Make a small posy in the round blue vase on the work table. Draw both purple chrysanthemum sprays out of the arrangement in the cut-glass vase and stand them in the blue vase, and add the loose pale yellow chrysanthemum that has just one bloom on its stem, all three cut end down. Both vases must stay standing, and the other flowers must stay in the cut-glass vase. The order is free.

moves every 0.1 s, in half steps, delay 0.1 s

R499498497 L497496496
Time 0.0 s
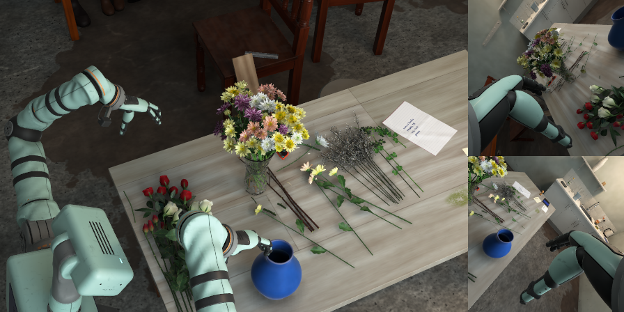C550 R509781420500600500591500542081t513490603i518589604m503590605e499762340 L443799527500600500409500458080t513510603i518411604m503410605e366802524

Lm500501500
L499496497i498500500m500516499
Li496500500m500537488
Li496500500m501546468
Li497500500m502534463
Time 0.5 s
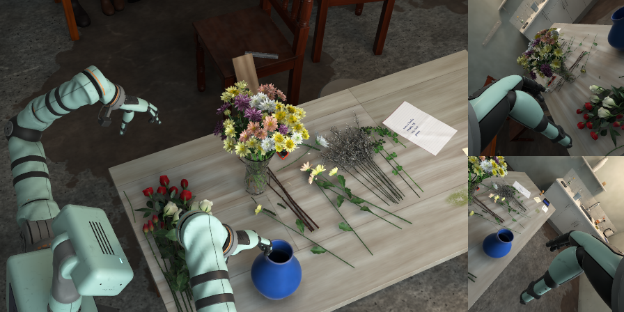C550 R509781420500600500591500542081t513490603i518589604m503590605e499762340 L443799527500600500409500458073t513510603i515411604m503439599e366802524

hold
hold
Lm500501494
hold
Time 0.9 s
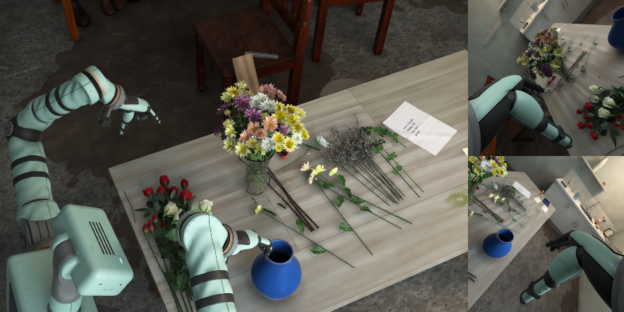C550 R509781420500600500591500542081t513490603i518589604m503590605e499762340 L443799527500600500409500458061t513510603i513411604m505463566e366802524

hold
Le512510507
Le519516511
Le519516511
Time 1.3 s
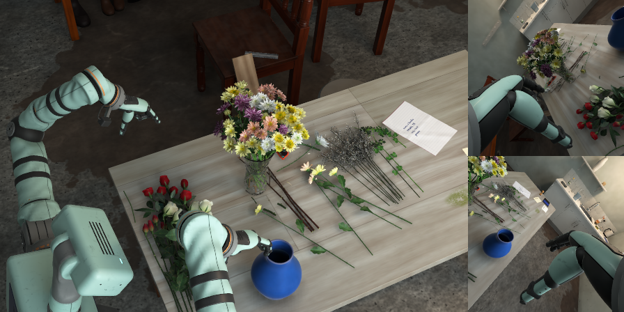C550 R509781420500600500591500542081t513490603i518589604m503590605e499762340 L443799527500600500409500458061t513511603i513411604m505463563e367803525

Le519518511
Le524518511
Le527524513
Lt500499500i500501500e532524513
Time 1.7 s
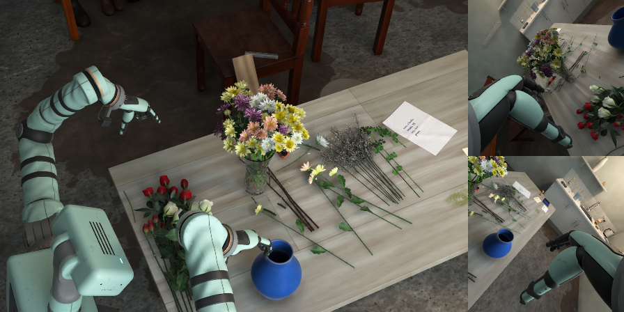C550 R509781420500600500591500542081t513490603i518589604m503590605e499762340 L443799527500600500409500458061t513511603i513411604m505463563e371807527

L505502491t500493501i500507501
L515508485498498499500t500490499i500511496
L531518473497494496500t500488494i500515489
L546530461496492495500t500487487i500512487e518504505
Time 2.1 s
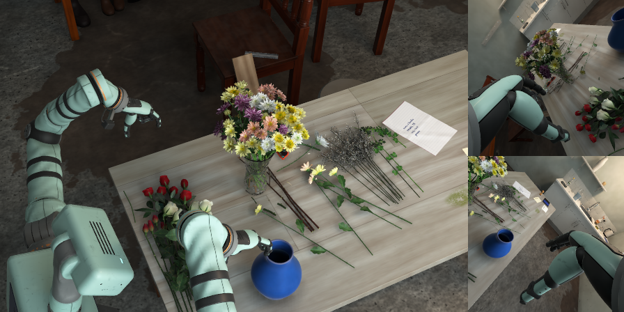C550 R509781420500600500591500542081t513490603i518589604m503590605e499762340 L446800525501600499410500457046t513502604i513422603m505463563e375810528

L562540454492490493500t500490488i500510491e525496504
L572546448490488492500t500489492i501510497e528488504
L575548443491486491500t500490497i501510499e540490506
L576548444491486491500t501489499i501505500e556502510
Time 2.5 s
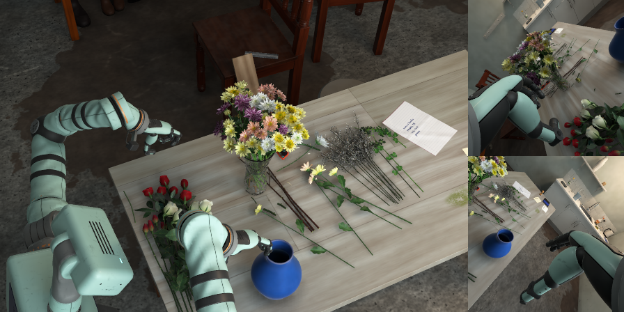C550 R509781420500600500591500542081t513490603i518589604m503590605e499762340 L460810514504600494414500449025t513487591i514437592m505463563e380808529

L576548444490488490500t501496500i501505500e574518511
L576550444490488490500t501500500i500503500e587532509
L579550447491488491500t500502500e596546504
R497496496 L580550455491488491500t500498500
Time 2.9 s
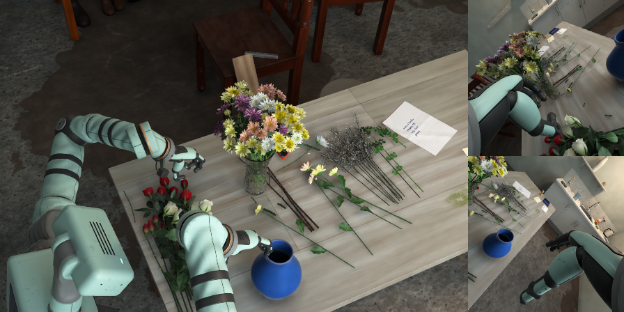C550 R509781420500600500591500542081t513490603i518589604m503590605e499762340 L477822503511599488420501440016t514482591i514443592m505463563e395810531

L581556469491490491500t500498500
L582560483491490491500t500495498i501505498m500500498
L581564494491488491500t500498500i500501500m500500499
L582566504493488492500i500499500
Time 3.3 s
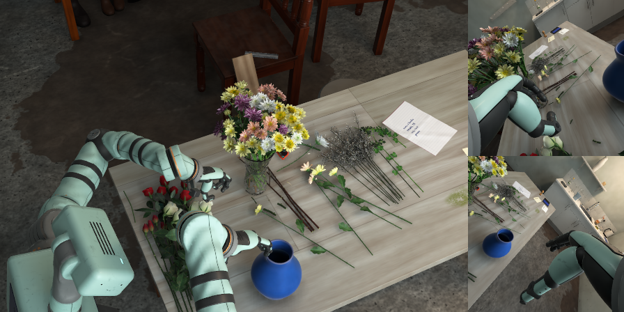C550 R509781420500600500591500542081t513490603i518589604m503590605e499762340 L496835497517597483425501433011t514478590i515445591m505464562e413821529

L583568507493488492500m500500501e556576469
L583568507493488492500e551572464
L578568511495490493500e545560463
L574566515497492494500
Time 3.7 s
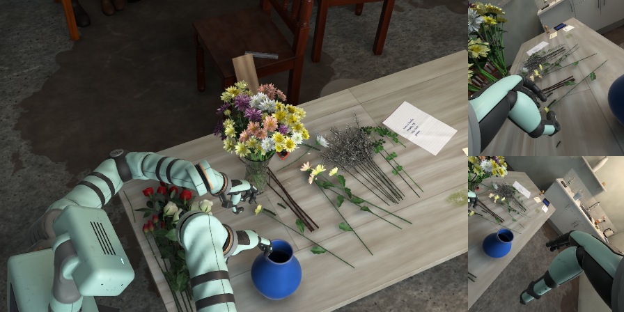C550 R509781420500600500591500542081t513490603i518589604m503590605e499762340 L515851499522595479431500427012t514478591i514443591m505464562e425836523

L568564521497494494500
L564562528
L558562532499498497500
L551560532
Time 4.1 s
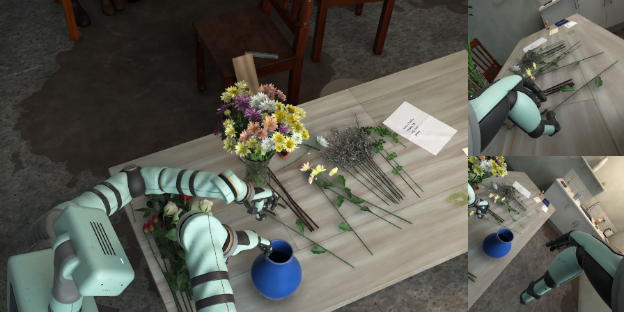C550 R509781420500600500591500542081t513490603i518589604m503590605e499762340 L529864503525594477434500425012t514478591i514443591m505464562e433844516

L540552527
L530544521
L519532515
L510520508
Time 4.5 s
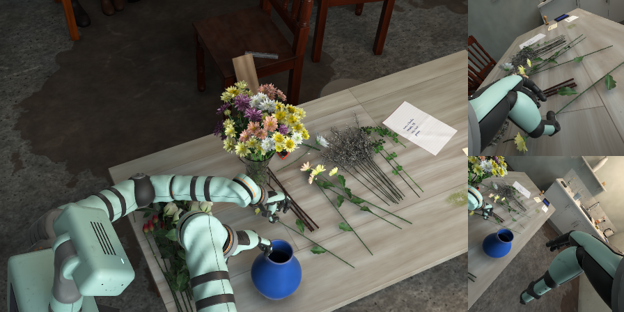C550 R509781420500600500591500542081t513490603i518589604m503590605e499762340 L538876509525594477434499425012t514478591i514443591m505464562e438847510

hold
L498500499
hold
hold
hold
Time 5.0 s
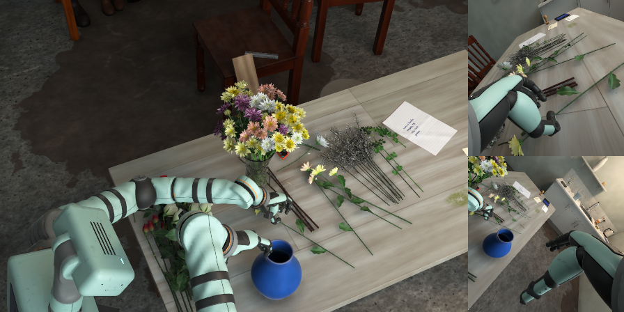C550 R509781420500600500591500542081t513490603i518589604m503590605e499762340 L540879510526594477434500425012t514478591i514443591m505464562e439848509

hold
hold
L496494498
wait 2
L498502499
L498508499
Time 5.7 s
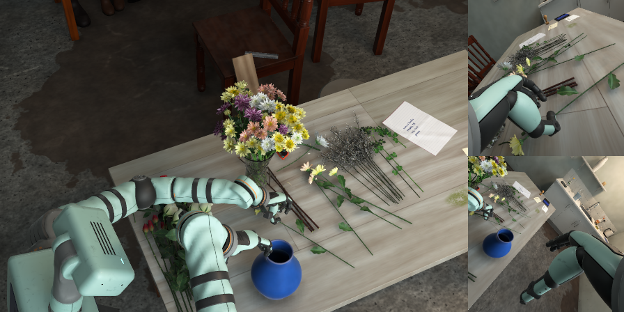C550 R509781420500600500591500542081t513490603i518589604m503590605e499762340 L540878510526594477434500425012t514478591i514443591m505464562e439848509

L499518502
L498528504
L499528502
L499526502
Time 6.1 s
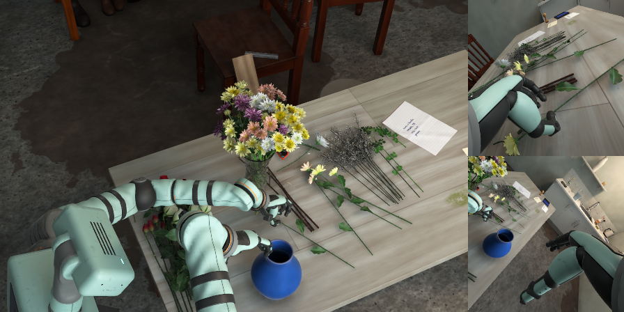C550 R509781420500600500591500542081t513490603i518589604m503590605e499762340 L540883511526594477434500425012t514478591i514443591m505464562e438850509

L497522501
L496516498
L499510497
L498504499
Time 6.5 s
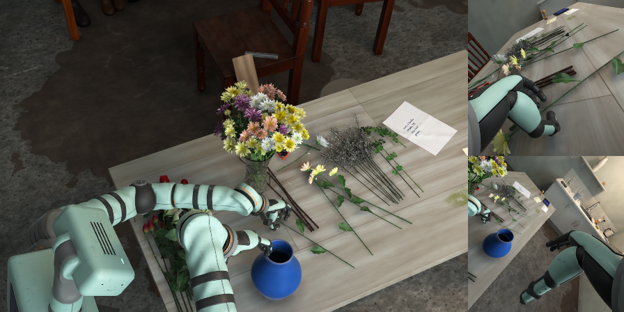C550 R509781420500600500591500542081t513490603i518589604m503590605e499762340 L540889511526594477434500425012t514478591i514443591m505464562e438852508

L498500499
hold
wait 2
Lt500495500i500504501
hold
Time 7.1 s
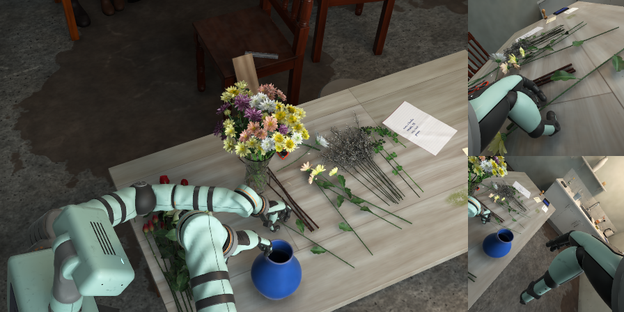C550 R509781420500600500591500542081t513490603i518589604m503590605e499762340 L540890511526594477434500425012t514478591i514443591m505464562e438852507

Li501505500
Li501506500
Li501506500
Lt500498500i500505500
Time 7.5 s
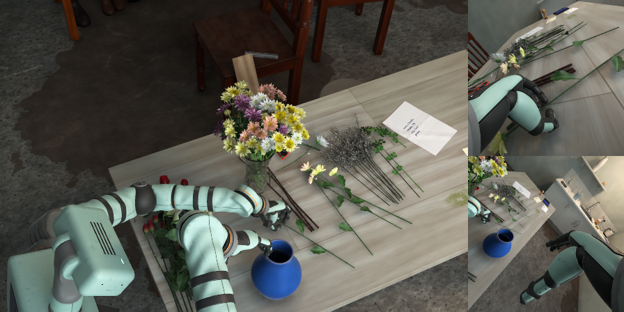C550 R509781420500600500591500542081t513490603i518589604m503590605e499762340 L540890511526594477434500425005t514473591i515449592m505464562e438852507

Li500506500
Lt501497499i501506499
Lt501496500
Lt500496500
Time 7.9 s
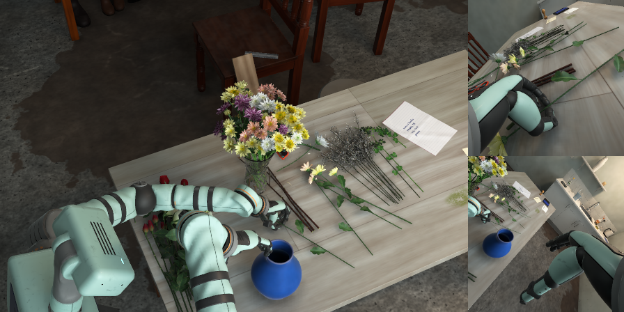C550 R509781420500600500591500542081t513490603i518589604m503590605e499762340 L540890511526594477434500425000t514471591i516456592m505464562e438852507

Lt500500499
Lt500499498i500503498m500500499
Lt501496497i501505497m500500497
Lt501495497i501506496
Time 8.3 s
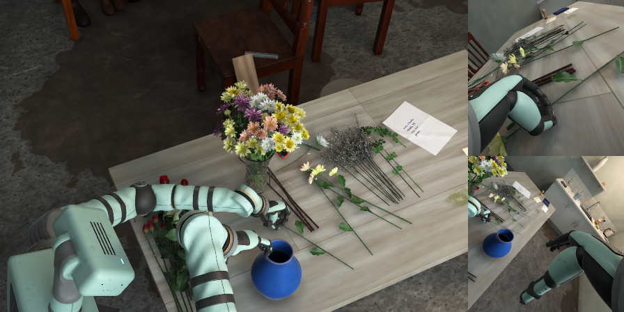C550 R509781420500600500591500542081t513490603i518589604m503590605e499762340 L540890511526594477434500425000t515470590i516457592m505464562e438852507

Li501504498m500500497
Lt500494498i500505498m500500497
hold
L498488499t501494498i500505497m500500497
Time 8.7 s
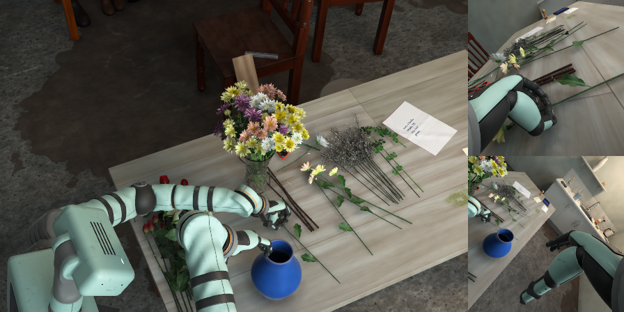C550 R509781420500600500591500542081t513490603i518589604m503590605e499762340 L540890511526594477434500425000t515469590i517459591m505464559e438852507

L496480498t501493497
L496466495
L497452494m500500498
L493444492
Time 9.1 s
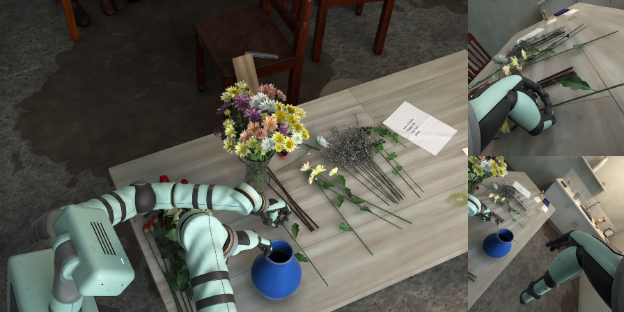C550 R509781420500600500591500542081t513490603i518589604m503590605e499762340 L540886511526594478434500425000t514468590i518460591m505464555e438851508

L491440488t502497499i499504498m500499499e504476509
L492448489e505478507
L494462490m500500502e507486504
L496480495i501503498e504492500
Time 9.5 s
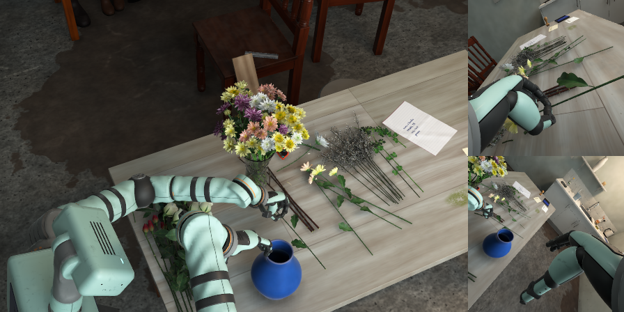C550 R509781420500600500591500542081t513490603i518589604m503590605e499761340 L539875509526594478434500425000t514468590i516459591m505463554e438847510

hold
Lt502497499
hold
hold
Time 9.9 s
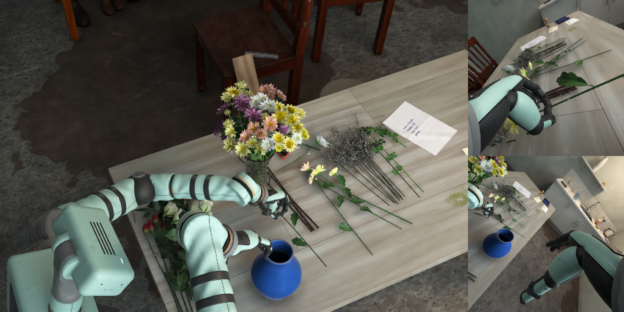C550 R509781420500600500591500542081t513490603i518589604m503590605e499761340 L538873508526594477434500425000t514468590i517459591m505463556e438846511

L500490496502500501500
L501484494
L503472490504500500500
L504460484509502500500
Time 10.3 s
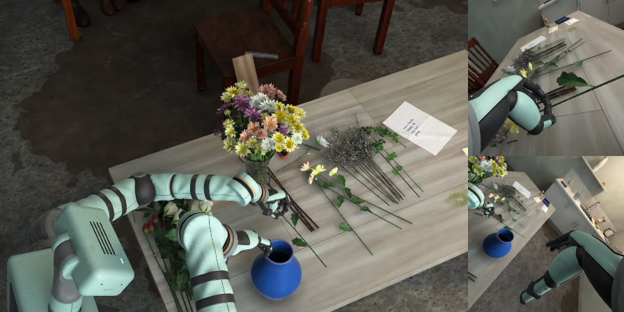C550 R509781420500600500591500542081t513490603i518589604m503590605e499761340 L539871508525594478434500425000t514468590i517459591m505463556e439845510

L507448479511504501500
L511436476510504503500
L514424471512506502500
L516416467516506504500
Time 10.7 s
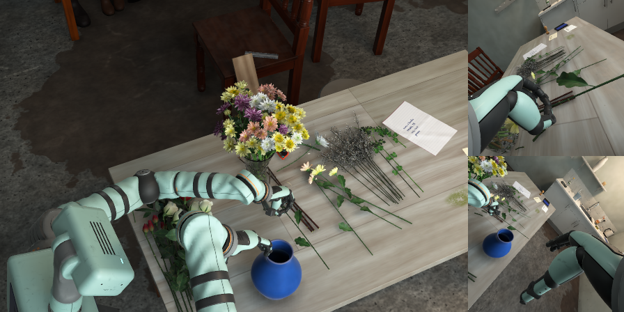C550 R509781420500600500591500542081t513490603i518589604m503590605e499761340 L541861504524596484432505427000t514468590i517459591m505463556e444840509

L514412466518506505500
L513410468520508504500
L512412470523510504500
L508416473525510504500
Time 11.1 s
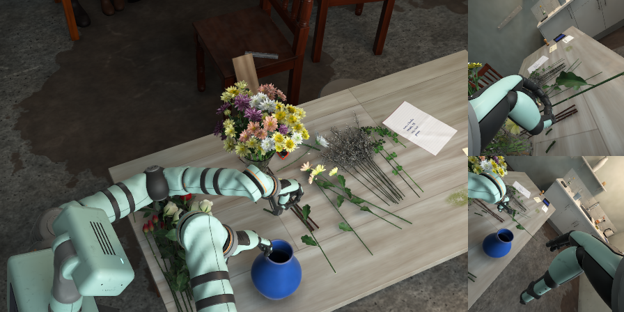C550 R509781420500600500591500542081t513490603i518589604m503590605e499761340 L544842498520598496428512432000t514468590i517459591m505463556e452829504

L504418475528510506500
L504420480531510506500
L503422479531512506500
L502424480533512507500e516446475
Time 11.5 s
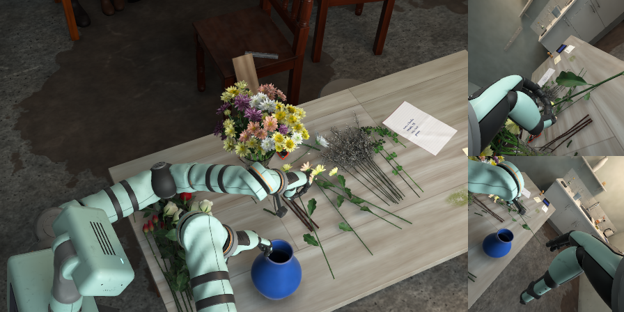C550 R509781420500600500591500542081t513490603i518589604m503590605e499761340 L547824493516597516422523441000t514468590i517459591m505463556e458818498

L501426482533512507500
L498426483533512507500
L496428482533514507500
L495430484533514507500
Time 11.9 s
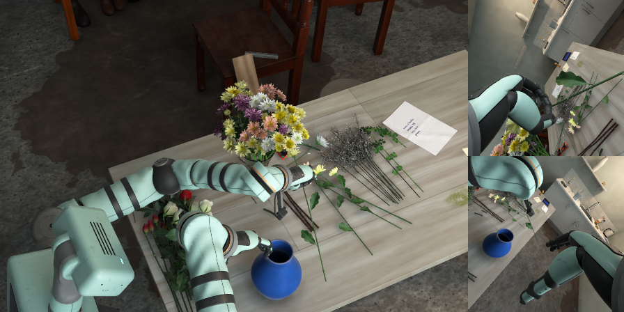C550 R509781420500600500591500542081t513490603i518589604m503590605e499761340 L547808490514591538416531456000t514468590i517459591m505463556e461807493

L495434484533512507500
L495436484534512505500
L493436485534512505500
L493436485535512508500
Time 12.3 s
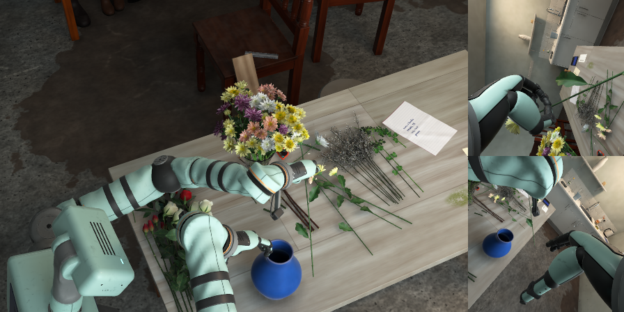C550 R509781420500600500591500542081t513490603i518589604m503590605e499761340 L547793487514579559410536474000t514468590i517459591m505463556e462799488

L493438485535514508500
L492440486533514507500t502497498
L488440484531514506500
L487442482529516505500e489468499
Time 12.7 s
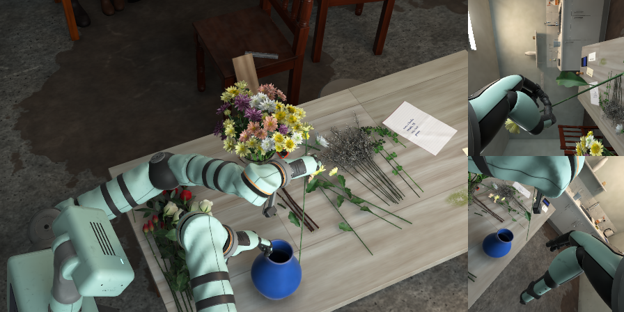C550 R509781420500600500591500542081t513490603i518589604m503590605e499761340 L546779484517562576407535493000t514468590i517459591m505463556e461792485

L486446476528518504500
L482448474526520503500
L478454470524524502500
L476460469520526502500
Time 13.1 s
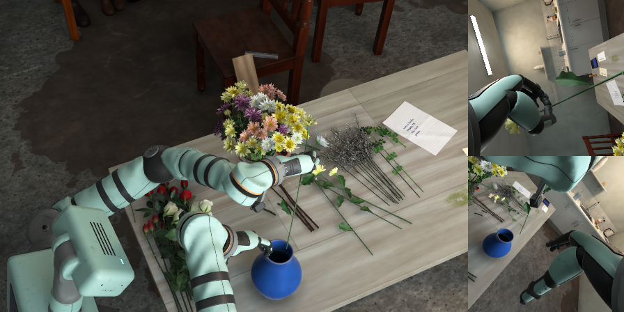C550 R509781420500600500591500542081t513490603i518589604m503590605e499762340 L544767479527545585406531513000t514468590i517459591m505463556e459786486

L474468468515526501500
L475474466512526500500t502496498
L475480466507526499500m500500499
L476486469504524500500
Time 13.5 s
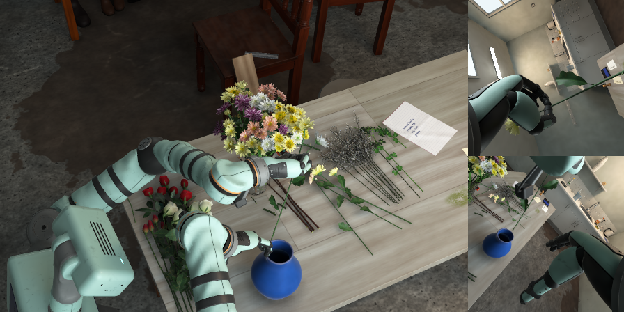C550 R509781420500600500591500542081t513490603i518589604m503590605e499762340 L540759472544534583411528536000t514468590i517459591m505463556e455784491

L480492473503520499500
L483498477503516499500
L485500481503514499500m500500501
L487498486500510500500
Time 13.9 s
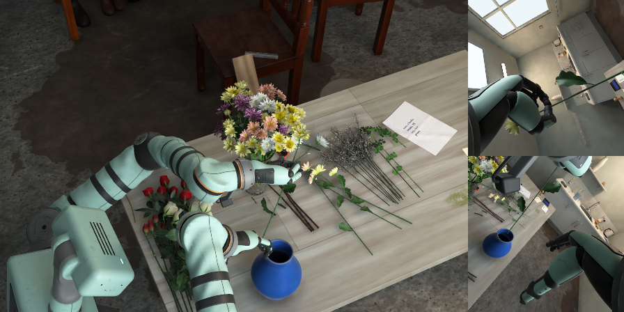C550 R509781420500600500591500542081t513490603i518589604m503590605e499762340 L536758466556531577417527549000t514468590i517459591m505463555e453784494

L491498491500506500500
L494498494500504500500
hold
hold
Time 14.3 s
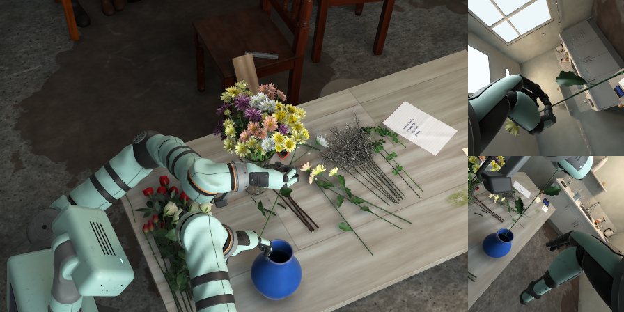C550 R509781420500600500591500542081t513490603i518589604m503590605e499762340 L535758463561530573421527555000t514468590i517459591m505463556e452785496

L504508502503502499500
L510520503504502497500
L519536506506500497500
L530550507509502496500
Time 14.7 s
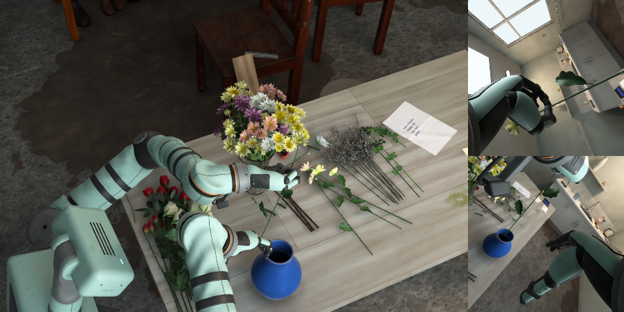C550 R509781420500600500591500542081t513490603i518589604m503590605e499762340 L536760463562529573422527556000t514468590i517459591m505463556e453786497

L532556508510502494500e508538511
L531560510510502494500e505538512
L521558507507502495500e506540510
L510556503505500496500e504536509
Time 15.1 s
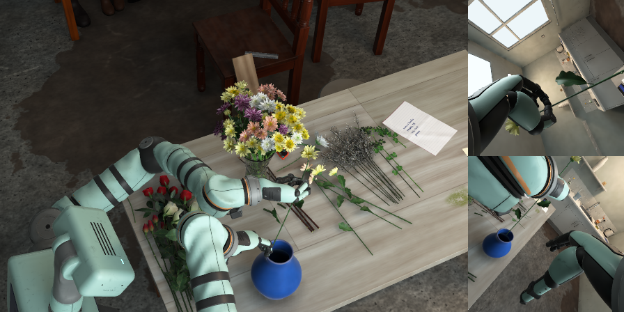C550 R509781420500600500591500542081t513490603i518589604m503590605e499762340 L542771465564522574423525559000t514468590i517459591m505463556e454794499

L504560502503500499500
L499564502
L496572503496500503500
L496578503495500504500
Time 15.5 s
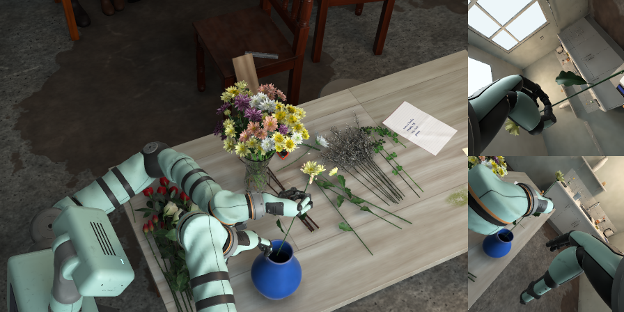C550 R509781420500600500591500542081t513490603i518589604m503590605e499762340 L545787466564519574424525560000t514468590i517459591m505463556e454803502

L496582503496500503500
L495580502496498503500e495544509
L493572501498498504500
L494562499
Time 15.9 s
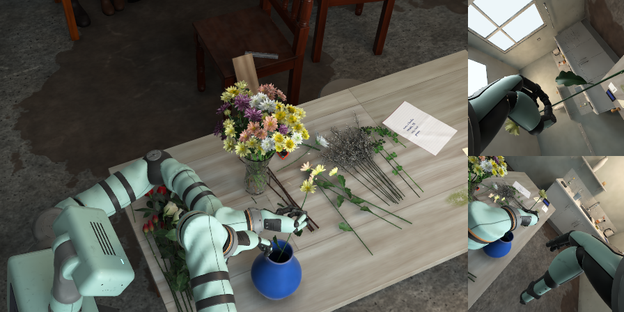C550 R509781420500600500591500542081t513490603i518589604m503590605e499762340 L545806467564523574423525559000t514468590i517459591m505463556e454813504

L495554497499500502500
L493548496
L493544496
L493540496e497522501
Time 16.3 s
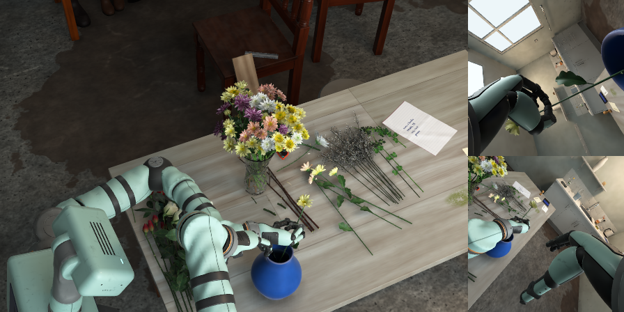C550 R509781420500600500591500542081t513490603i518589604m503590605e499761340 L544819466563524574423524559000t514468590i517459591m505463556e453821505

L495530497
L496518498
L496508498
hold
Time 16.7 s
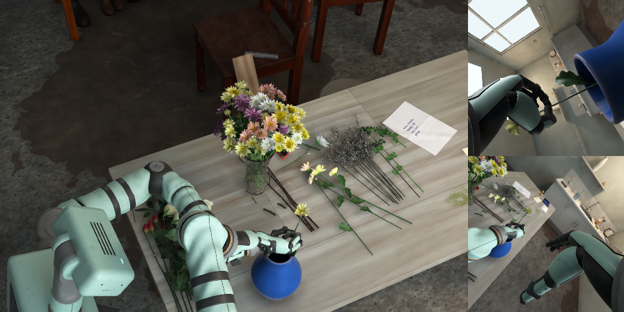C550 R509781420500600500591500542081t513490603i518589604m503590605e499762340 L543827466563524574423524559000t514468590i517459591m505463556e452825505

hold
hold
Lt503497499i500502499m500500501
Lt502503505i498493508m500500502
Lt502520514i496473515m500500503
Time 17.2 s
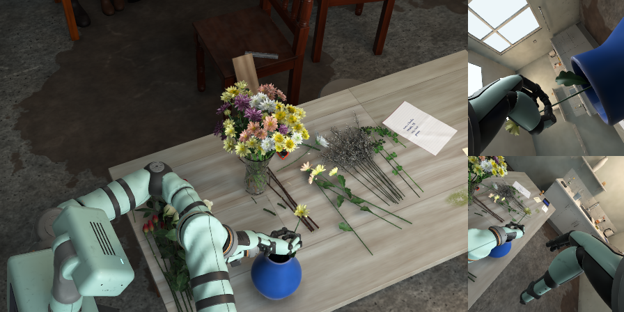C550 R509781420500600500591500542081t513490603i518589604m503590605e499762340 L543827466563524574423524559000t514468590i517459591m505463556e452826505

Lt494535513i497460512m500500505
Lt498534508i498461503m500500505
Lt499524501
Lt500512498
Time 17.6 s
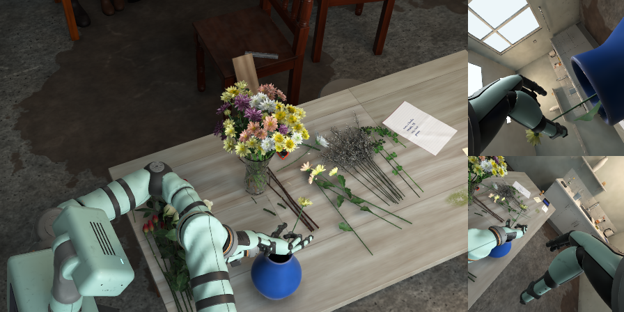C550 R509781420500600500591500542081t513490603i518589604m503590605e499762340 L543827466563524574423524559050t513502605i513416605m505463562e452826505

hold
hold
L494494494t500491501i500505501
L488494489t500489501i500511501
L481492481t500488501i500512501
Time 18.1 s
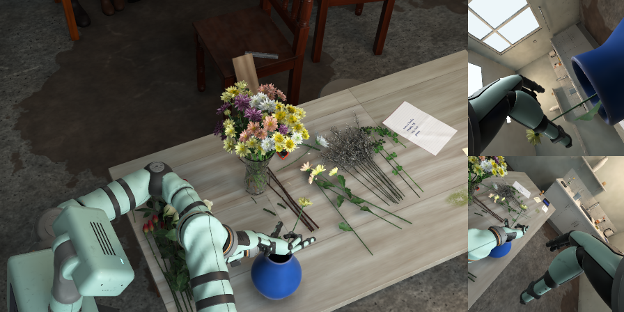C550 R509781420500600500591500542081t513490603i518589604m503590605e499762340 L543827465563524574423524559057t513508604i513413605m505463563e452826505

L474486472t500489500i500510500
L470476477499498502500t500489500i500509500
L466464484498494504500t500489500i500510500
L464448499495490509500t500491500i500510500e507480495
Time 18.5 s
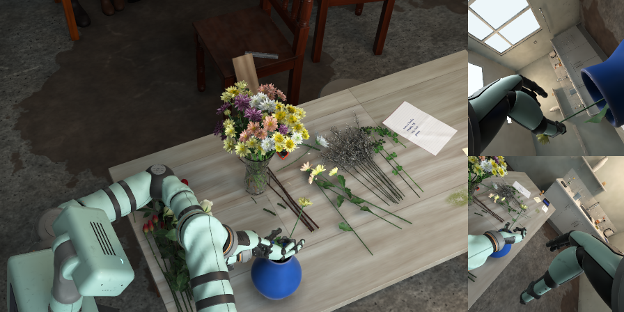C550 R509781420500600500591500542081t513490603i518589604m503590605e499762340 L538824461563525574422524558035t513493605i513428606m505463563e453827503

L465434518493486512500t500498500i500503500e505468498
L470426534492482514500t500499500i500503500e504464500
L478426545492482514500t500501499i500503499
L489432558492482514500t500496499i500507499m500500499
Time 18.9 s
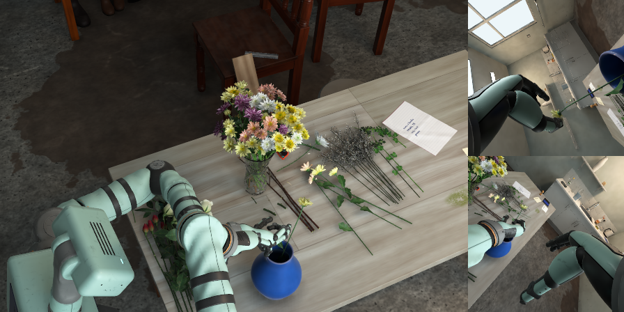C550 R509781420500600500591500542081t513490603i518589604m503590605e499762340 L530812464553533578415519549024t513486605i513436606m505463563e454821503

L499440572492482514500t500498500i499500500m500500499
L510448583492484514500t500497500i500502500
L517452589492486511500t499500500i500498500m500500501
L519456590492486510500
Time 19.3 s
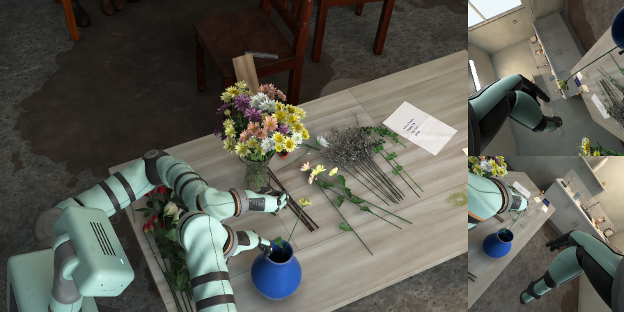C550 R509781420500600500591500542081t513490603i518589604m503590605e499762340 L530799480538543582408512537020t513484604i513439605m505463562e453813505

L519456590494484511500t500501500
L520458588493486512500
L519464586494488511500
L514476578496490507500
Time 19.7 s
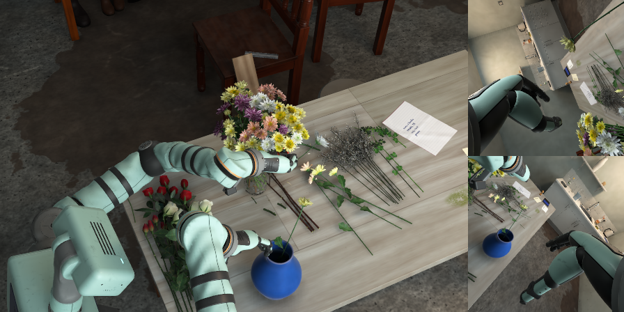C550 R509781420500600500591500542081t513490603i518589604m503590605e499762340 L535791500524551582403505526021t513484604i513438605m505463563e451805506

L513490568497492505500
L510508558
L508520548503498499500
L506524540
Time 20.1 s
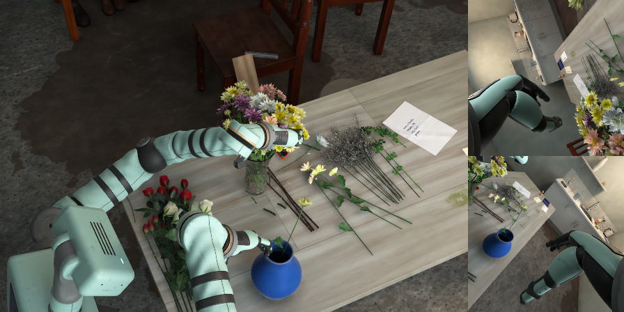C550 R509781420500600500591500542081t513490603i518589604m503590605e499762340 L538789516517555582402501520021t513484604i513438605m505463563e451802506

L503522531
L502516522500500500500
L500508512
hold
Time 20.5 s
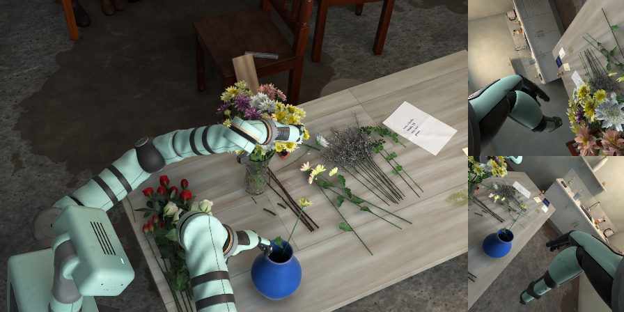C550 R509781420500600500591500542081t513490603i518589604m503590605e499762340 L540794524516554582402500519021t513484604i513438605m505463563e449805508

L498498499
hold
hold
L497504505501502503500
L498512512502506508500
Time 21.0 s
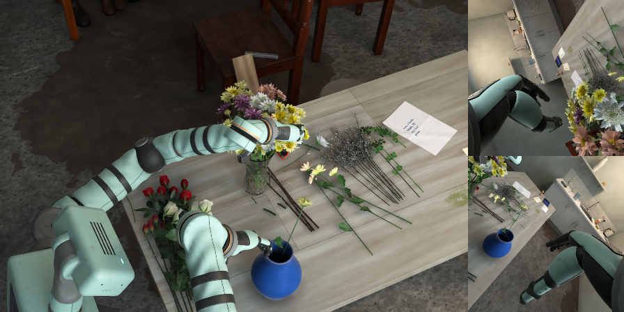C550 R509781420500600500591500542081t513490603i518589604m503590605e499762340 L540795524516554582402500519021t513484604i513438605m505463563e449805508

L499518518503508511500
L497518521503506511500
L490512515501504507500
L482504508
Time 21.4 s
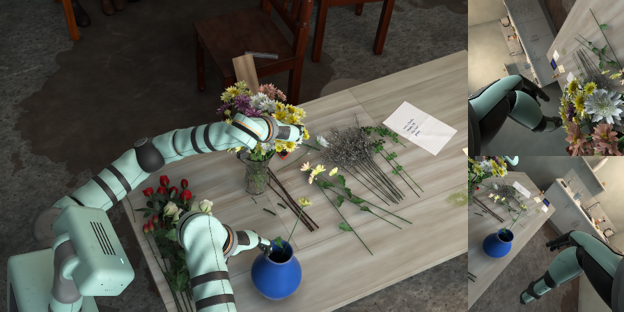C550 R509781420500600500591500542081t513490603i518589604m503590605e499762340 L540799528516554583403493524021t513484604i513438605m505463563e448806509

L480498507
L479498505
L482500504e487498511
L484500505e488498509
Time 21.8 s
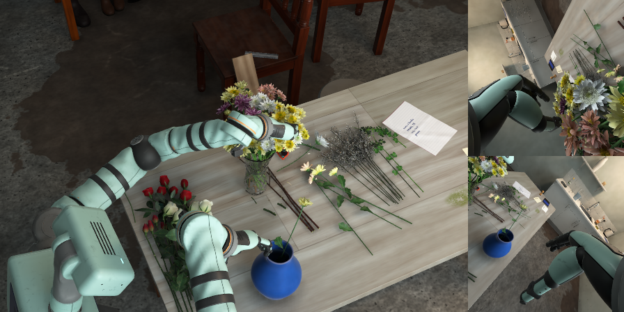C550 R509781420500600500591500542081t513490603i518589604m503590605e499762340 L536800530517554582403492525021t513484604i513438605m505463563e445808512

L489500503
L496502500
L500508496
L505512496
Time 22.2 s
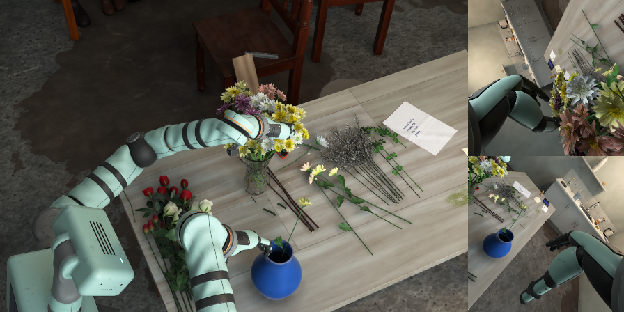C550 R509781420500600500591500542081t513490603i518589604m503590605e499761340 L535801531516554582403492525021t513484604i513438605m505463563e443808514

L504510497
L502506496
hold
hold
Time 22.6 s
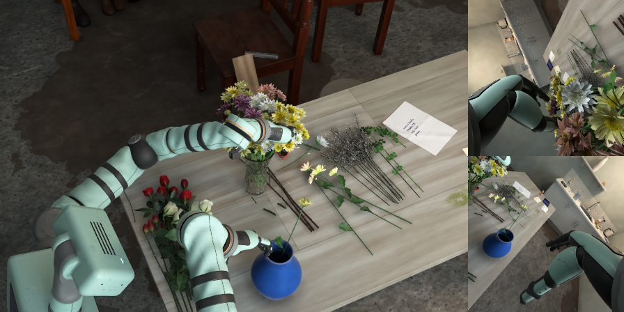C550 R509781420500600500591500542081t513490603i518589604m503590605e499761340 L536804531516554582403492525021t513484604i513438605m505463563e443809514

hold
hold
Lt500498500i500502500
Lt500495500i500504500
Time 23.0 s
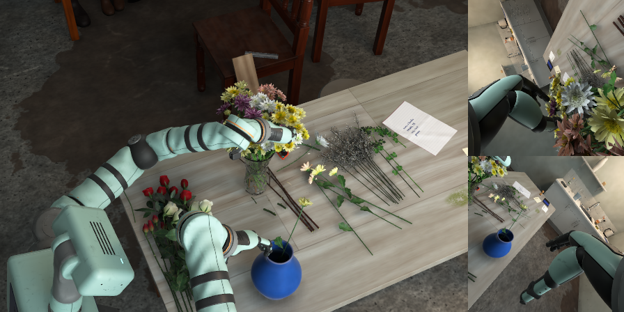C550 R509781420500600500591500542081t513490603i518589604m503590605e499761340 L536804531516554582403492525021t513484604i513438605m505463563e443809514

Li500504500
Lt500496500i499504500
Lt500497500i499504500
Lt500497500i500505500
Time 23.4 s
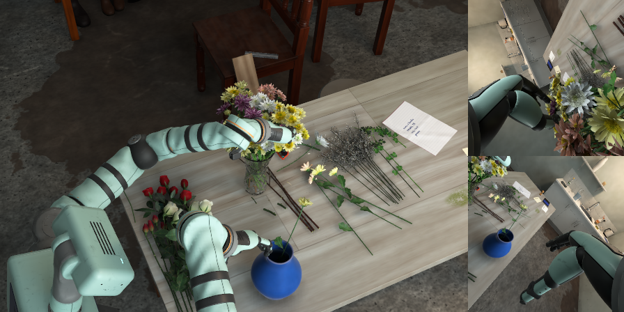C550 R509781420500600500591500542081t513490603i518589604m503590605e499761340 L536804531516554582403492525014t513480604i513442605m505463563e443809514

Lt500497500i500505500
Lt500496500i501505500
Lt500496500
Lt500499500i500503499m500500499
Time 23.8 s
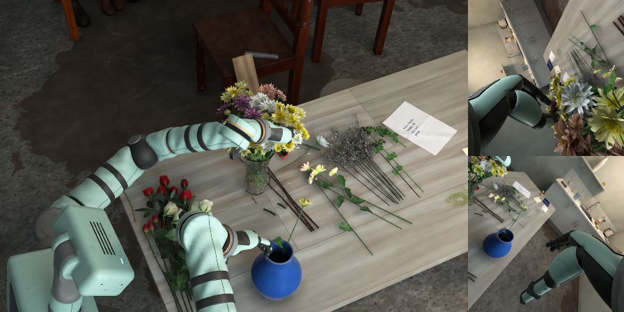C550 R509781420500600500591500542081t513490603i518589604m503590605e499761340 L536804531516554582403492525009t513477604i513446606m505463563e443809514

Lt500497499i500505498m500500497
L498498499t500498499i500504499
Lt501496499i501504499m500500497
Lm500500497
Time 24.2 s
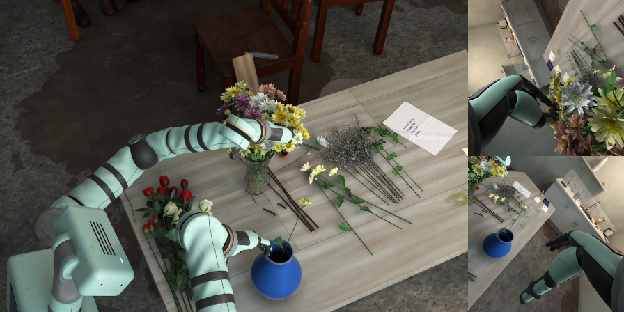C550 R509781420500600500591500542081t513490603i518589604m503590605e499761340 L536804531516554582403492525006t513475604i513449605m505463561e443809514

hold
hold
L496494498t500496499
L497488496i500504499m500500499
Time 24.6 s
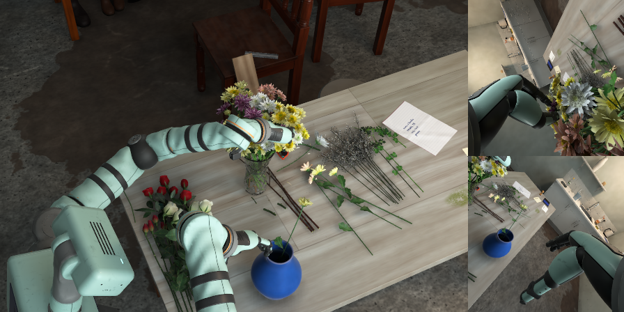C550 R509781420500600500591500542081t513490603i518589604m503590605e499761340 L536804531516554582403492525006t513475604i513450605m505463558e443809514

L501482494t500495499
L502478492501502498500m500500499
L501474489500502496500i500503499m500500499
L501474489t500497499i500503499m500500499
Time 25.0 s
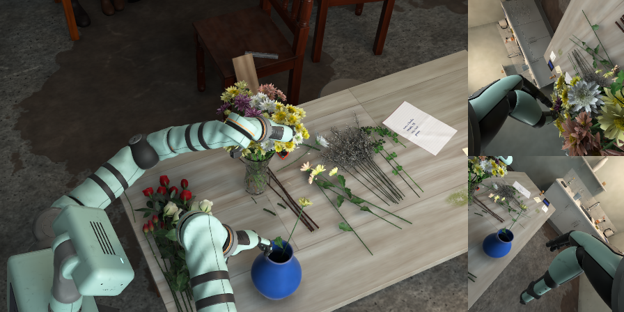C550 R509781420500600500591500542081t513490603i518589604m503590605e499761340 L536801530517554582404492525001t513472603i514453604m505463557e444808513

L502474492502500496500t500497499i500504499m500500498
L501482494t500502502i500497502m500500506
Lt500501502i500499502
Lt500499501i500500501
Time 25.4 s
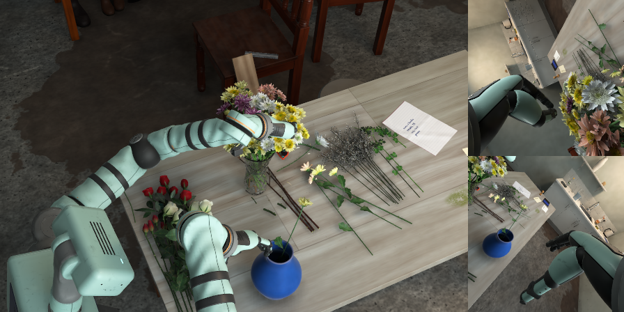C550 R509781420500600500591500542081t513490603i518589604m503590605e499761340 L537797529519553583403494525000t513469603i514455604m505463557e445806512

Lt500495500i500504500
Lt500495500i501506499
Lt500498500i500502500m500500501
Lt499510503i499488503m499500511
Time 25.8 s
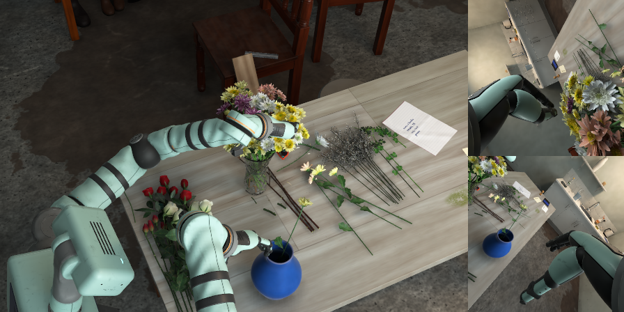C550 R509781420500600500591500542081t513490603i518589604m503590605e499761340 L537797528519553583403494525000t513467605i514456605m505463562e445806512

Lt500521502i498470502m498486531
Lt500537499i501464500m498466540
Lt501531497i502470497m499454529
Lt500523496i502480496m500464512
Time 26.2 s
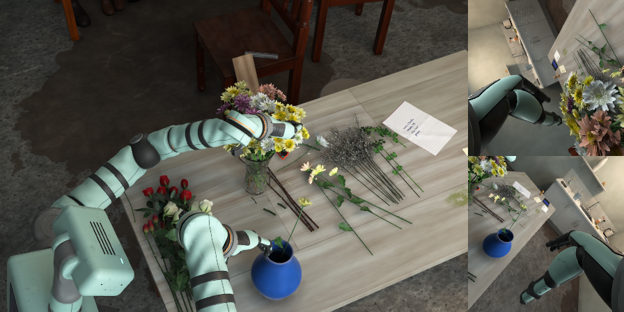C550 R509781420500600500591500542081t513490603i518589604m503590605e499761340 L537797528519553583403494525033t513487607i513432608m504451594e445806512

Li504489497
Lm500489499
hold
hold
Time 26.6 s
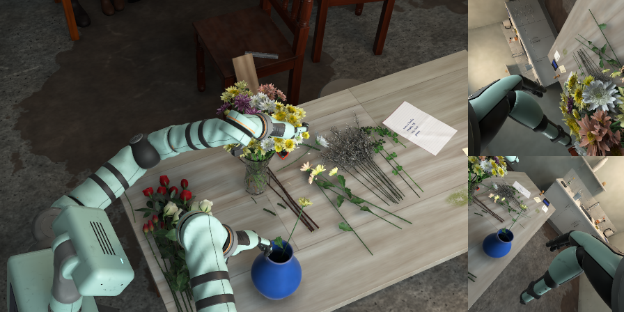C550 R509781420500600500591500542081t513490603i518589604m503590605e499761340 L537797528519553583403494525080t513509604i517414605m503415606e445806512

hold
hold
Lt500492501i500503500m500505500
L497496496499498497500t500486501i500509500m500511500
L497494496497498496500t500486501i500509500m500513501
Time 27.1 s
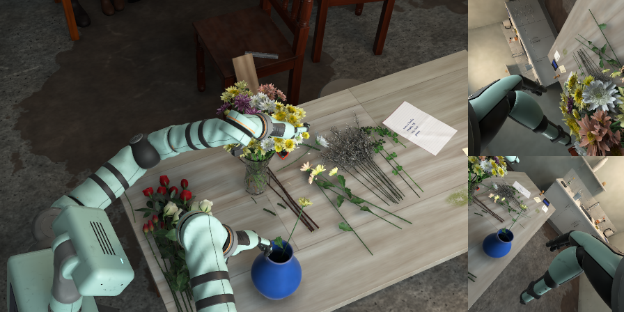C550 R509781420500600500591500542081t513490603i518589604m503590605e499761340 L537797528519553583403495525078t513506604i518417606m503413605e445806512

L499494497497498496500t500489500i500507499m500513500
L499492497498498495500t500488500i500508499m500512500
L497492496498498495500t500488500i500510500m500512500
L497494496497498494500t500489500i500511500m500512500
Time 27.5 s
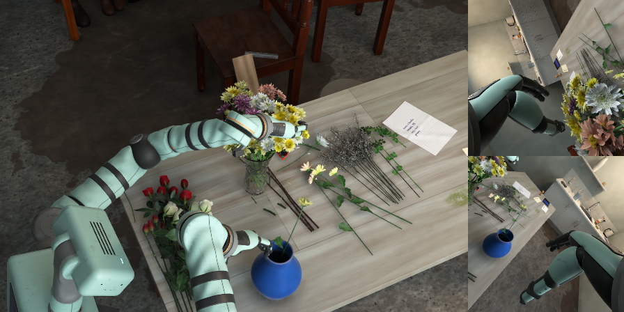C550 R509781420500600500591500542081t513490603i518589604m503590605e499761340 L538796528519554582403499524048t513490605i518428605m503430605e445806512

L496496495497496494500t500497500i500511500m500505500
L493496496496494491500t500497500i500505500m500505500
L493496496494494490500t500500499m500501500
L494498494492494489500t500494499i500503499m500503499
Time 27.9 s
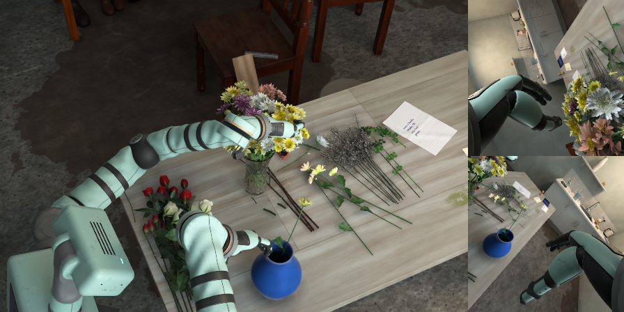C550 R509781420500600500591500542081t513490603i518589604m503590605e499761340 L537795527520556581402505520031t513483605i518439606m503439605e445807512

L494498494493494487500t500500499i500501500m500501500
L494496494493494487500t500497500i500504500m500502500
L493496496493494487500t500500501i500500501m500501500
L493498496495494488500t500498500i500502500
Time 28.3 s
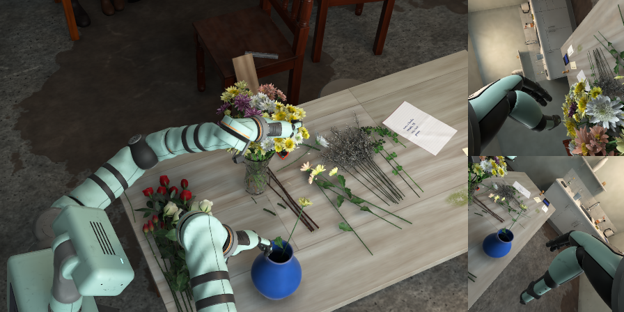C550 R509781420500600500591500542081t513490603i518589604m503590605e499761340 L536796526521558578402516515026t513480604i518442605m503441605e444808513

L493498496494494490500t500501500i500499500
L492496493492494489500
L493498496493494487500t500501500
L494502499495496488500
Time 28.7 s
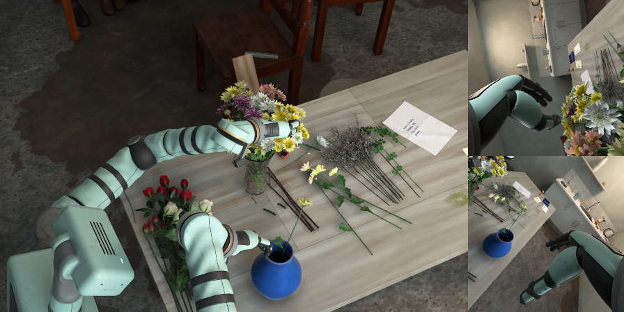C550 R509781420500600500591500542081t513490603i518589604m503590605e499761340 L535796526523560577404525510027t513481604i518441606m504441605e443810514

L494504503494496490500
L494508506495496493500
L495512509497496494500
L497512510497496494500
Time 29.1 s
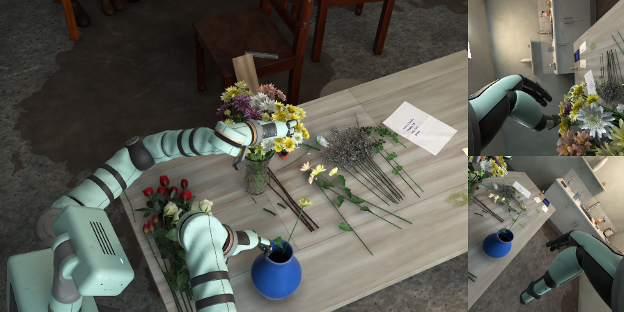C550 R509781420500600500591500542081t513490603i518589604m503590605e499761340 L534798527525561575405532505027t513481604i518441606m504441605e441813516

L500512509
L500510509
L501508510501500498500
L501508510
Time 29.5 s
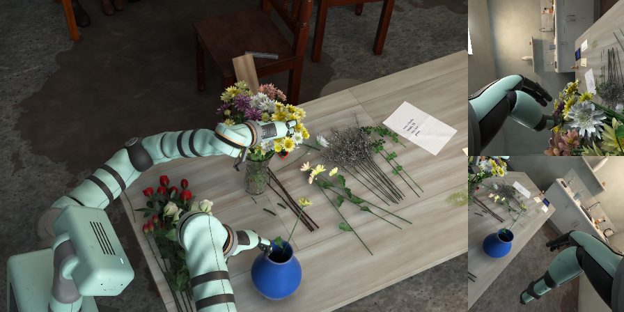C550 R509781420500600500591500542081t513490603i518589604m503590605e499761340 L535801529525562575406534504027t513481604i518441606m504441605e440815517

L501508510
L501506507
L498504504
hold
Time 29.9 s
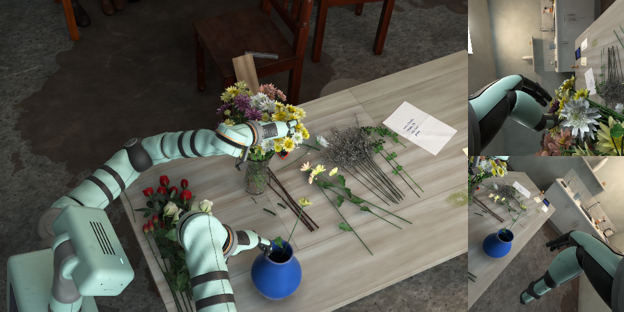C550 R509781420500600500591500542081t513490603i518589604m503590605e499761340 L536803532526561575406534504027t513481604i518441606m504441605e439817517

hold
hold
Lt500496500i500506499m500504500
hold
Lt500496500i500505500m500504500
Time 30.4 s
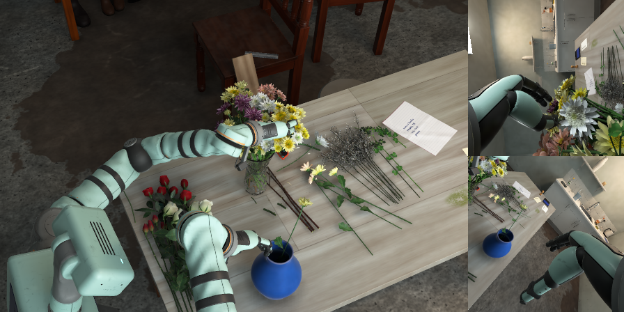C550 R509781420500600500591500542081t513490603i518589604m503590605e499761340 L535804532526561575406534504026t513480604i518441606m504441605e439817517

Lt500496500i500504500m500504500
Li500504500m500504500
Lt500497500i500501500m500504500
Lt500496500i500499500m500504500
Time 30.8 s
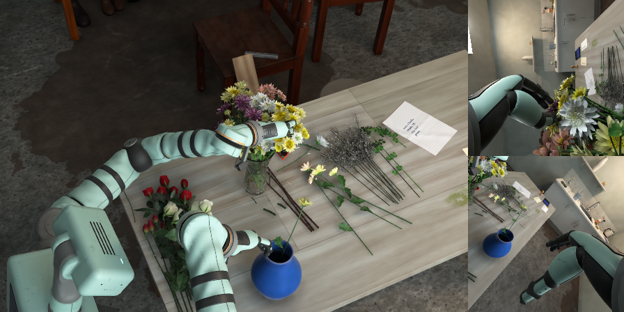C550 R509781420500600500591500542081t513490603i518589604m503590605e499761340 L535804532526561575406534504014t512475604i518448605m504448605e439817517

Lt500501500m500504500
Lm500505500
Lm500505500
Lt501497500i500502500m500500499
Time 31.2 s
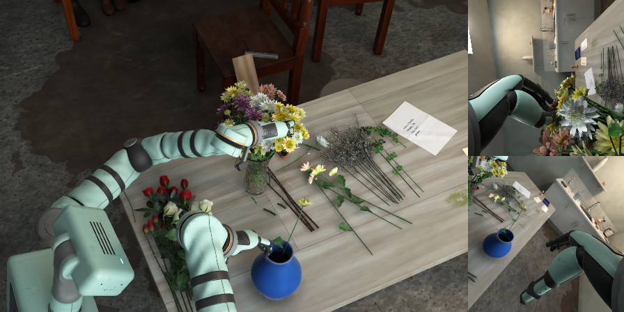C550 R509781420500600500591500542081t513490603i518589604m503590605e499761340 L536804532526561575406534504012t512475604i518447605m504452605e439817517

Lt501493499i500504499m500500499
Lt501494499i500503499m500499499
Lt500495499i500503499m500501500
Lt500495499i500504499m500502499
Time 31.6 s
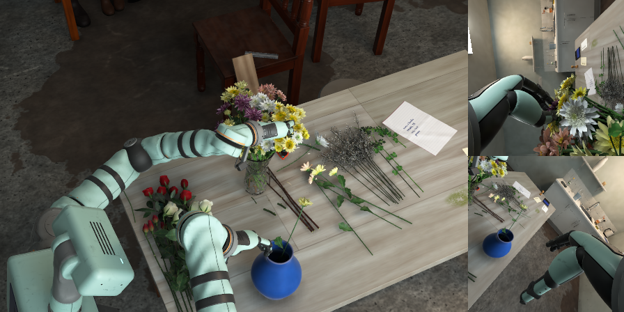C550 R509781420500600500591500542081t513490603i518589604m503590605e499761340 L535804532526561575406534504010t513473604i518448605m503453605e439817517

Lt500494498
Lt501493498i500505499m500503499
L498496499i499506498
hold
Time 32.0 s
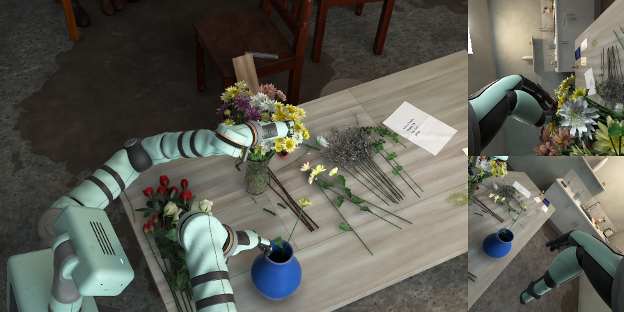C550 R509781420500600500591500542081t513490603i518589604m503590605e499761340 L536804532526561575406534504008t512472604i518448605m503453604e439817517

hold
L499494497t501493498
L500492496t500492498
L498488495
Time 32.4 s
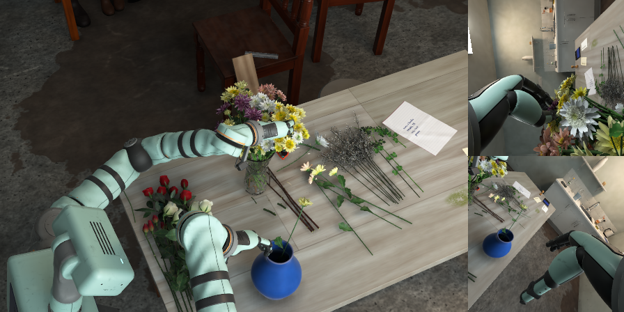C550 R509781420500600500591500542081t513490603i518589604m503590605e499761340 L536804532526561575406534504008t513472604i517449605m503454605e439817517

L498486495
L499484493
L502482492
L502478492m500503499
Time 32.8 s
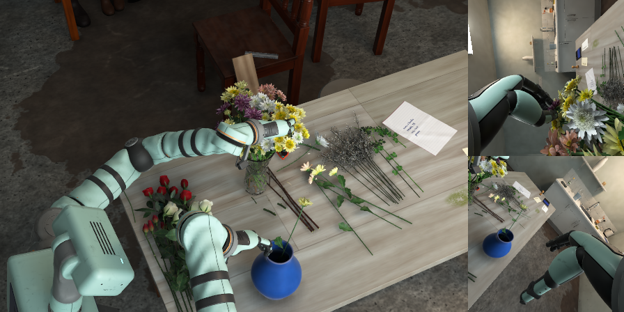C550 R509781420500600500591500542081t513490603i518589604m503590605e499761340 L536801531526561575406535504008t512472604i517449605m503454605e440816517

L500476491
L501474489t500491497i500506498
L503472490499500497500
L503470490
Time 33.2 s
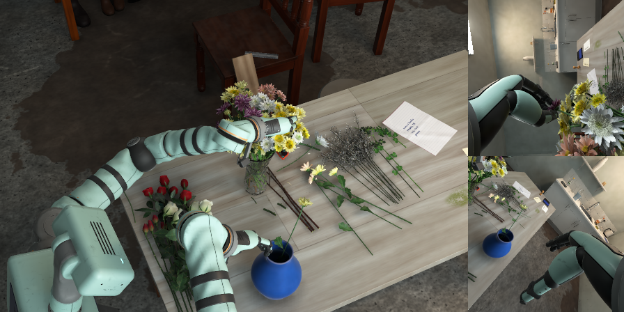C550 R509781420500600500591500542081t513490603i518589604m503590605e499761340 L537798530526561575406534504008t512472604i517449605m503454605e442813515

L502468488501502498500t500490497i500507498m501503499
L503464486502502496500
L505464487500500496500
L506462485500502496500m500504498
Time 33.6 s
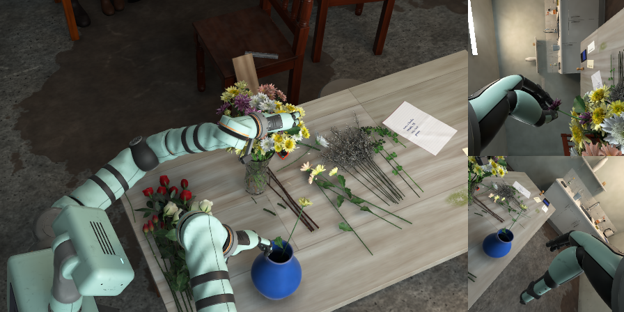C550 R509781420500600500591500542081t513490603i518589604m503590605e499761340 L538790527528561575407536505007t512471604i518450605m504454605e445810513

L504462484
L504460484500502496500
L504458484500504496500
L503456486498506495500
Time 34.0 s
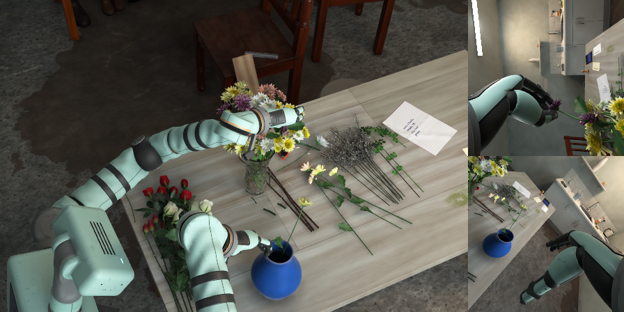C550 R509781420500600500591500542081t513490603i518589604m503590605e499761340 L540783524530560574408539506007t512471604i518450605m503454605e447806510

L503458486498506495500
L502466488e507480488
L503476490499502497500e502482492
L501486494e500492496
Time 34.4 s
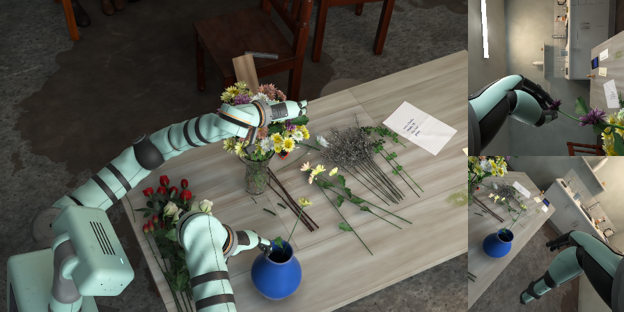C550 R509781420500600500591500542081t513490603i518589604m503590605e499761340 L542774522535560572410542509007t512471604i518450605m503454605e449801507

Le502500496
hold
hold
L497490496500502500500
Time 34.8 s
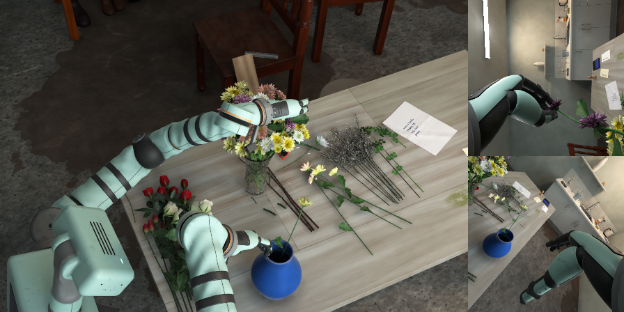C550 R509781420500600500591500542081t513490603i518589604m503590605e499761340 L542773521536560572410543509007t512471604i518450605m503454605e449799507

L498480495
L500464488498504499500
L501450482499508497500
L503440479499508497500
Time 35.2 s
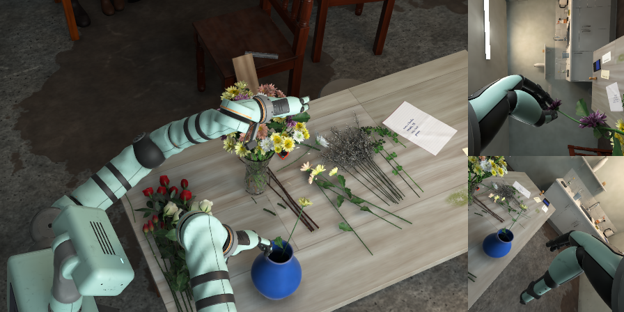C550 R509781420500600500591500542081t513490603i518589604m503590605e499761340 L543769520537560571410543511007t512471604i518450605m503454605e450797505

L501432478499508497500
L497428476499510497500
L496428475500512496500
L489426474501512494500
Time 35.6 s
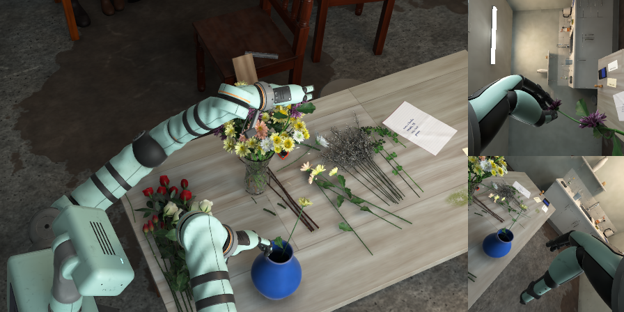C550 R509781420500600500591500542081t513490603i518589604m503590605e499761340 L544755515543560567412544516007t512471604i518450605m503454605e452787499

L486426472503512495500
L481426472503512495500
L479426468504512493500t502490497
L477428462505510491500
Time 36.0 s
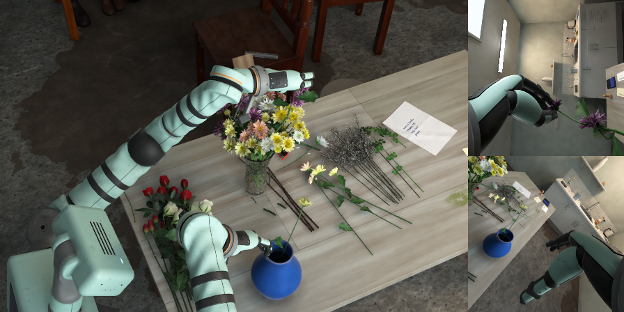C550 R509781420500600500591500542081t513490603i518589604m503590605e499761340 L542739510551558564415547525007t512471604i518450605m503454605e451777492

L476430457506510489500
L472434451508508489500
L471442445508504489500
L468458442503502490500
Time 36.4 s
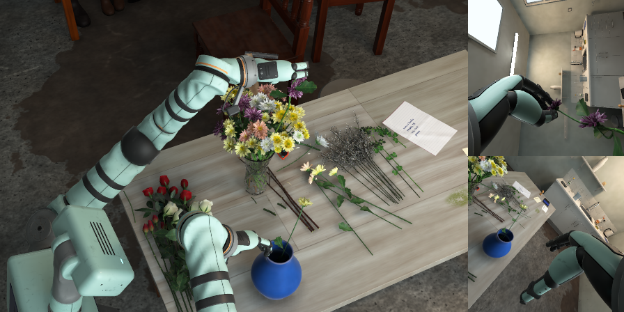C550 R509781420500600500591500542081t513490603i518589604m503590605e499761340 L537724500560551562421552533007t512471604i518450605m503454605e449770486

L468476442495500493500
L467496443484500496500
L466514445475500500500e501508510
L465524447470500502500
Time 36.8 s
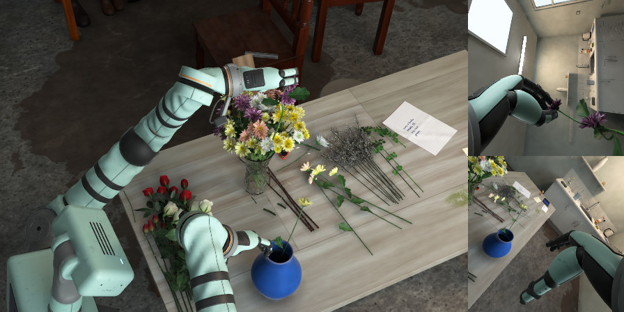C550 R509781420500600500591500542081t513490603i518589604m503590605e499761340 L531718487563550560424557532007t513471604i518450605m503454605e449769485

L467530448469502503500
L475536450470502504500
L483538452476500503500
L496542457485500503500
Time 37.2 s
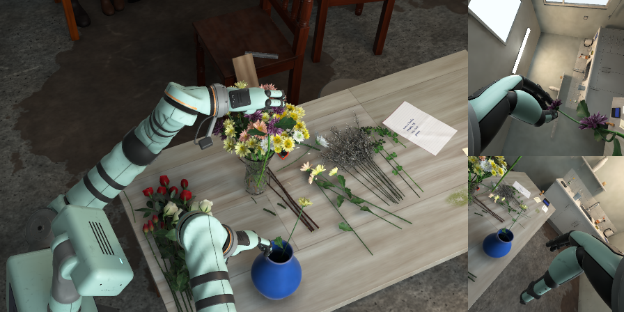C550 R509781420500600500591500542081t513490603i518589604m503590605e499761340 L525725477563561548424562520006t513471604i518450605m503454605e450772488

L507546463489500503500
L512550466
L516548467
L516544470
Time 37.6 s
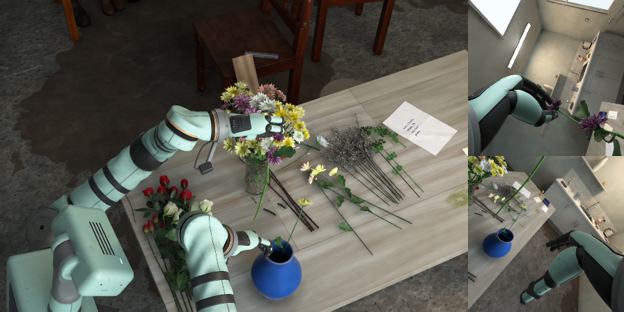C550 R509781420500600500591500542081t513490603i518589604m503590605e499761340 L526737466562567541423563513006t513471604i518450605m503454605e454778488

L513536475
L508524481
L504514489
L498506495
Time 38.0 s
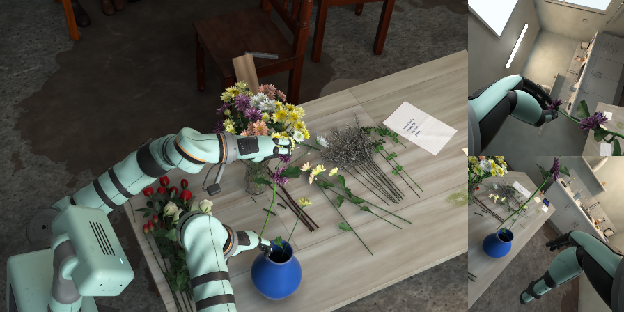C550 R509781420500600500591500542081t513490603i518589604m503590605e499761340 L529745461562567541423563513006t513471604i518450605m503454605e457783488

hold
hold
L497496501
hold
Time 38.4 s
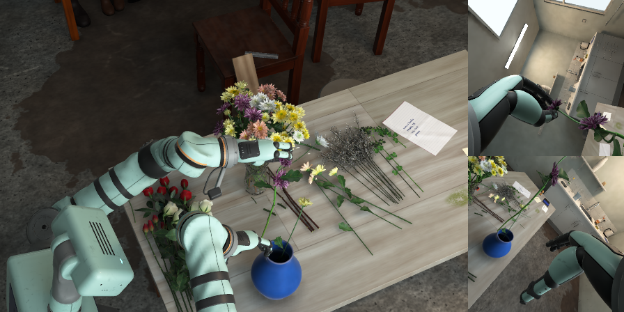C550 R509781420500600500591500542081t513490603i518589604m503590605e499761340 L529746460562567541423562513006t513471604i518450605m503454605e457784488

L503500495500502500500t500490497m500503499
L508506489503506499500
L515514481504510497500
L522520476504512497500
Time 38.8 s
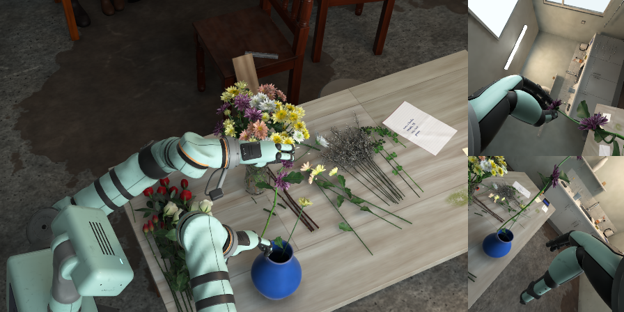C550 R509781420500600500591500542081t513490603i518589604m503590605e499761340 L531747459562567540423562515006t512471604i518450605m503454605e457784488

L522526476504512497500
L518536480502510496500
L508546486501506498500
L500556491503506499500
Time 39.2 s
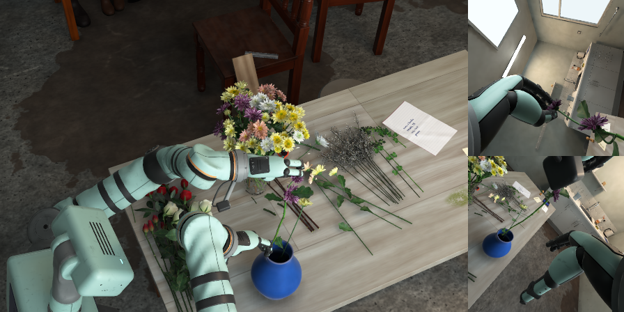C550 R509781420500600500591500542081t513490603i518589604m503590605e499761340 L536754454567565537426564523006t512471604i518450605m503454605e460790488

L495568488504508500500
L491578484505512503500
L490580481505514503500
L490578481506514501500
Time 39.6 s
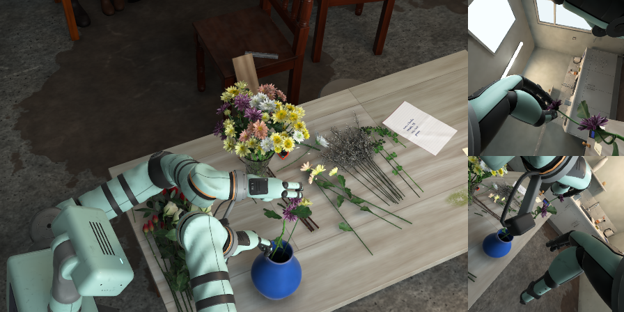C550 R509781420500600500591500542081t513490603i518589604m503590605e499761340 L536767451569563535428563528006t512471604i518450605m503454605e460801493

L492572486506512501500
L494566494504510502500e488544523
L495562497504508502500
L494558499504508502500
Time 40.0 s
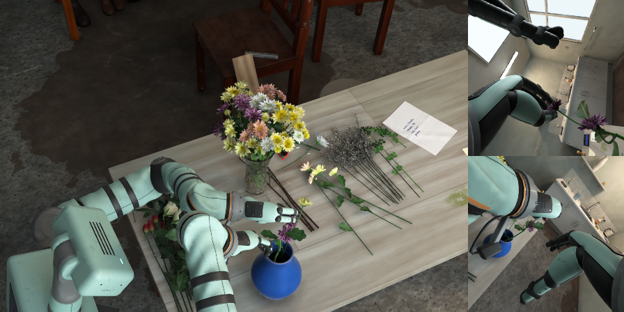C550 R509781420500600500591500542081t513490603i518589604m503590605e499761340 L535786448572562530431561539006t512471604i518450605m503454605e458813498

L494554499502506501500
L496552500502506501500
L496538500
L496522500501502503500
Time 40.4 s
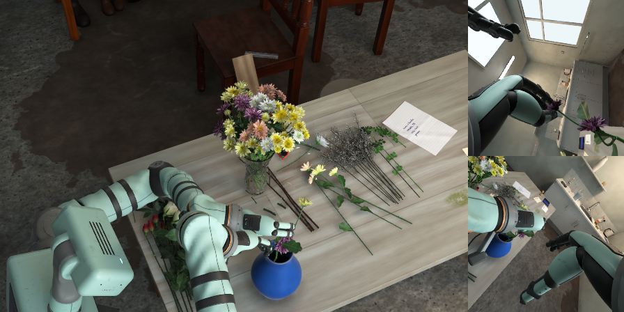C550 R509781420500600500591500542081t513490603i518589604m503590605e499761340 L534799448573562528433560544006t512471604i518450605m503454605e455822501

L497510501
hold
hold
L496496498
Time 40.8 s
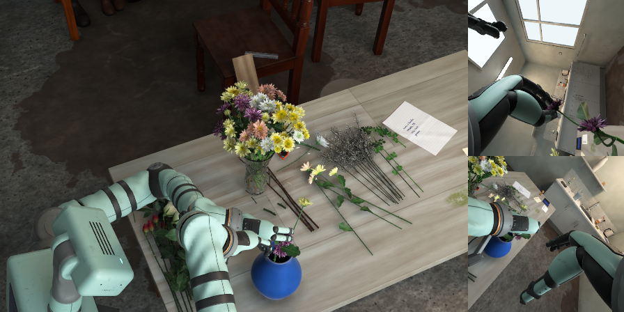C550 R509781420500600500591500542081t513490603i518589604m503590605e499761340 L534803448573563527432559545006t512471604i518450605m503454605e454824502

L496496498501500498500t501493498i500505499m501503499
Lt500498500i500502500m500501500
Lt500501500i500499500m500499500
Lt500501500
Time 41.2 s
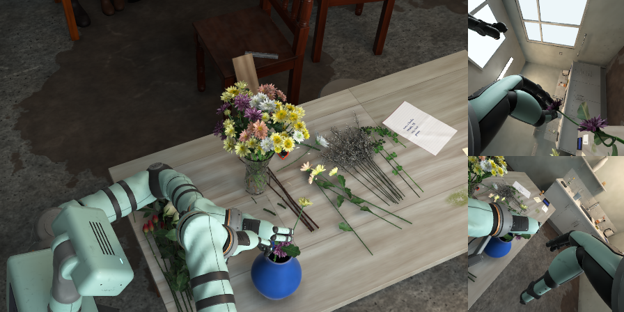C550 R509781420500600500591500542081t513490603i518589604m503590605e499761340 L534803448573562528433559545007t512471604i518449605m503453605e454824502

Lt500501500i500498500m500498500
Lt500502500i500497500m500497500
Lt500505500i500494500m500493500
Lt501511500i500489500m500486500
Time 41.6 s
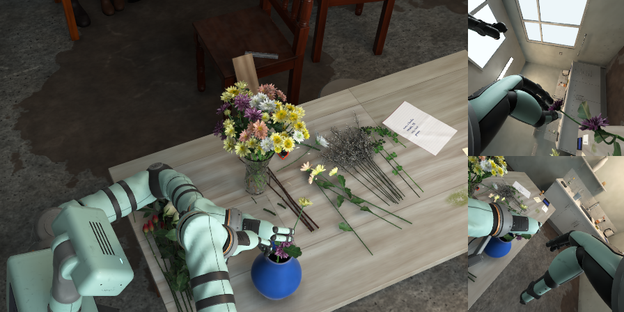C550 R509781420500600500591500542081t513490603i518589604m503590605e499761340 L534803448573562528433559545011t512473604i518447605m503451606e454824502

Lt501515500i500485500m500483500
Lt501518500i500483500m500482500
Lt500514500i500487500m500486500
Lt500509500i500493500
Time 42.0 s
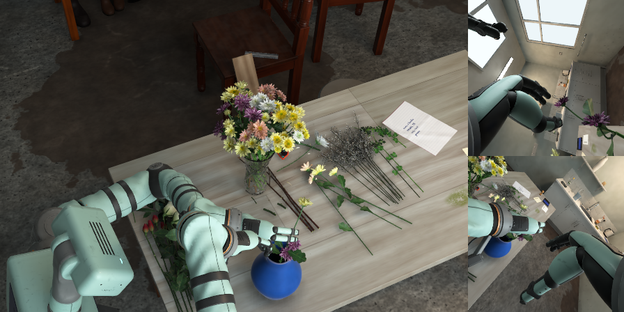C550 R509781420500600500591500542081t513490603i518589604m503590605e499761340 L534803448573562528433559545043t513488605i518431606m503433606e454824502

hold
hold
hold
hold
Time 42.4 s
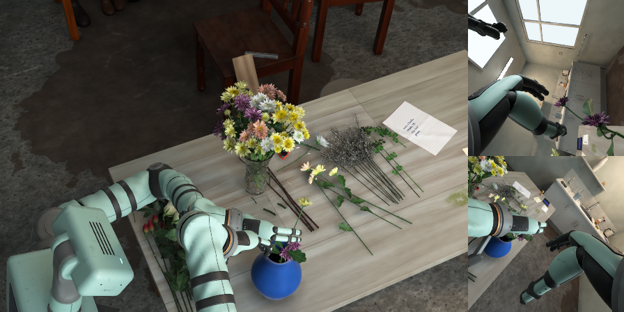C550 R509781420500600500591500542081t513490603i518589604m503590605e499761340 L534803448573562528433559545060t513497605i518424606m503425606e454824502

hold
hold
hold
L496496498
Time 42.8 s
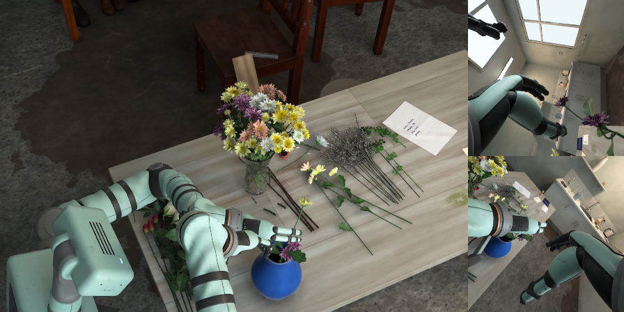C550 R509781420500600500591500542081t513490603i518589604m503590605e499761340 L534803448573562528433559545060t513497605i518424606m503425606e454824502

L492492498
L487486495
L481480494
L472472494497496501500
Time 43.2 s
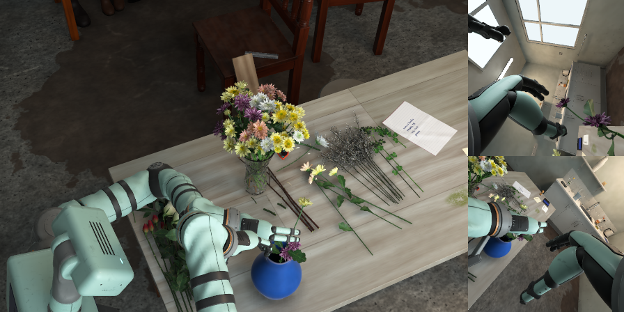C550 R509781420500600500591500542081t513490603i518589604m503590605e499761340 L533802447573562528433559545060t513497605i518424606m503425606e455823502

L465464497493492501500
L461456504487486500500
L460452515482480499500
L462454532479476497500
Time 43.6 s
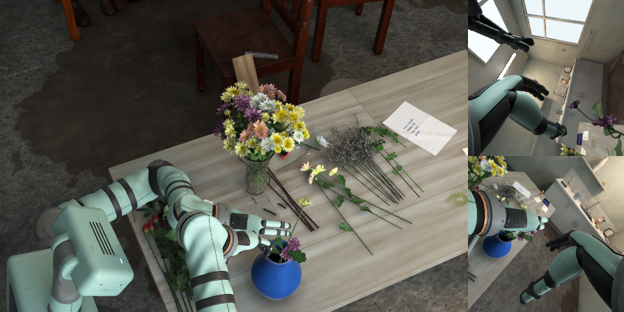C550 R509781420500600500591500542081t513490603i518589604m503590605e499761340 L526795447571564528430561537060t513497605i518424606m503425606e455820501

L464460549476474498500
L471468566476472498500e483488523
L475474580476472498500
L475476584475472500500
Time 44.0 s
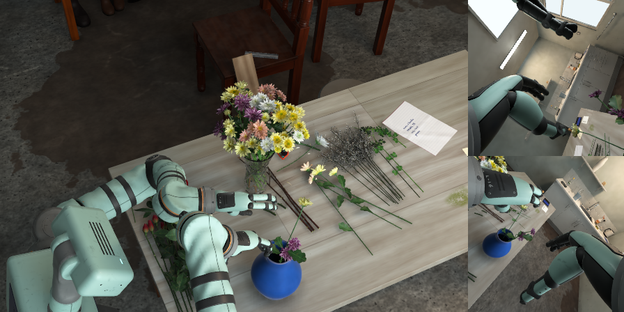C550 R509781420500600500591500542081t513490603i518589604m503590605e499761340 L519787458567568530426567512060t513497605i518424606m503425606e454816504

L475478584475472500500
L475478584476472498500
L475478584476472498500
L477478583476472498500
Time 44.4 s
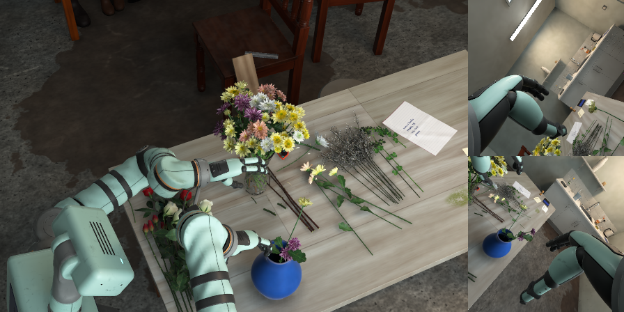C550 R509781420500600500591500542081t513490603i518589604m503590605e499761340 L513782477561574529427567483060t513497605i518424606m503425606e448815510

L477478583476472498500
L476478582476472498500
L476480582476472498500
L478486586478474499500
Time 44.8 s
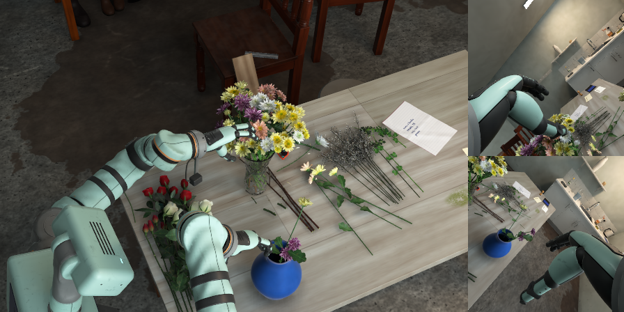C550 R509781420500600500591500542081t513490603i518589604m503590605e499761340 L508778496556578526435562456060t513497605i518424606m503425606e441813516

L480492591479476500500
L482502595482480499500
L483510598485480499500e473522517
L484514601485482499500e476524514
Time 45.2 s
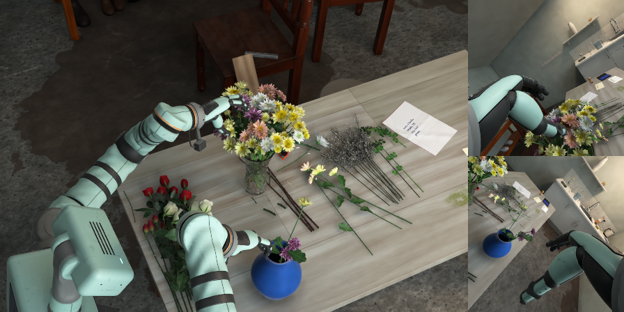C550 R509781420500600500591500542081t513490603i518589604m503590605e499761340 L505777514552582523443553437060t513497605i518424606m503425606e434813520

L487516600485484499500
L491520591489484499500
L494524579492486498500
L500526559
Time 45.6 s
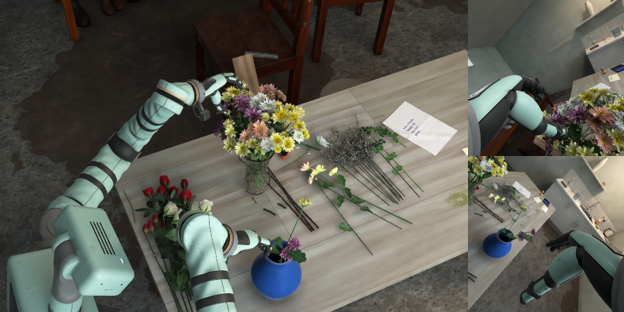C550 R509781420500600500591500542081t513490603i518589604m503590605e499762340 L502782539550585519454544423060t513497605i518424606m503425606e428816524

L503526540498496499500
L503520524
L502510513
L501502503
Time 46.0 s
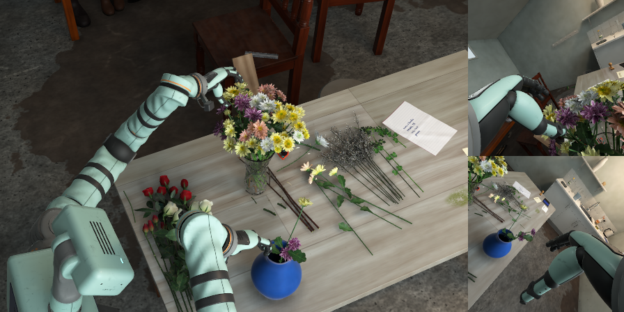C550 R509781420500600500591500542081t513490603i518589604m503590605e499762340 L502788550550585518457542420060t513497605i518424606m503425606e425820525

L499498497
hold
hold
hold
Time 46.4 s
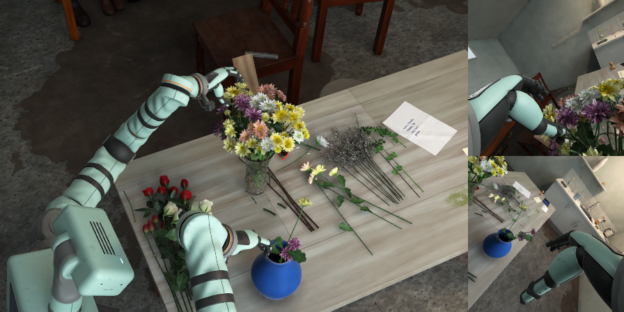C550 R509781420500600500591500542081t513490603i518589604m503590605e499762340 L503789550550585518457543420060t513497605i518424606m503425606e425821525

hold
L498496495
hold
hold
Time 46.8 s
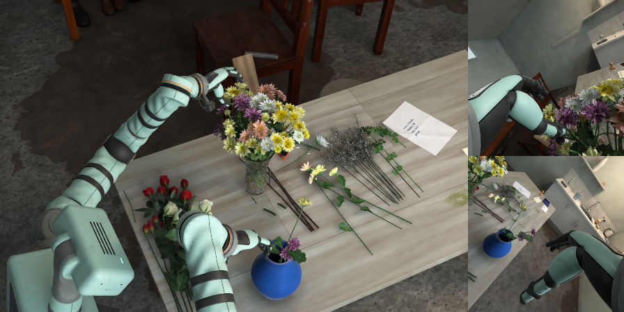C550 R509781420500600500591500542081t513490603i518589604m503590605e499762340 L503789550550585519457543420060t513497605i518424606m503425606e425821525

hold
L503504499
L507512499
L514522503
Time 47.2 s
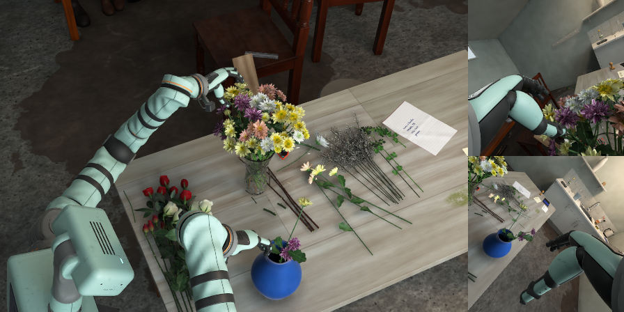C550 R509781420500600500591500542081t513490603i518589604m503590605e499762340 L503789550550585519457543420060t513497605i518424606m503425606e425821525

L518530505
L518532505
L517528502
L515522501
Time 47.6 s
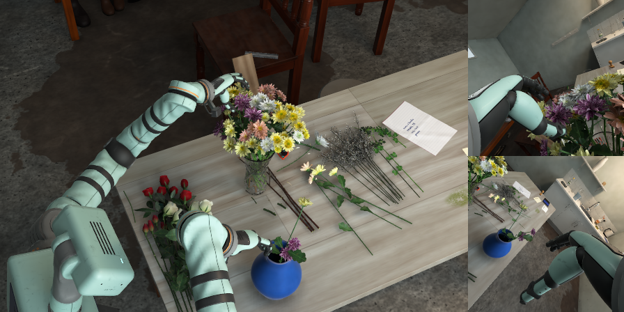C550 R509781420500600500591500542081t513490603i518589604m503590605e499762340 L507797552550585519457543420060t513497605i518424606m503425606e425825525

L511516501500500500500
L506510501
L503506499
L501502498
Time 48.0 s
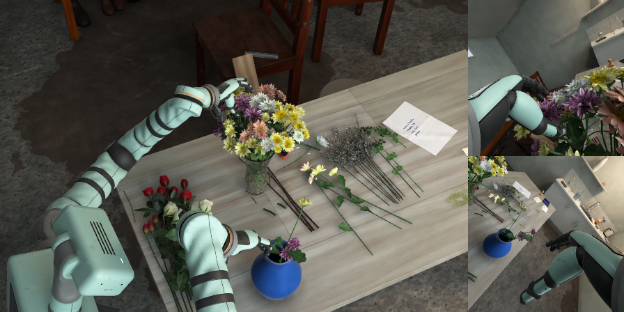C550 R509781420500600500591500542081t513490603i518589604m503590605e499762340 L510801553550585518457542420060t513497605i518424606m503425606e426827524

hold
hold
Lt500498500i500501500m500503500
Lt500496500i500504500m500505500
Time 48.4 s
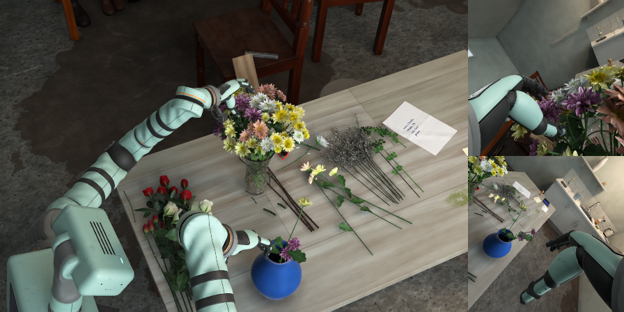C550 R509781420500600500591500542081t513490603i518589604m503590605e499762340 L510802553550585518457542420060t513497605i518424606m503425606e426827524

Lt500496500
Lt500496500i500504500m500505500
Lt500496500i500504500m500505500
Lt500496500i500504500m500506500
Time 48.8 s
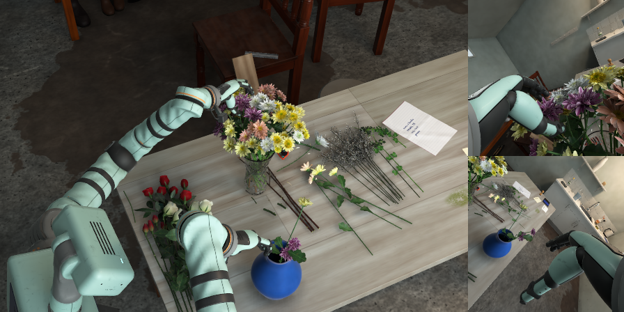C550 R509781420500600500591500542081t513490603i518589604m503590605e499762340 L510802553550585518457542420051t513493605i518428606m503430606e426827524

Lt500496500i500504500m500506500
Lt500501500i500504500m500503500
Lt500501500i500505500m500500499
Lt500497500i500501500m500502499
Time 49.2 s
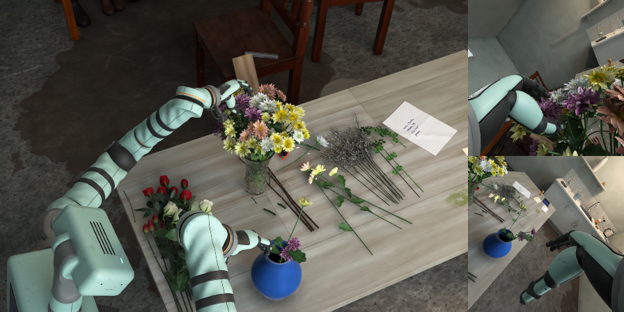C550 R509781420500600500591500542081t513490603i518589604m503590605e499762340 L510802553550585518457542420044t513490605i518432606m503435606e426827524

Lt500491499i500502499m500503499
Lt501487499i499505499m500505499
Li499506499
Lt500490499i499508499m501507499
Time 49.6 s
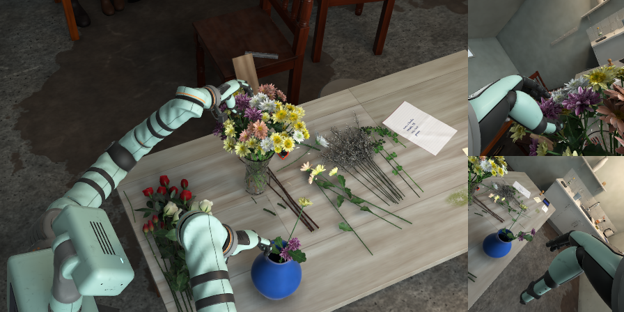C550 R509781420500600500591500542081t513490603i518589604m503590605e499762340 L510802553550585518457542420041t513488604i518433605m503435605e426827524

Li500508499
hold
hold
L495490497
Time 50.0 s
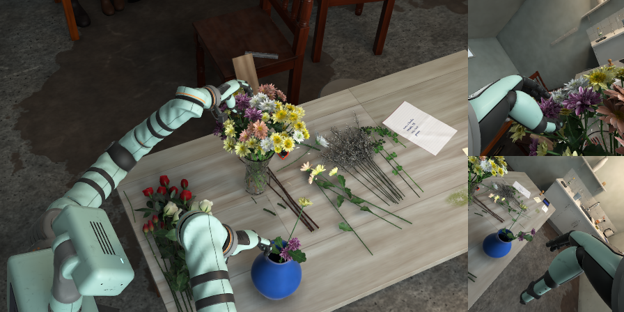C550 R509781420500600500591500542081t513490603i518589604m503590605e499762340 L510802553550585518457543420040t513487604i518433605m503436606e426827524

L494480499
L490468501
L486458501
L484452500
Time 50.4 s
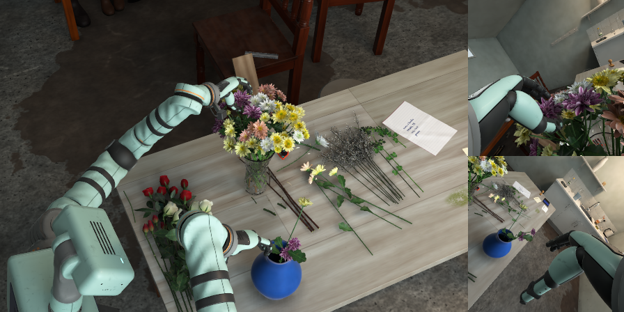C550 R509781420500600500591500542081t513490603i518589604m503590605e499762340 L509799553550585518457542420040t513487604i518434605m504436606e426825524

L485450503
L485450503
L485448503
L485448503
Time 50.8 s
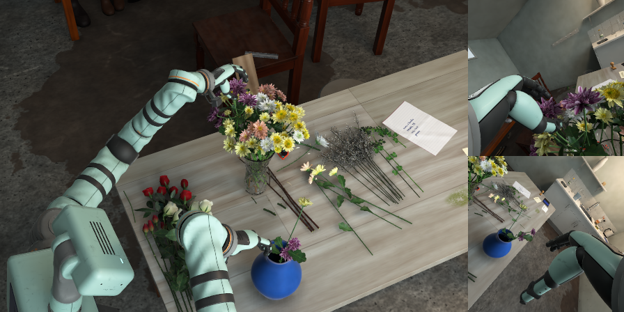C550 R509781420500600500591500542081t513490603i518589604m503590605e499762340 L506789554550585518457542420040t513487604i518434605m504436606e427819524

L486450501
L486452501
L486454501
L488466500
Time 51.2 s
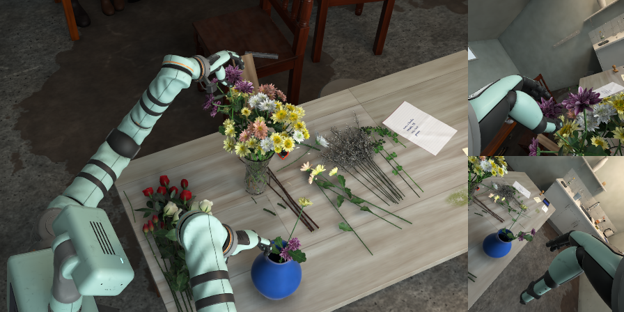C550 R509781420500600500591500542081t513490603i518589604m503590605e499762340 L503778556550585518457542420040t513487604i518434605m504436606e429811523

L491478500
L495488497
hold
L499496497
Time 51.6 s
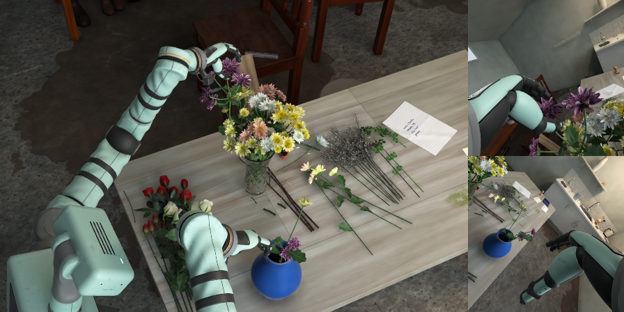C550 R509781420500600500591500542081t513490603i518589604m503590605e499762340 L502773556550585518457542420040t513487604i518434605m504436606e430808523

hold
hold
L495488497
L492478498
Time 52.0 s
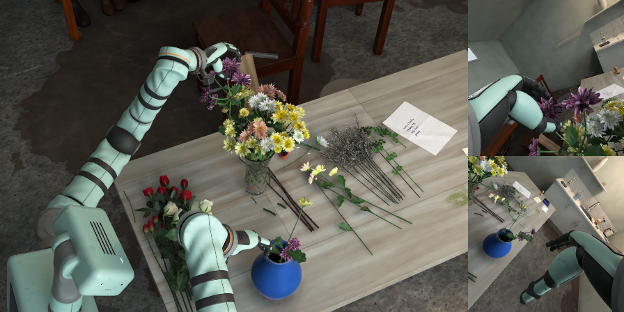C550 R509781420500600500591500542081t513490603i518589604m503590605e499762340 L502773556550585518457542420040t513487604i518434605m504436606e430808523

L488462500
L485446503
L480436503
L477428501
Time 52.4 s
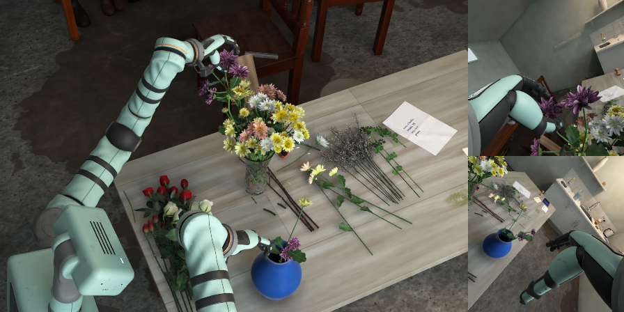C550 R509781420500600500591500542081t513490603i518589604m503590605e499762340 L500768557550585518457542420039t513487604i518434605m504436606e431802521

L472422501504500497500
L470422500
L467422498504500497500
L464422494505500496500
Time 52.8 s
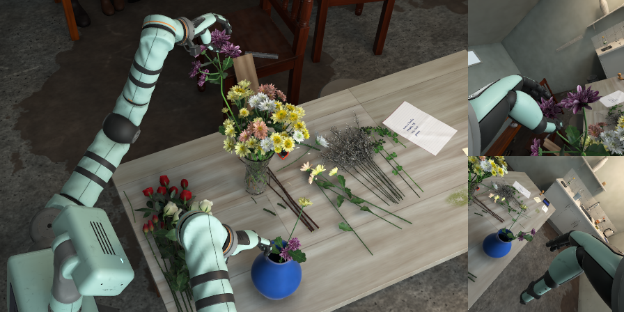C550 R509781420500600500591500542081t513490603i518589604m503590605e499762340 L495750558550584518457543421039t513487604i518434605m504436606e431788516

L464422487507498492500
L462424482508498490500
L461426476508500490500
L461428472508500490500t501491500m500507498
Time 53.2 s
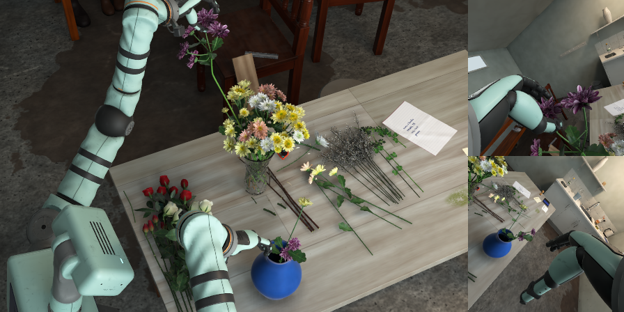C550 R509781420500600500591500542081t513490603i518589604m503590605e499762340 L487733557554581522459548422039t513487604i518434605m504436606e429776511

L464434466508500490500
L470440459508502490500
L485452448504504493500
L499466436500508496500
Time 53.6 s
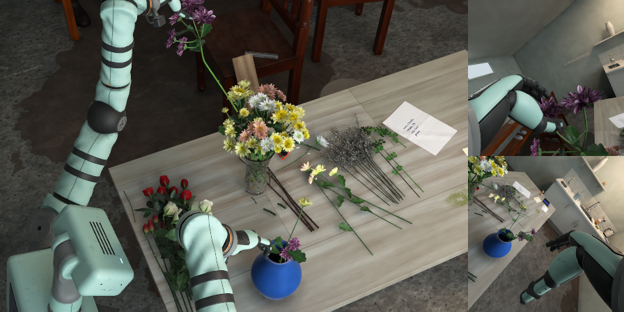C550 R509781420500600500591500542081t513490603i518589604m503590605e499762340 L480719550560576525462555425040t513488605i518434605m503436606e427768507

L515484419499512497500e520500488
L528498411496514500500e527508488
L533510411493516501500
L533520415493516501500
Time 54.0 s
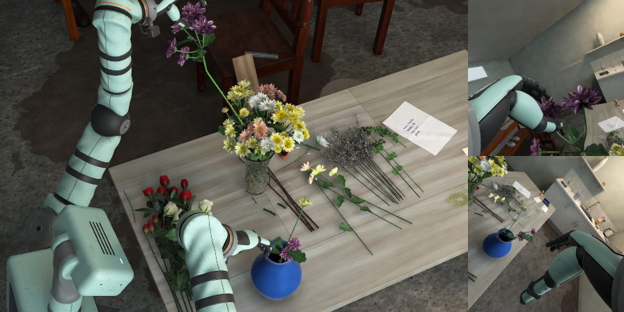C550 R509781420500600500591500542081t513490603i518589604m503590605e499762340 L483715534564575520458555428040t513488605i518434605m503436606e430767503

L533534422493514501500
L531546430495512502500
L530556437495512502500
L529562443495510502500e529556514
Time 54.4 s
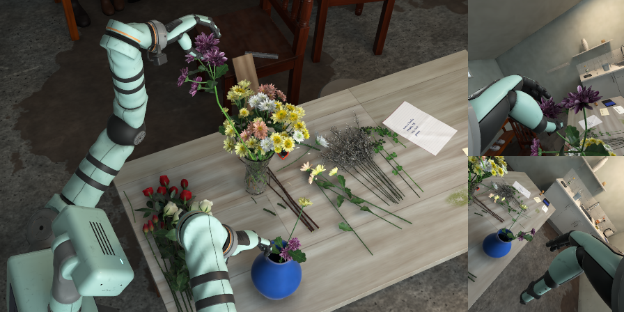C550 R509781420500600500591500542081t513490603i518589604m503590605e499762340 L490723516565575510451552430040t513488605i518434605m503436606e440774502

L530564446495508502500e509550525
L528564445495510502500e490544535
L528566445495510502500e494544531
L528566445495510502500
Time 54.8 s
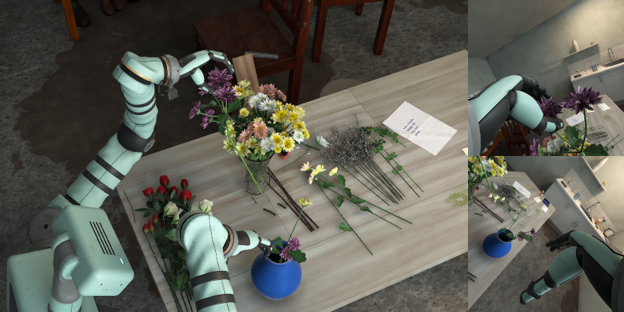C550 R509781420500600500591500542081t513490603i518589604m503590605e499761340 L497737503566575503446550432040t513488605i518434605m503436606e442785507

L528560449495510502500
L524548456496508503500
L515532469497506501500
L506520481497504501500
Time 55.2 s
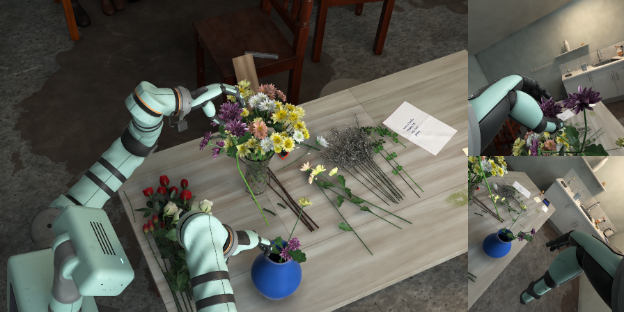C550 R509781420500600500591500542081t513490603i518589604m503590605e499762340 L503749494566575498442548434040t513488605i518434605m503436606e444793510

L500508491
L497500496
hold
hold
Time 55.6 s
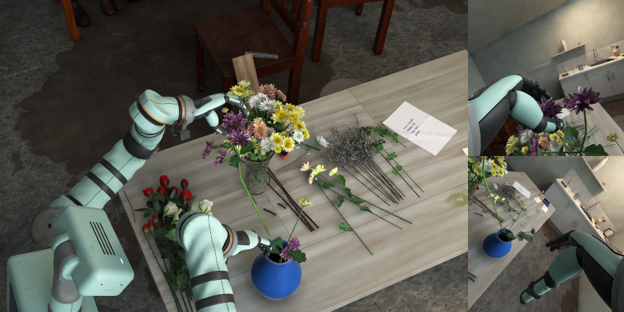C550 R509781420500600500591500542081t513490603i518589604m503590605e499762340 L505754490565576495441547435040t513488605i518434605m503436606e444795510

hold
hold
hold
L496496500
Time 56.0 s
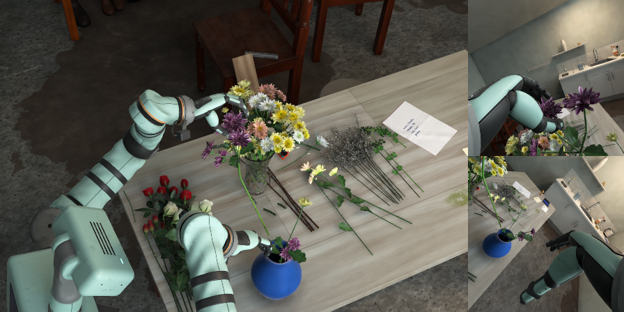C550 R509781420500600500591500542081t513490603i518589604m503590605e499762340 L505754490565576495440547435040t513488605i518434605m503436606e444795510

hold
hold
hold
L501502494
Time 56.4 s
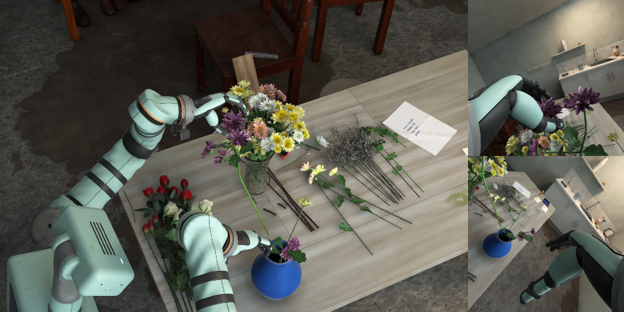C550 R509781420500600500591500542081t513490603i518589604m503590605e499762340 L505754490565576495440547435040t513488605i518434605m503436606e444795510

L504510489
L508518481
L512526477e518526492
L512536479
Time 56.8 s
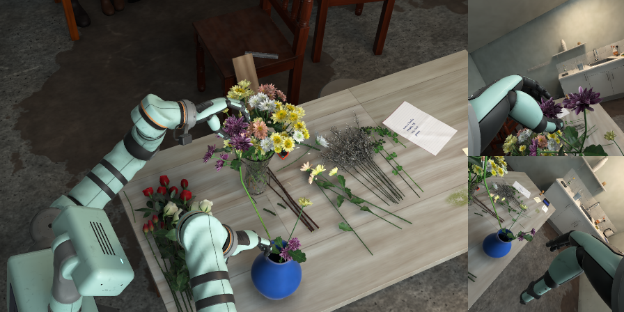C550 R509781420500600500591500542081t513490603i518589604m503590605e499762340 L506756488565576495441547435040t513488605i518434605m503436606e445796510

L511542481
L513546480501500503500t499490499
L519548474503502506500
L530550466507502508500
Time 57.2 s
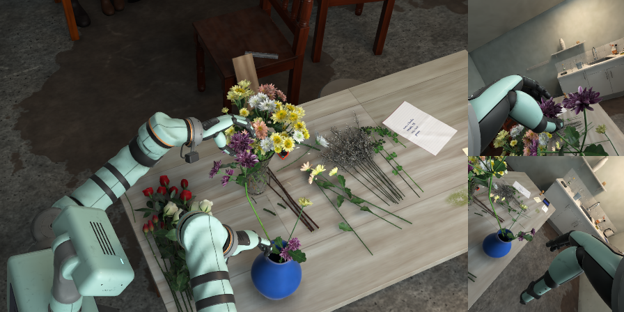C550 R509781420500600500591500542081t513490603i518589604m503590605e499762340 L510766484565576496440547435040t513488605i518434605m503436606e447803510

L540552460509500512500e531526472
L542552457509500512500
L542552457509500512500
L539556462509500512500
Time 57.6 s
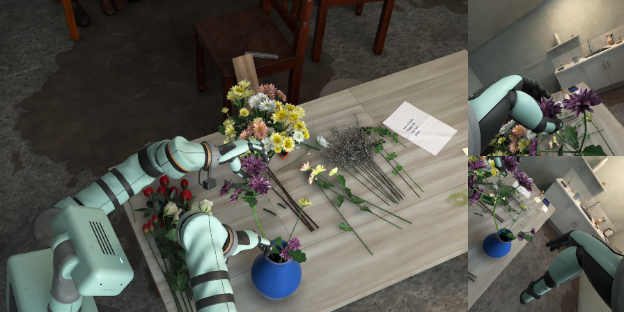C550 R509781420500600500591500542081t513490603i518589604m503590605e499761340 L517777477559581500437546438040t512487604i518434605m503436606e452808505

L536556467509502509500
L531554472507502508500
L527550476505500507500t501491499
L523542478504500505500
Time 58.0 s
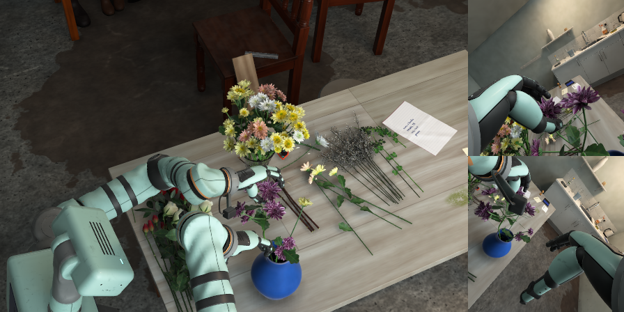C550 R509781420500600500591500542081t513490603i518589604m503590605e499761340 L527792469551586506432545442040t512487604i518434605m503436606e457813500

L519534483504500505500
L512524491504500505500
L506514494
L502504496
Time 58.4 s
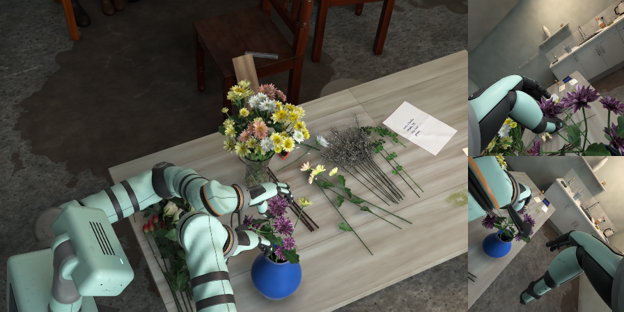C550 R509781420500600500591500542081t513490603i518589604m503590605e499761340 L532801465548587509430544443040t513487604i518434605m503436606e459817497

hold
hold
Lt501493499i499505499m500505498
Lt500498500i500502500m500502500
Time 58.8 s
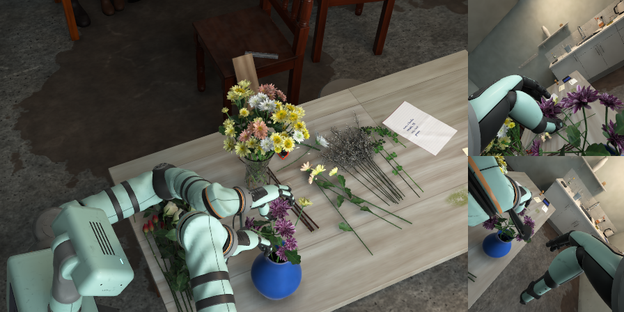C550 R509781420500600500591500542081t513490603i518589604m503590605e499761340 L532801465548587509430544443040t513487604i518434605m503436606e459817496

Lt500501500i500499500m500499500
Lt500501500i500498500m500498500
Lt500501500i500498500m500498500
Lt500502500i500498500m500498500
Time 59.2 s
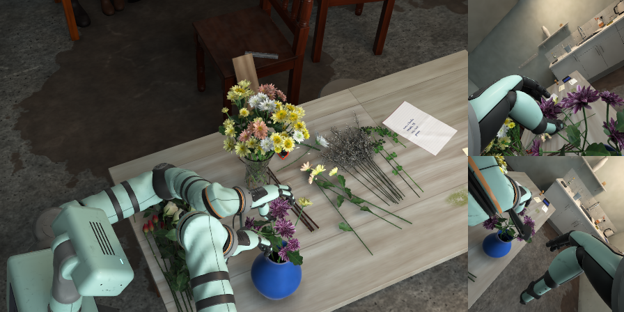C550 R509781420500600500591500542081t513490603i518589604m503590605e499761340 L532801465548587509430544443043t513489604i518432605m503435606e459817496

Lt500506500i500495500m500493500
Lt500508500i500493500m500491499
hold
Lt500503500
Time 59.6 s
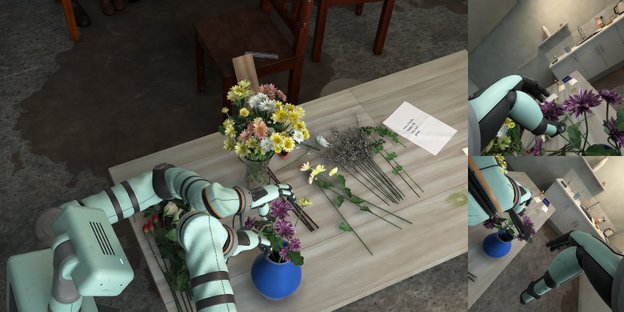C550 R509781420500600500591500542081t513490603i518589604m503590605e499761340 L532801465548587509430544443054t513494604i518427605m503428605e459817496

Lm501499500
hold
hold
hold
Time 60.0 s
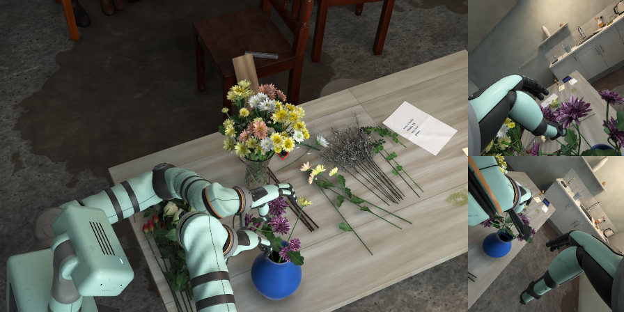C550 R509781420500600500591500542081t513490603i518589604m503590605e499761340 L532801465548587509430544443060t513498604i518424605m504425605e459817496

hold
hold
L496496500
L492490498
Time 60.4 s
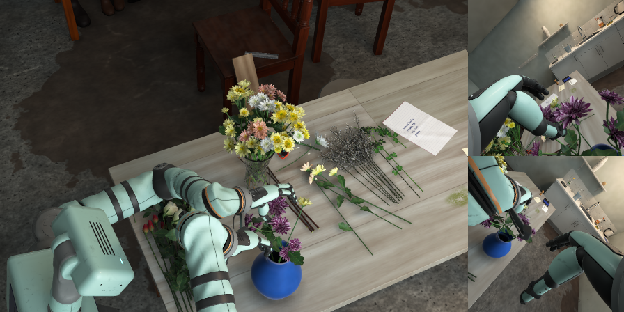C550 R509781420500600500591500542081t513490603i518589604m503590605e499761340 L532801465548587509430544443060t513498604i518424605m504425605e459817496

L488482498
L483472498
L480462496
L475450496
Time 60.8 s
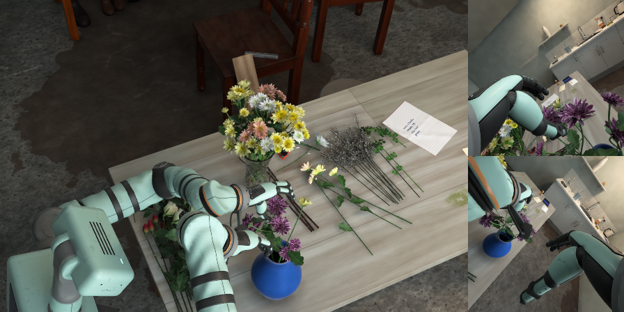C550 R509781420500600500591500542081t513490603i518589604m503590605e499761340 L530798465548587509430544443060t513498604i518424605m504425605e459815496

L471440495
L466438504
L461442517e474444527
L454452539e451440553
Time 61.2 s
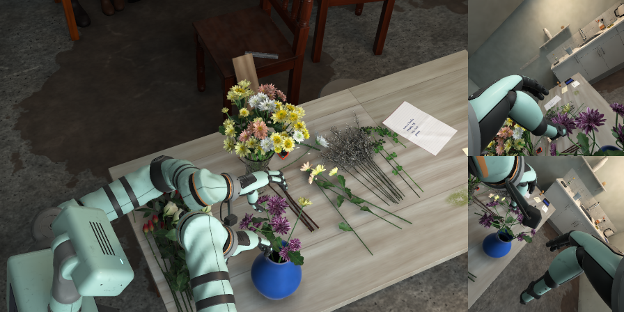C550 R509781420500600500591500542081t513490603i518589604m503590605e499761340 L525786465548587509430544443060t513498604i518424605m504425605e459807496

L448460558e447462555
L448464565e454486548
L452466563e458494539
L461472547e469500528
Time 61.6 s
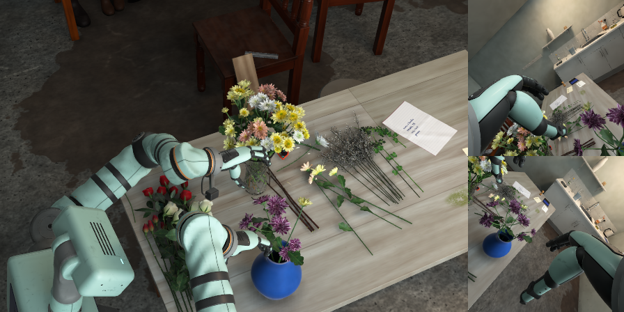C550 R509781420500600500591500542081t513490603i518589604m503590605e499762340 L515778476548587509430544443060t513498604i518424605m504425605e448797507

L472480530
L485490515
hold
hold
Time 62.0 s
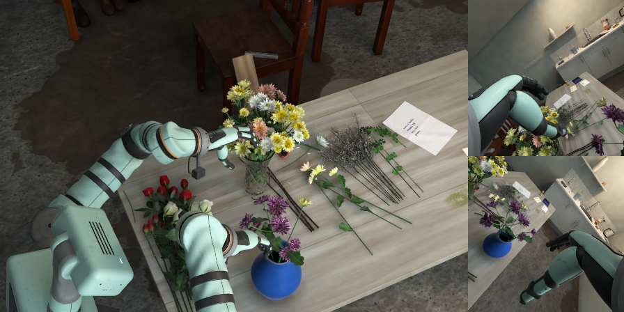C550 R509781420500600500591500542081t513490603i518589604m503590605e499761340 L509774484548587509430544443060t513498604i518424605m504425605e442797512

hold
hold
L496496498
hold
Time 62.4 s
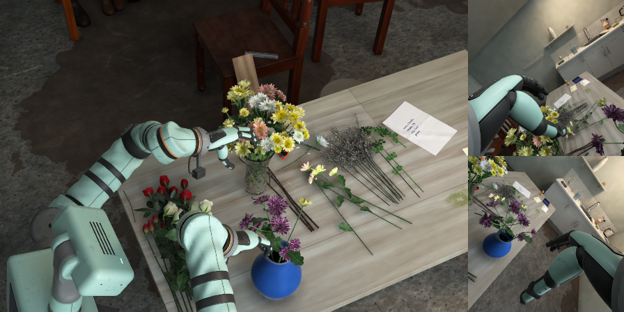C550 R509781420500600500591500542081t513490603i518589604m503590605e499761340 L509774484548587509430544443060t513498604i518424605m504425605e442797512

hold
hold
hold
hold
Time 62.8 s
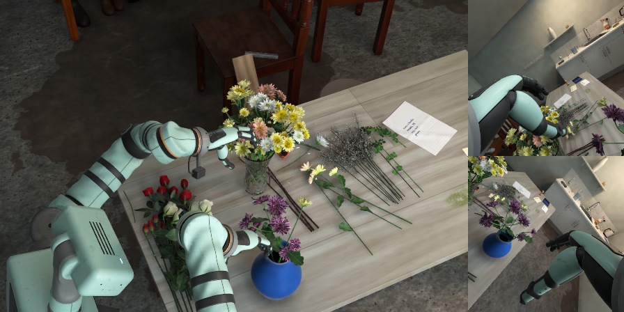C550 R509781420500600500591500542081t513490603i518589604m503590605e499761340 L509774484548587509430544443060t513498604i518424605m504425605e442796512

hold
hold
hold
hold
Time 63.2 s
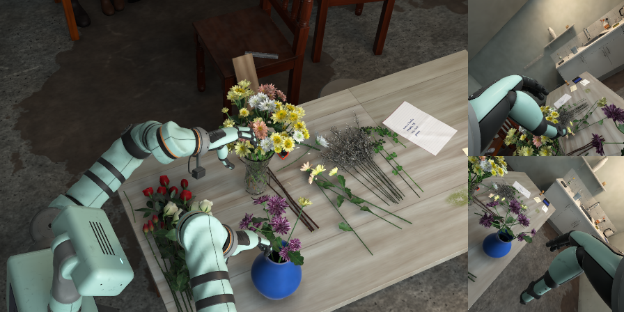C550 R509781420500600500591500542081t513490603i518589604m503590605e499761340 L509774484548587509430544443060t513498604i518424605m504425605e442796512

hold
hold
hold
hold
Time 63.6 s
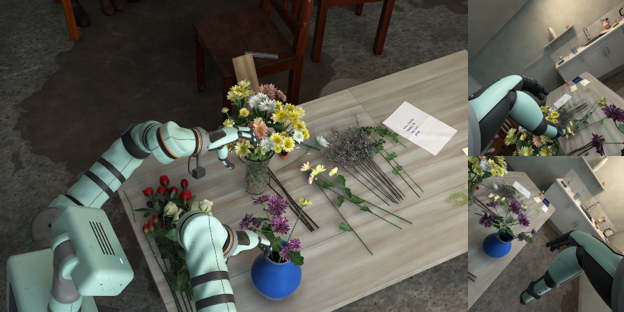C550 R509781420500600500591500542081t513490603i518589604m503590605e499761340 L509774484548587509430544443060t513498604i518424605m504425605e442796512

done
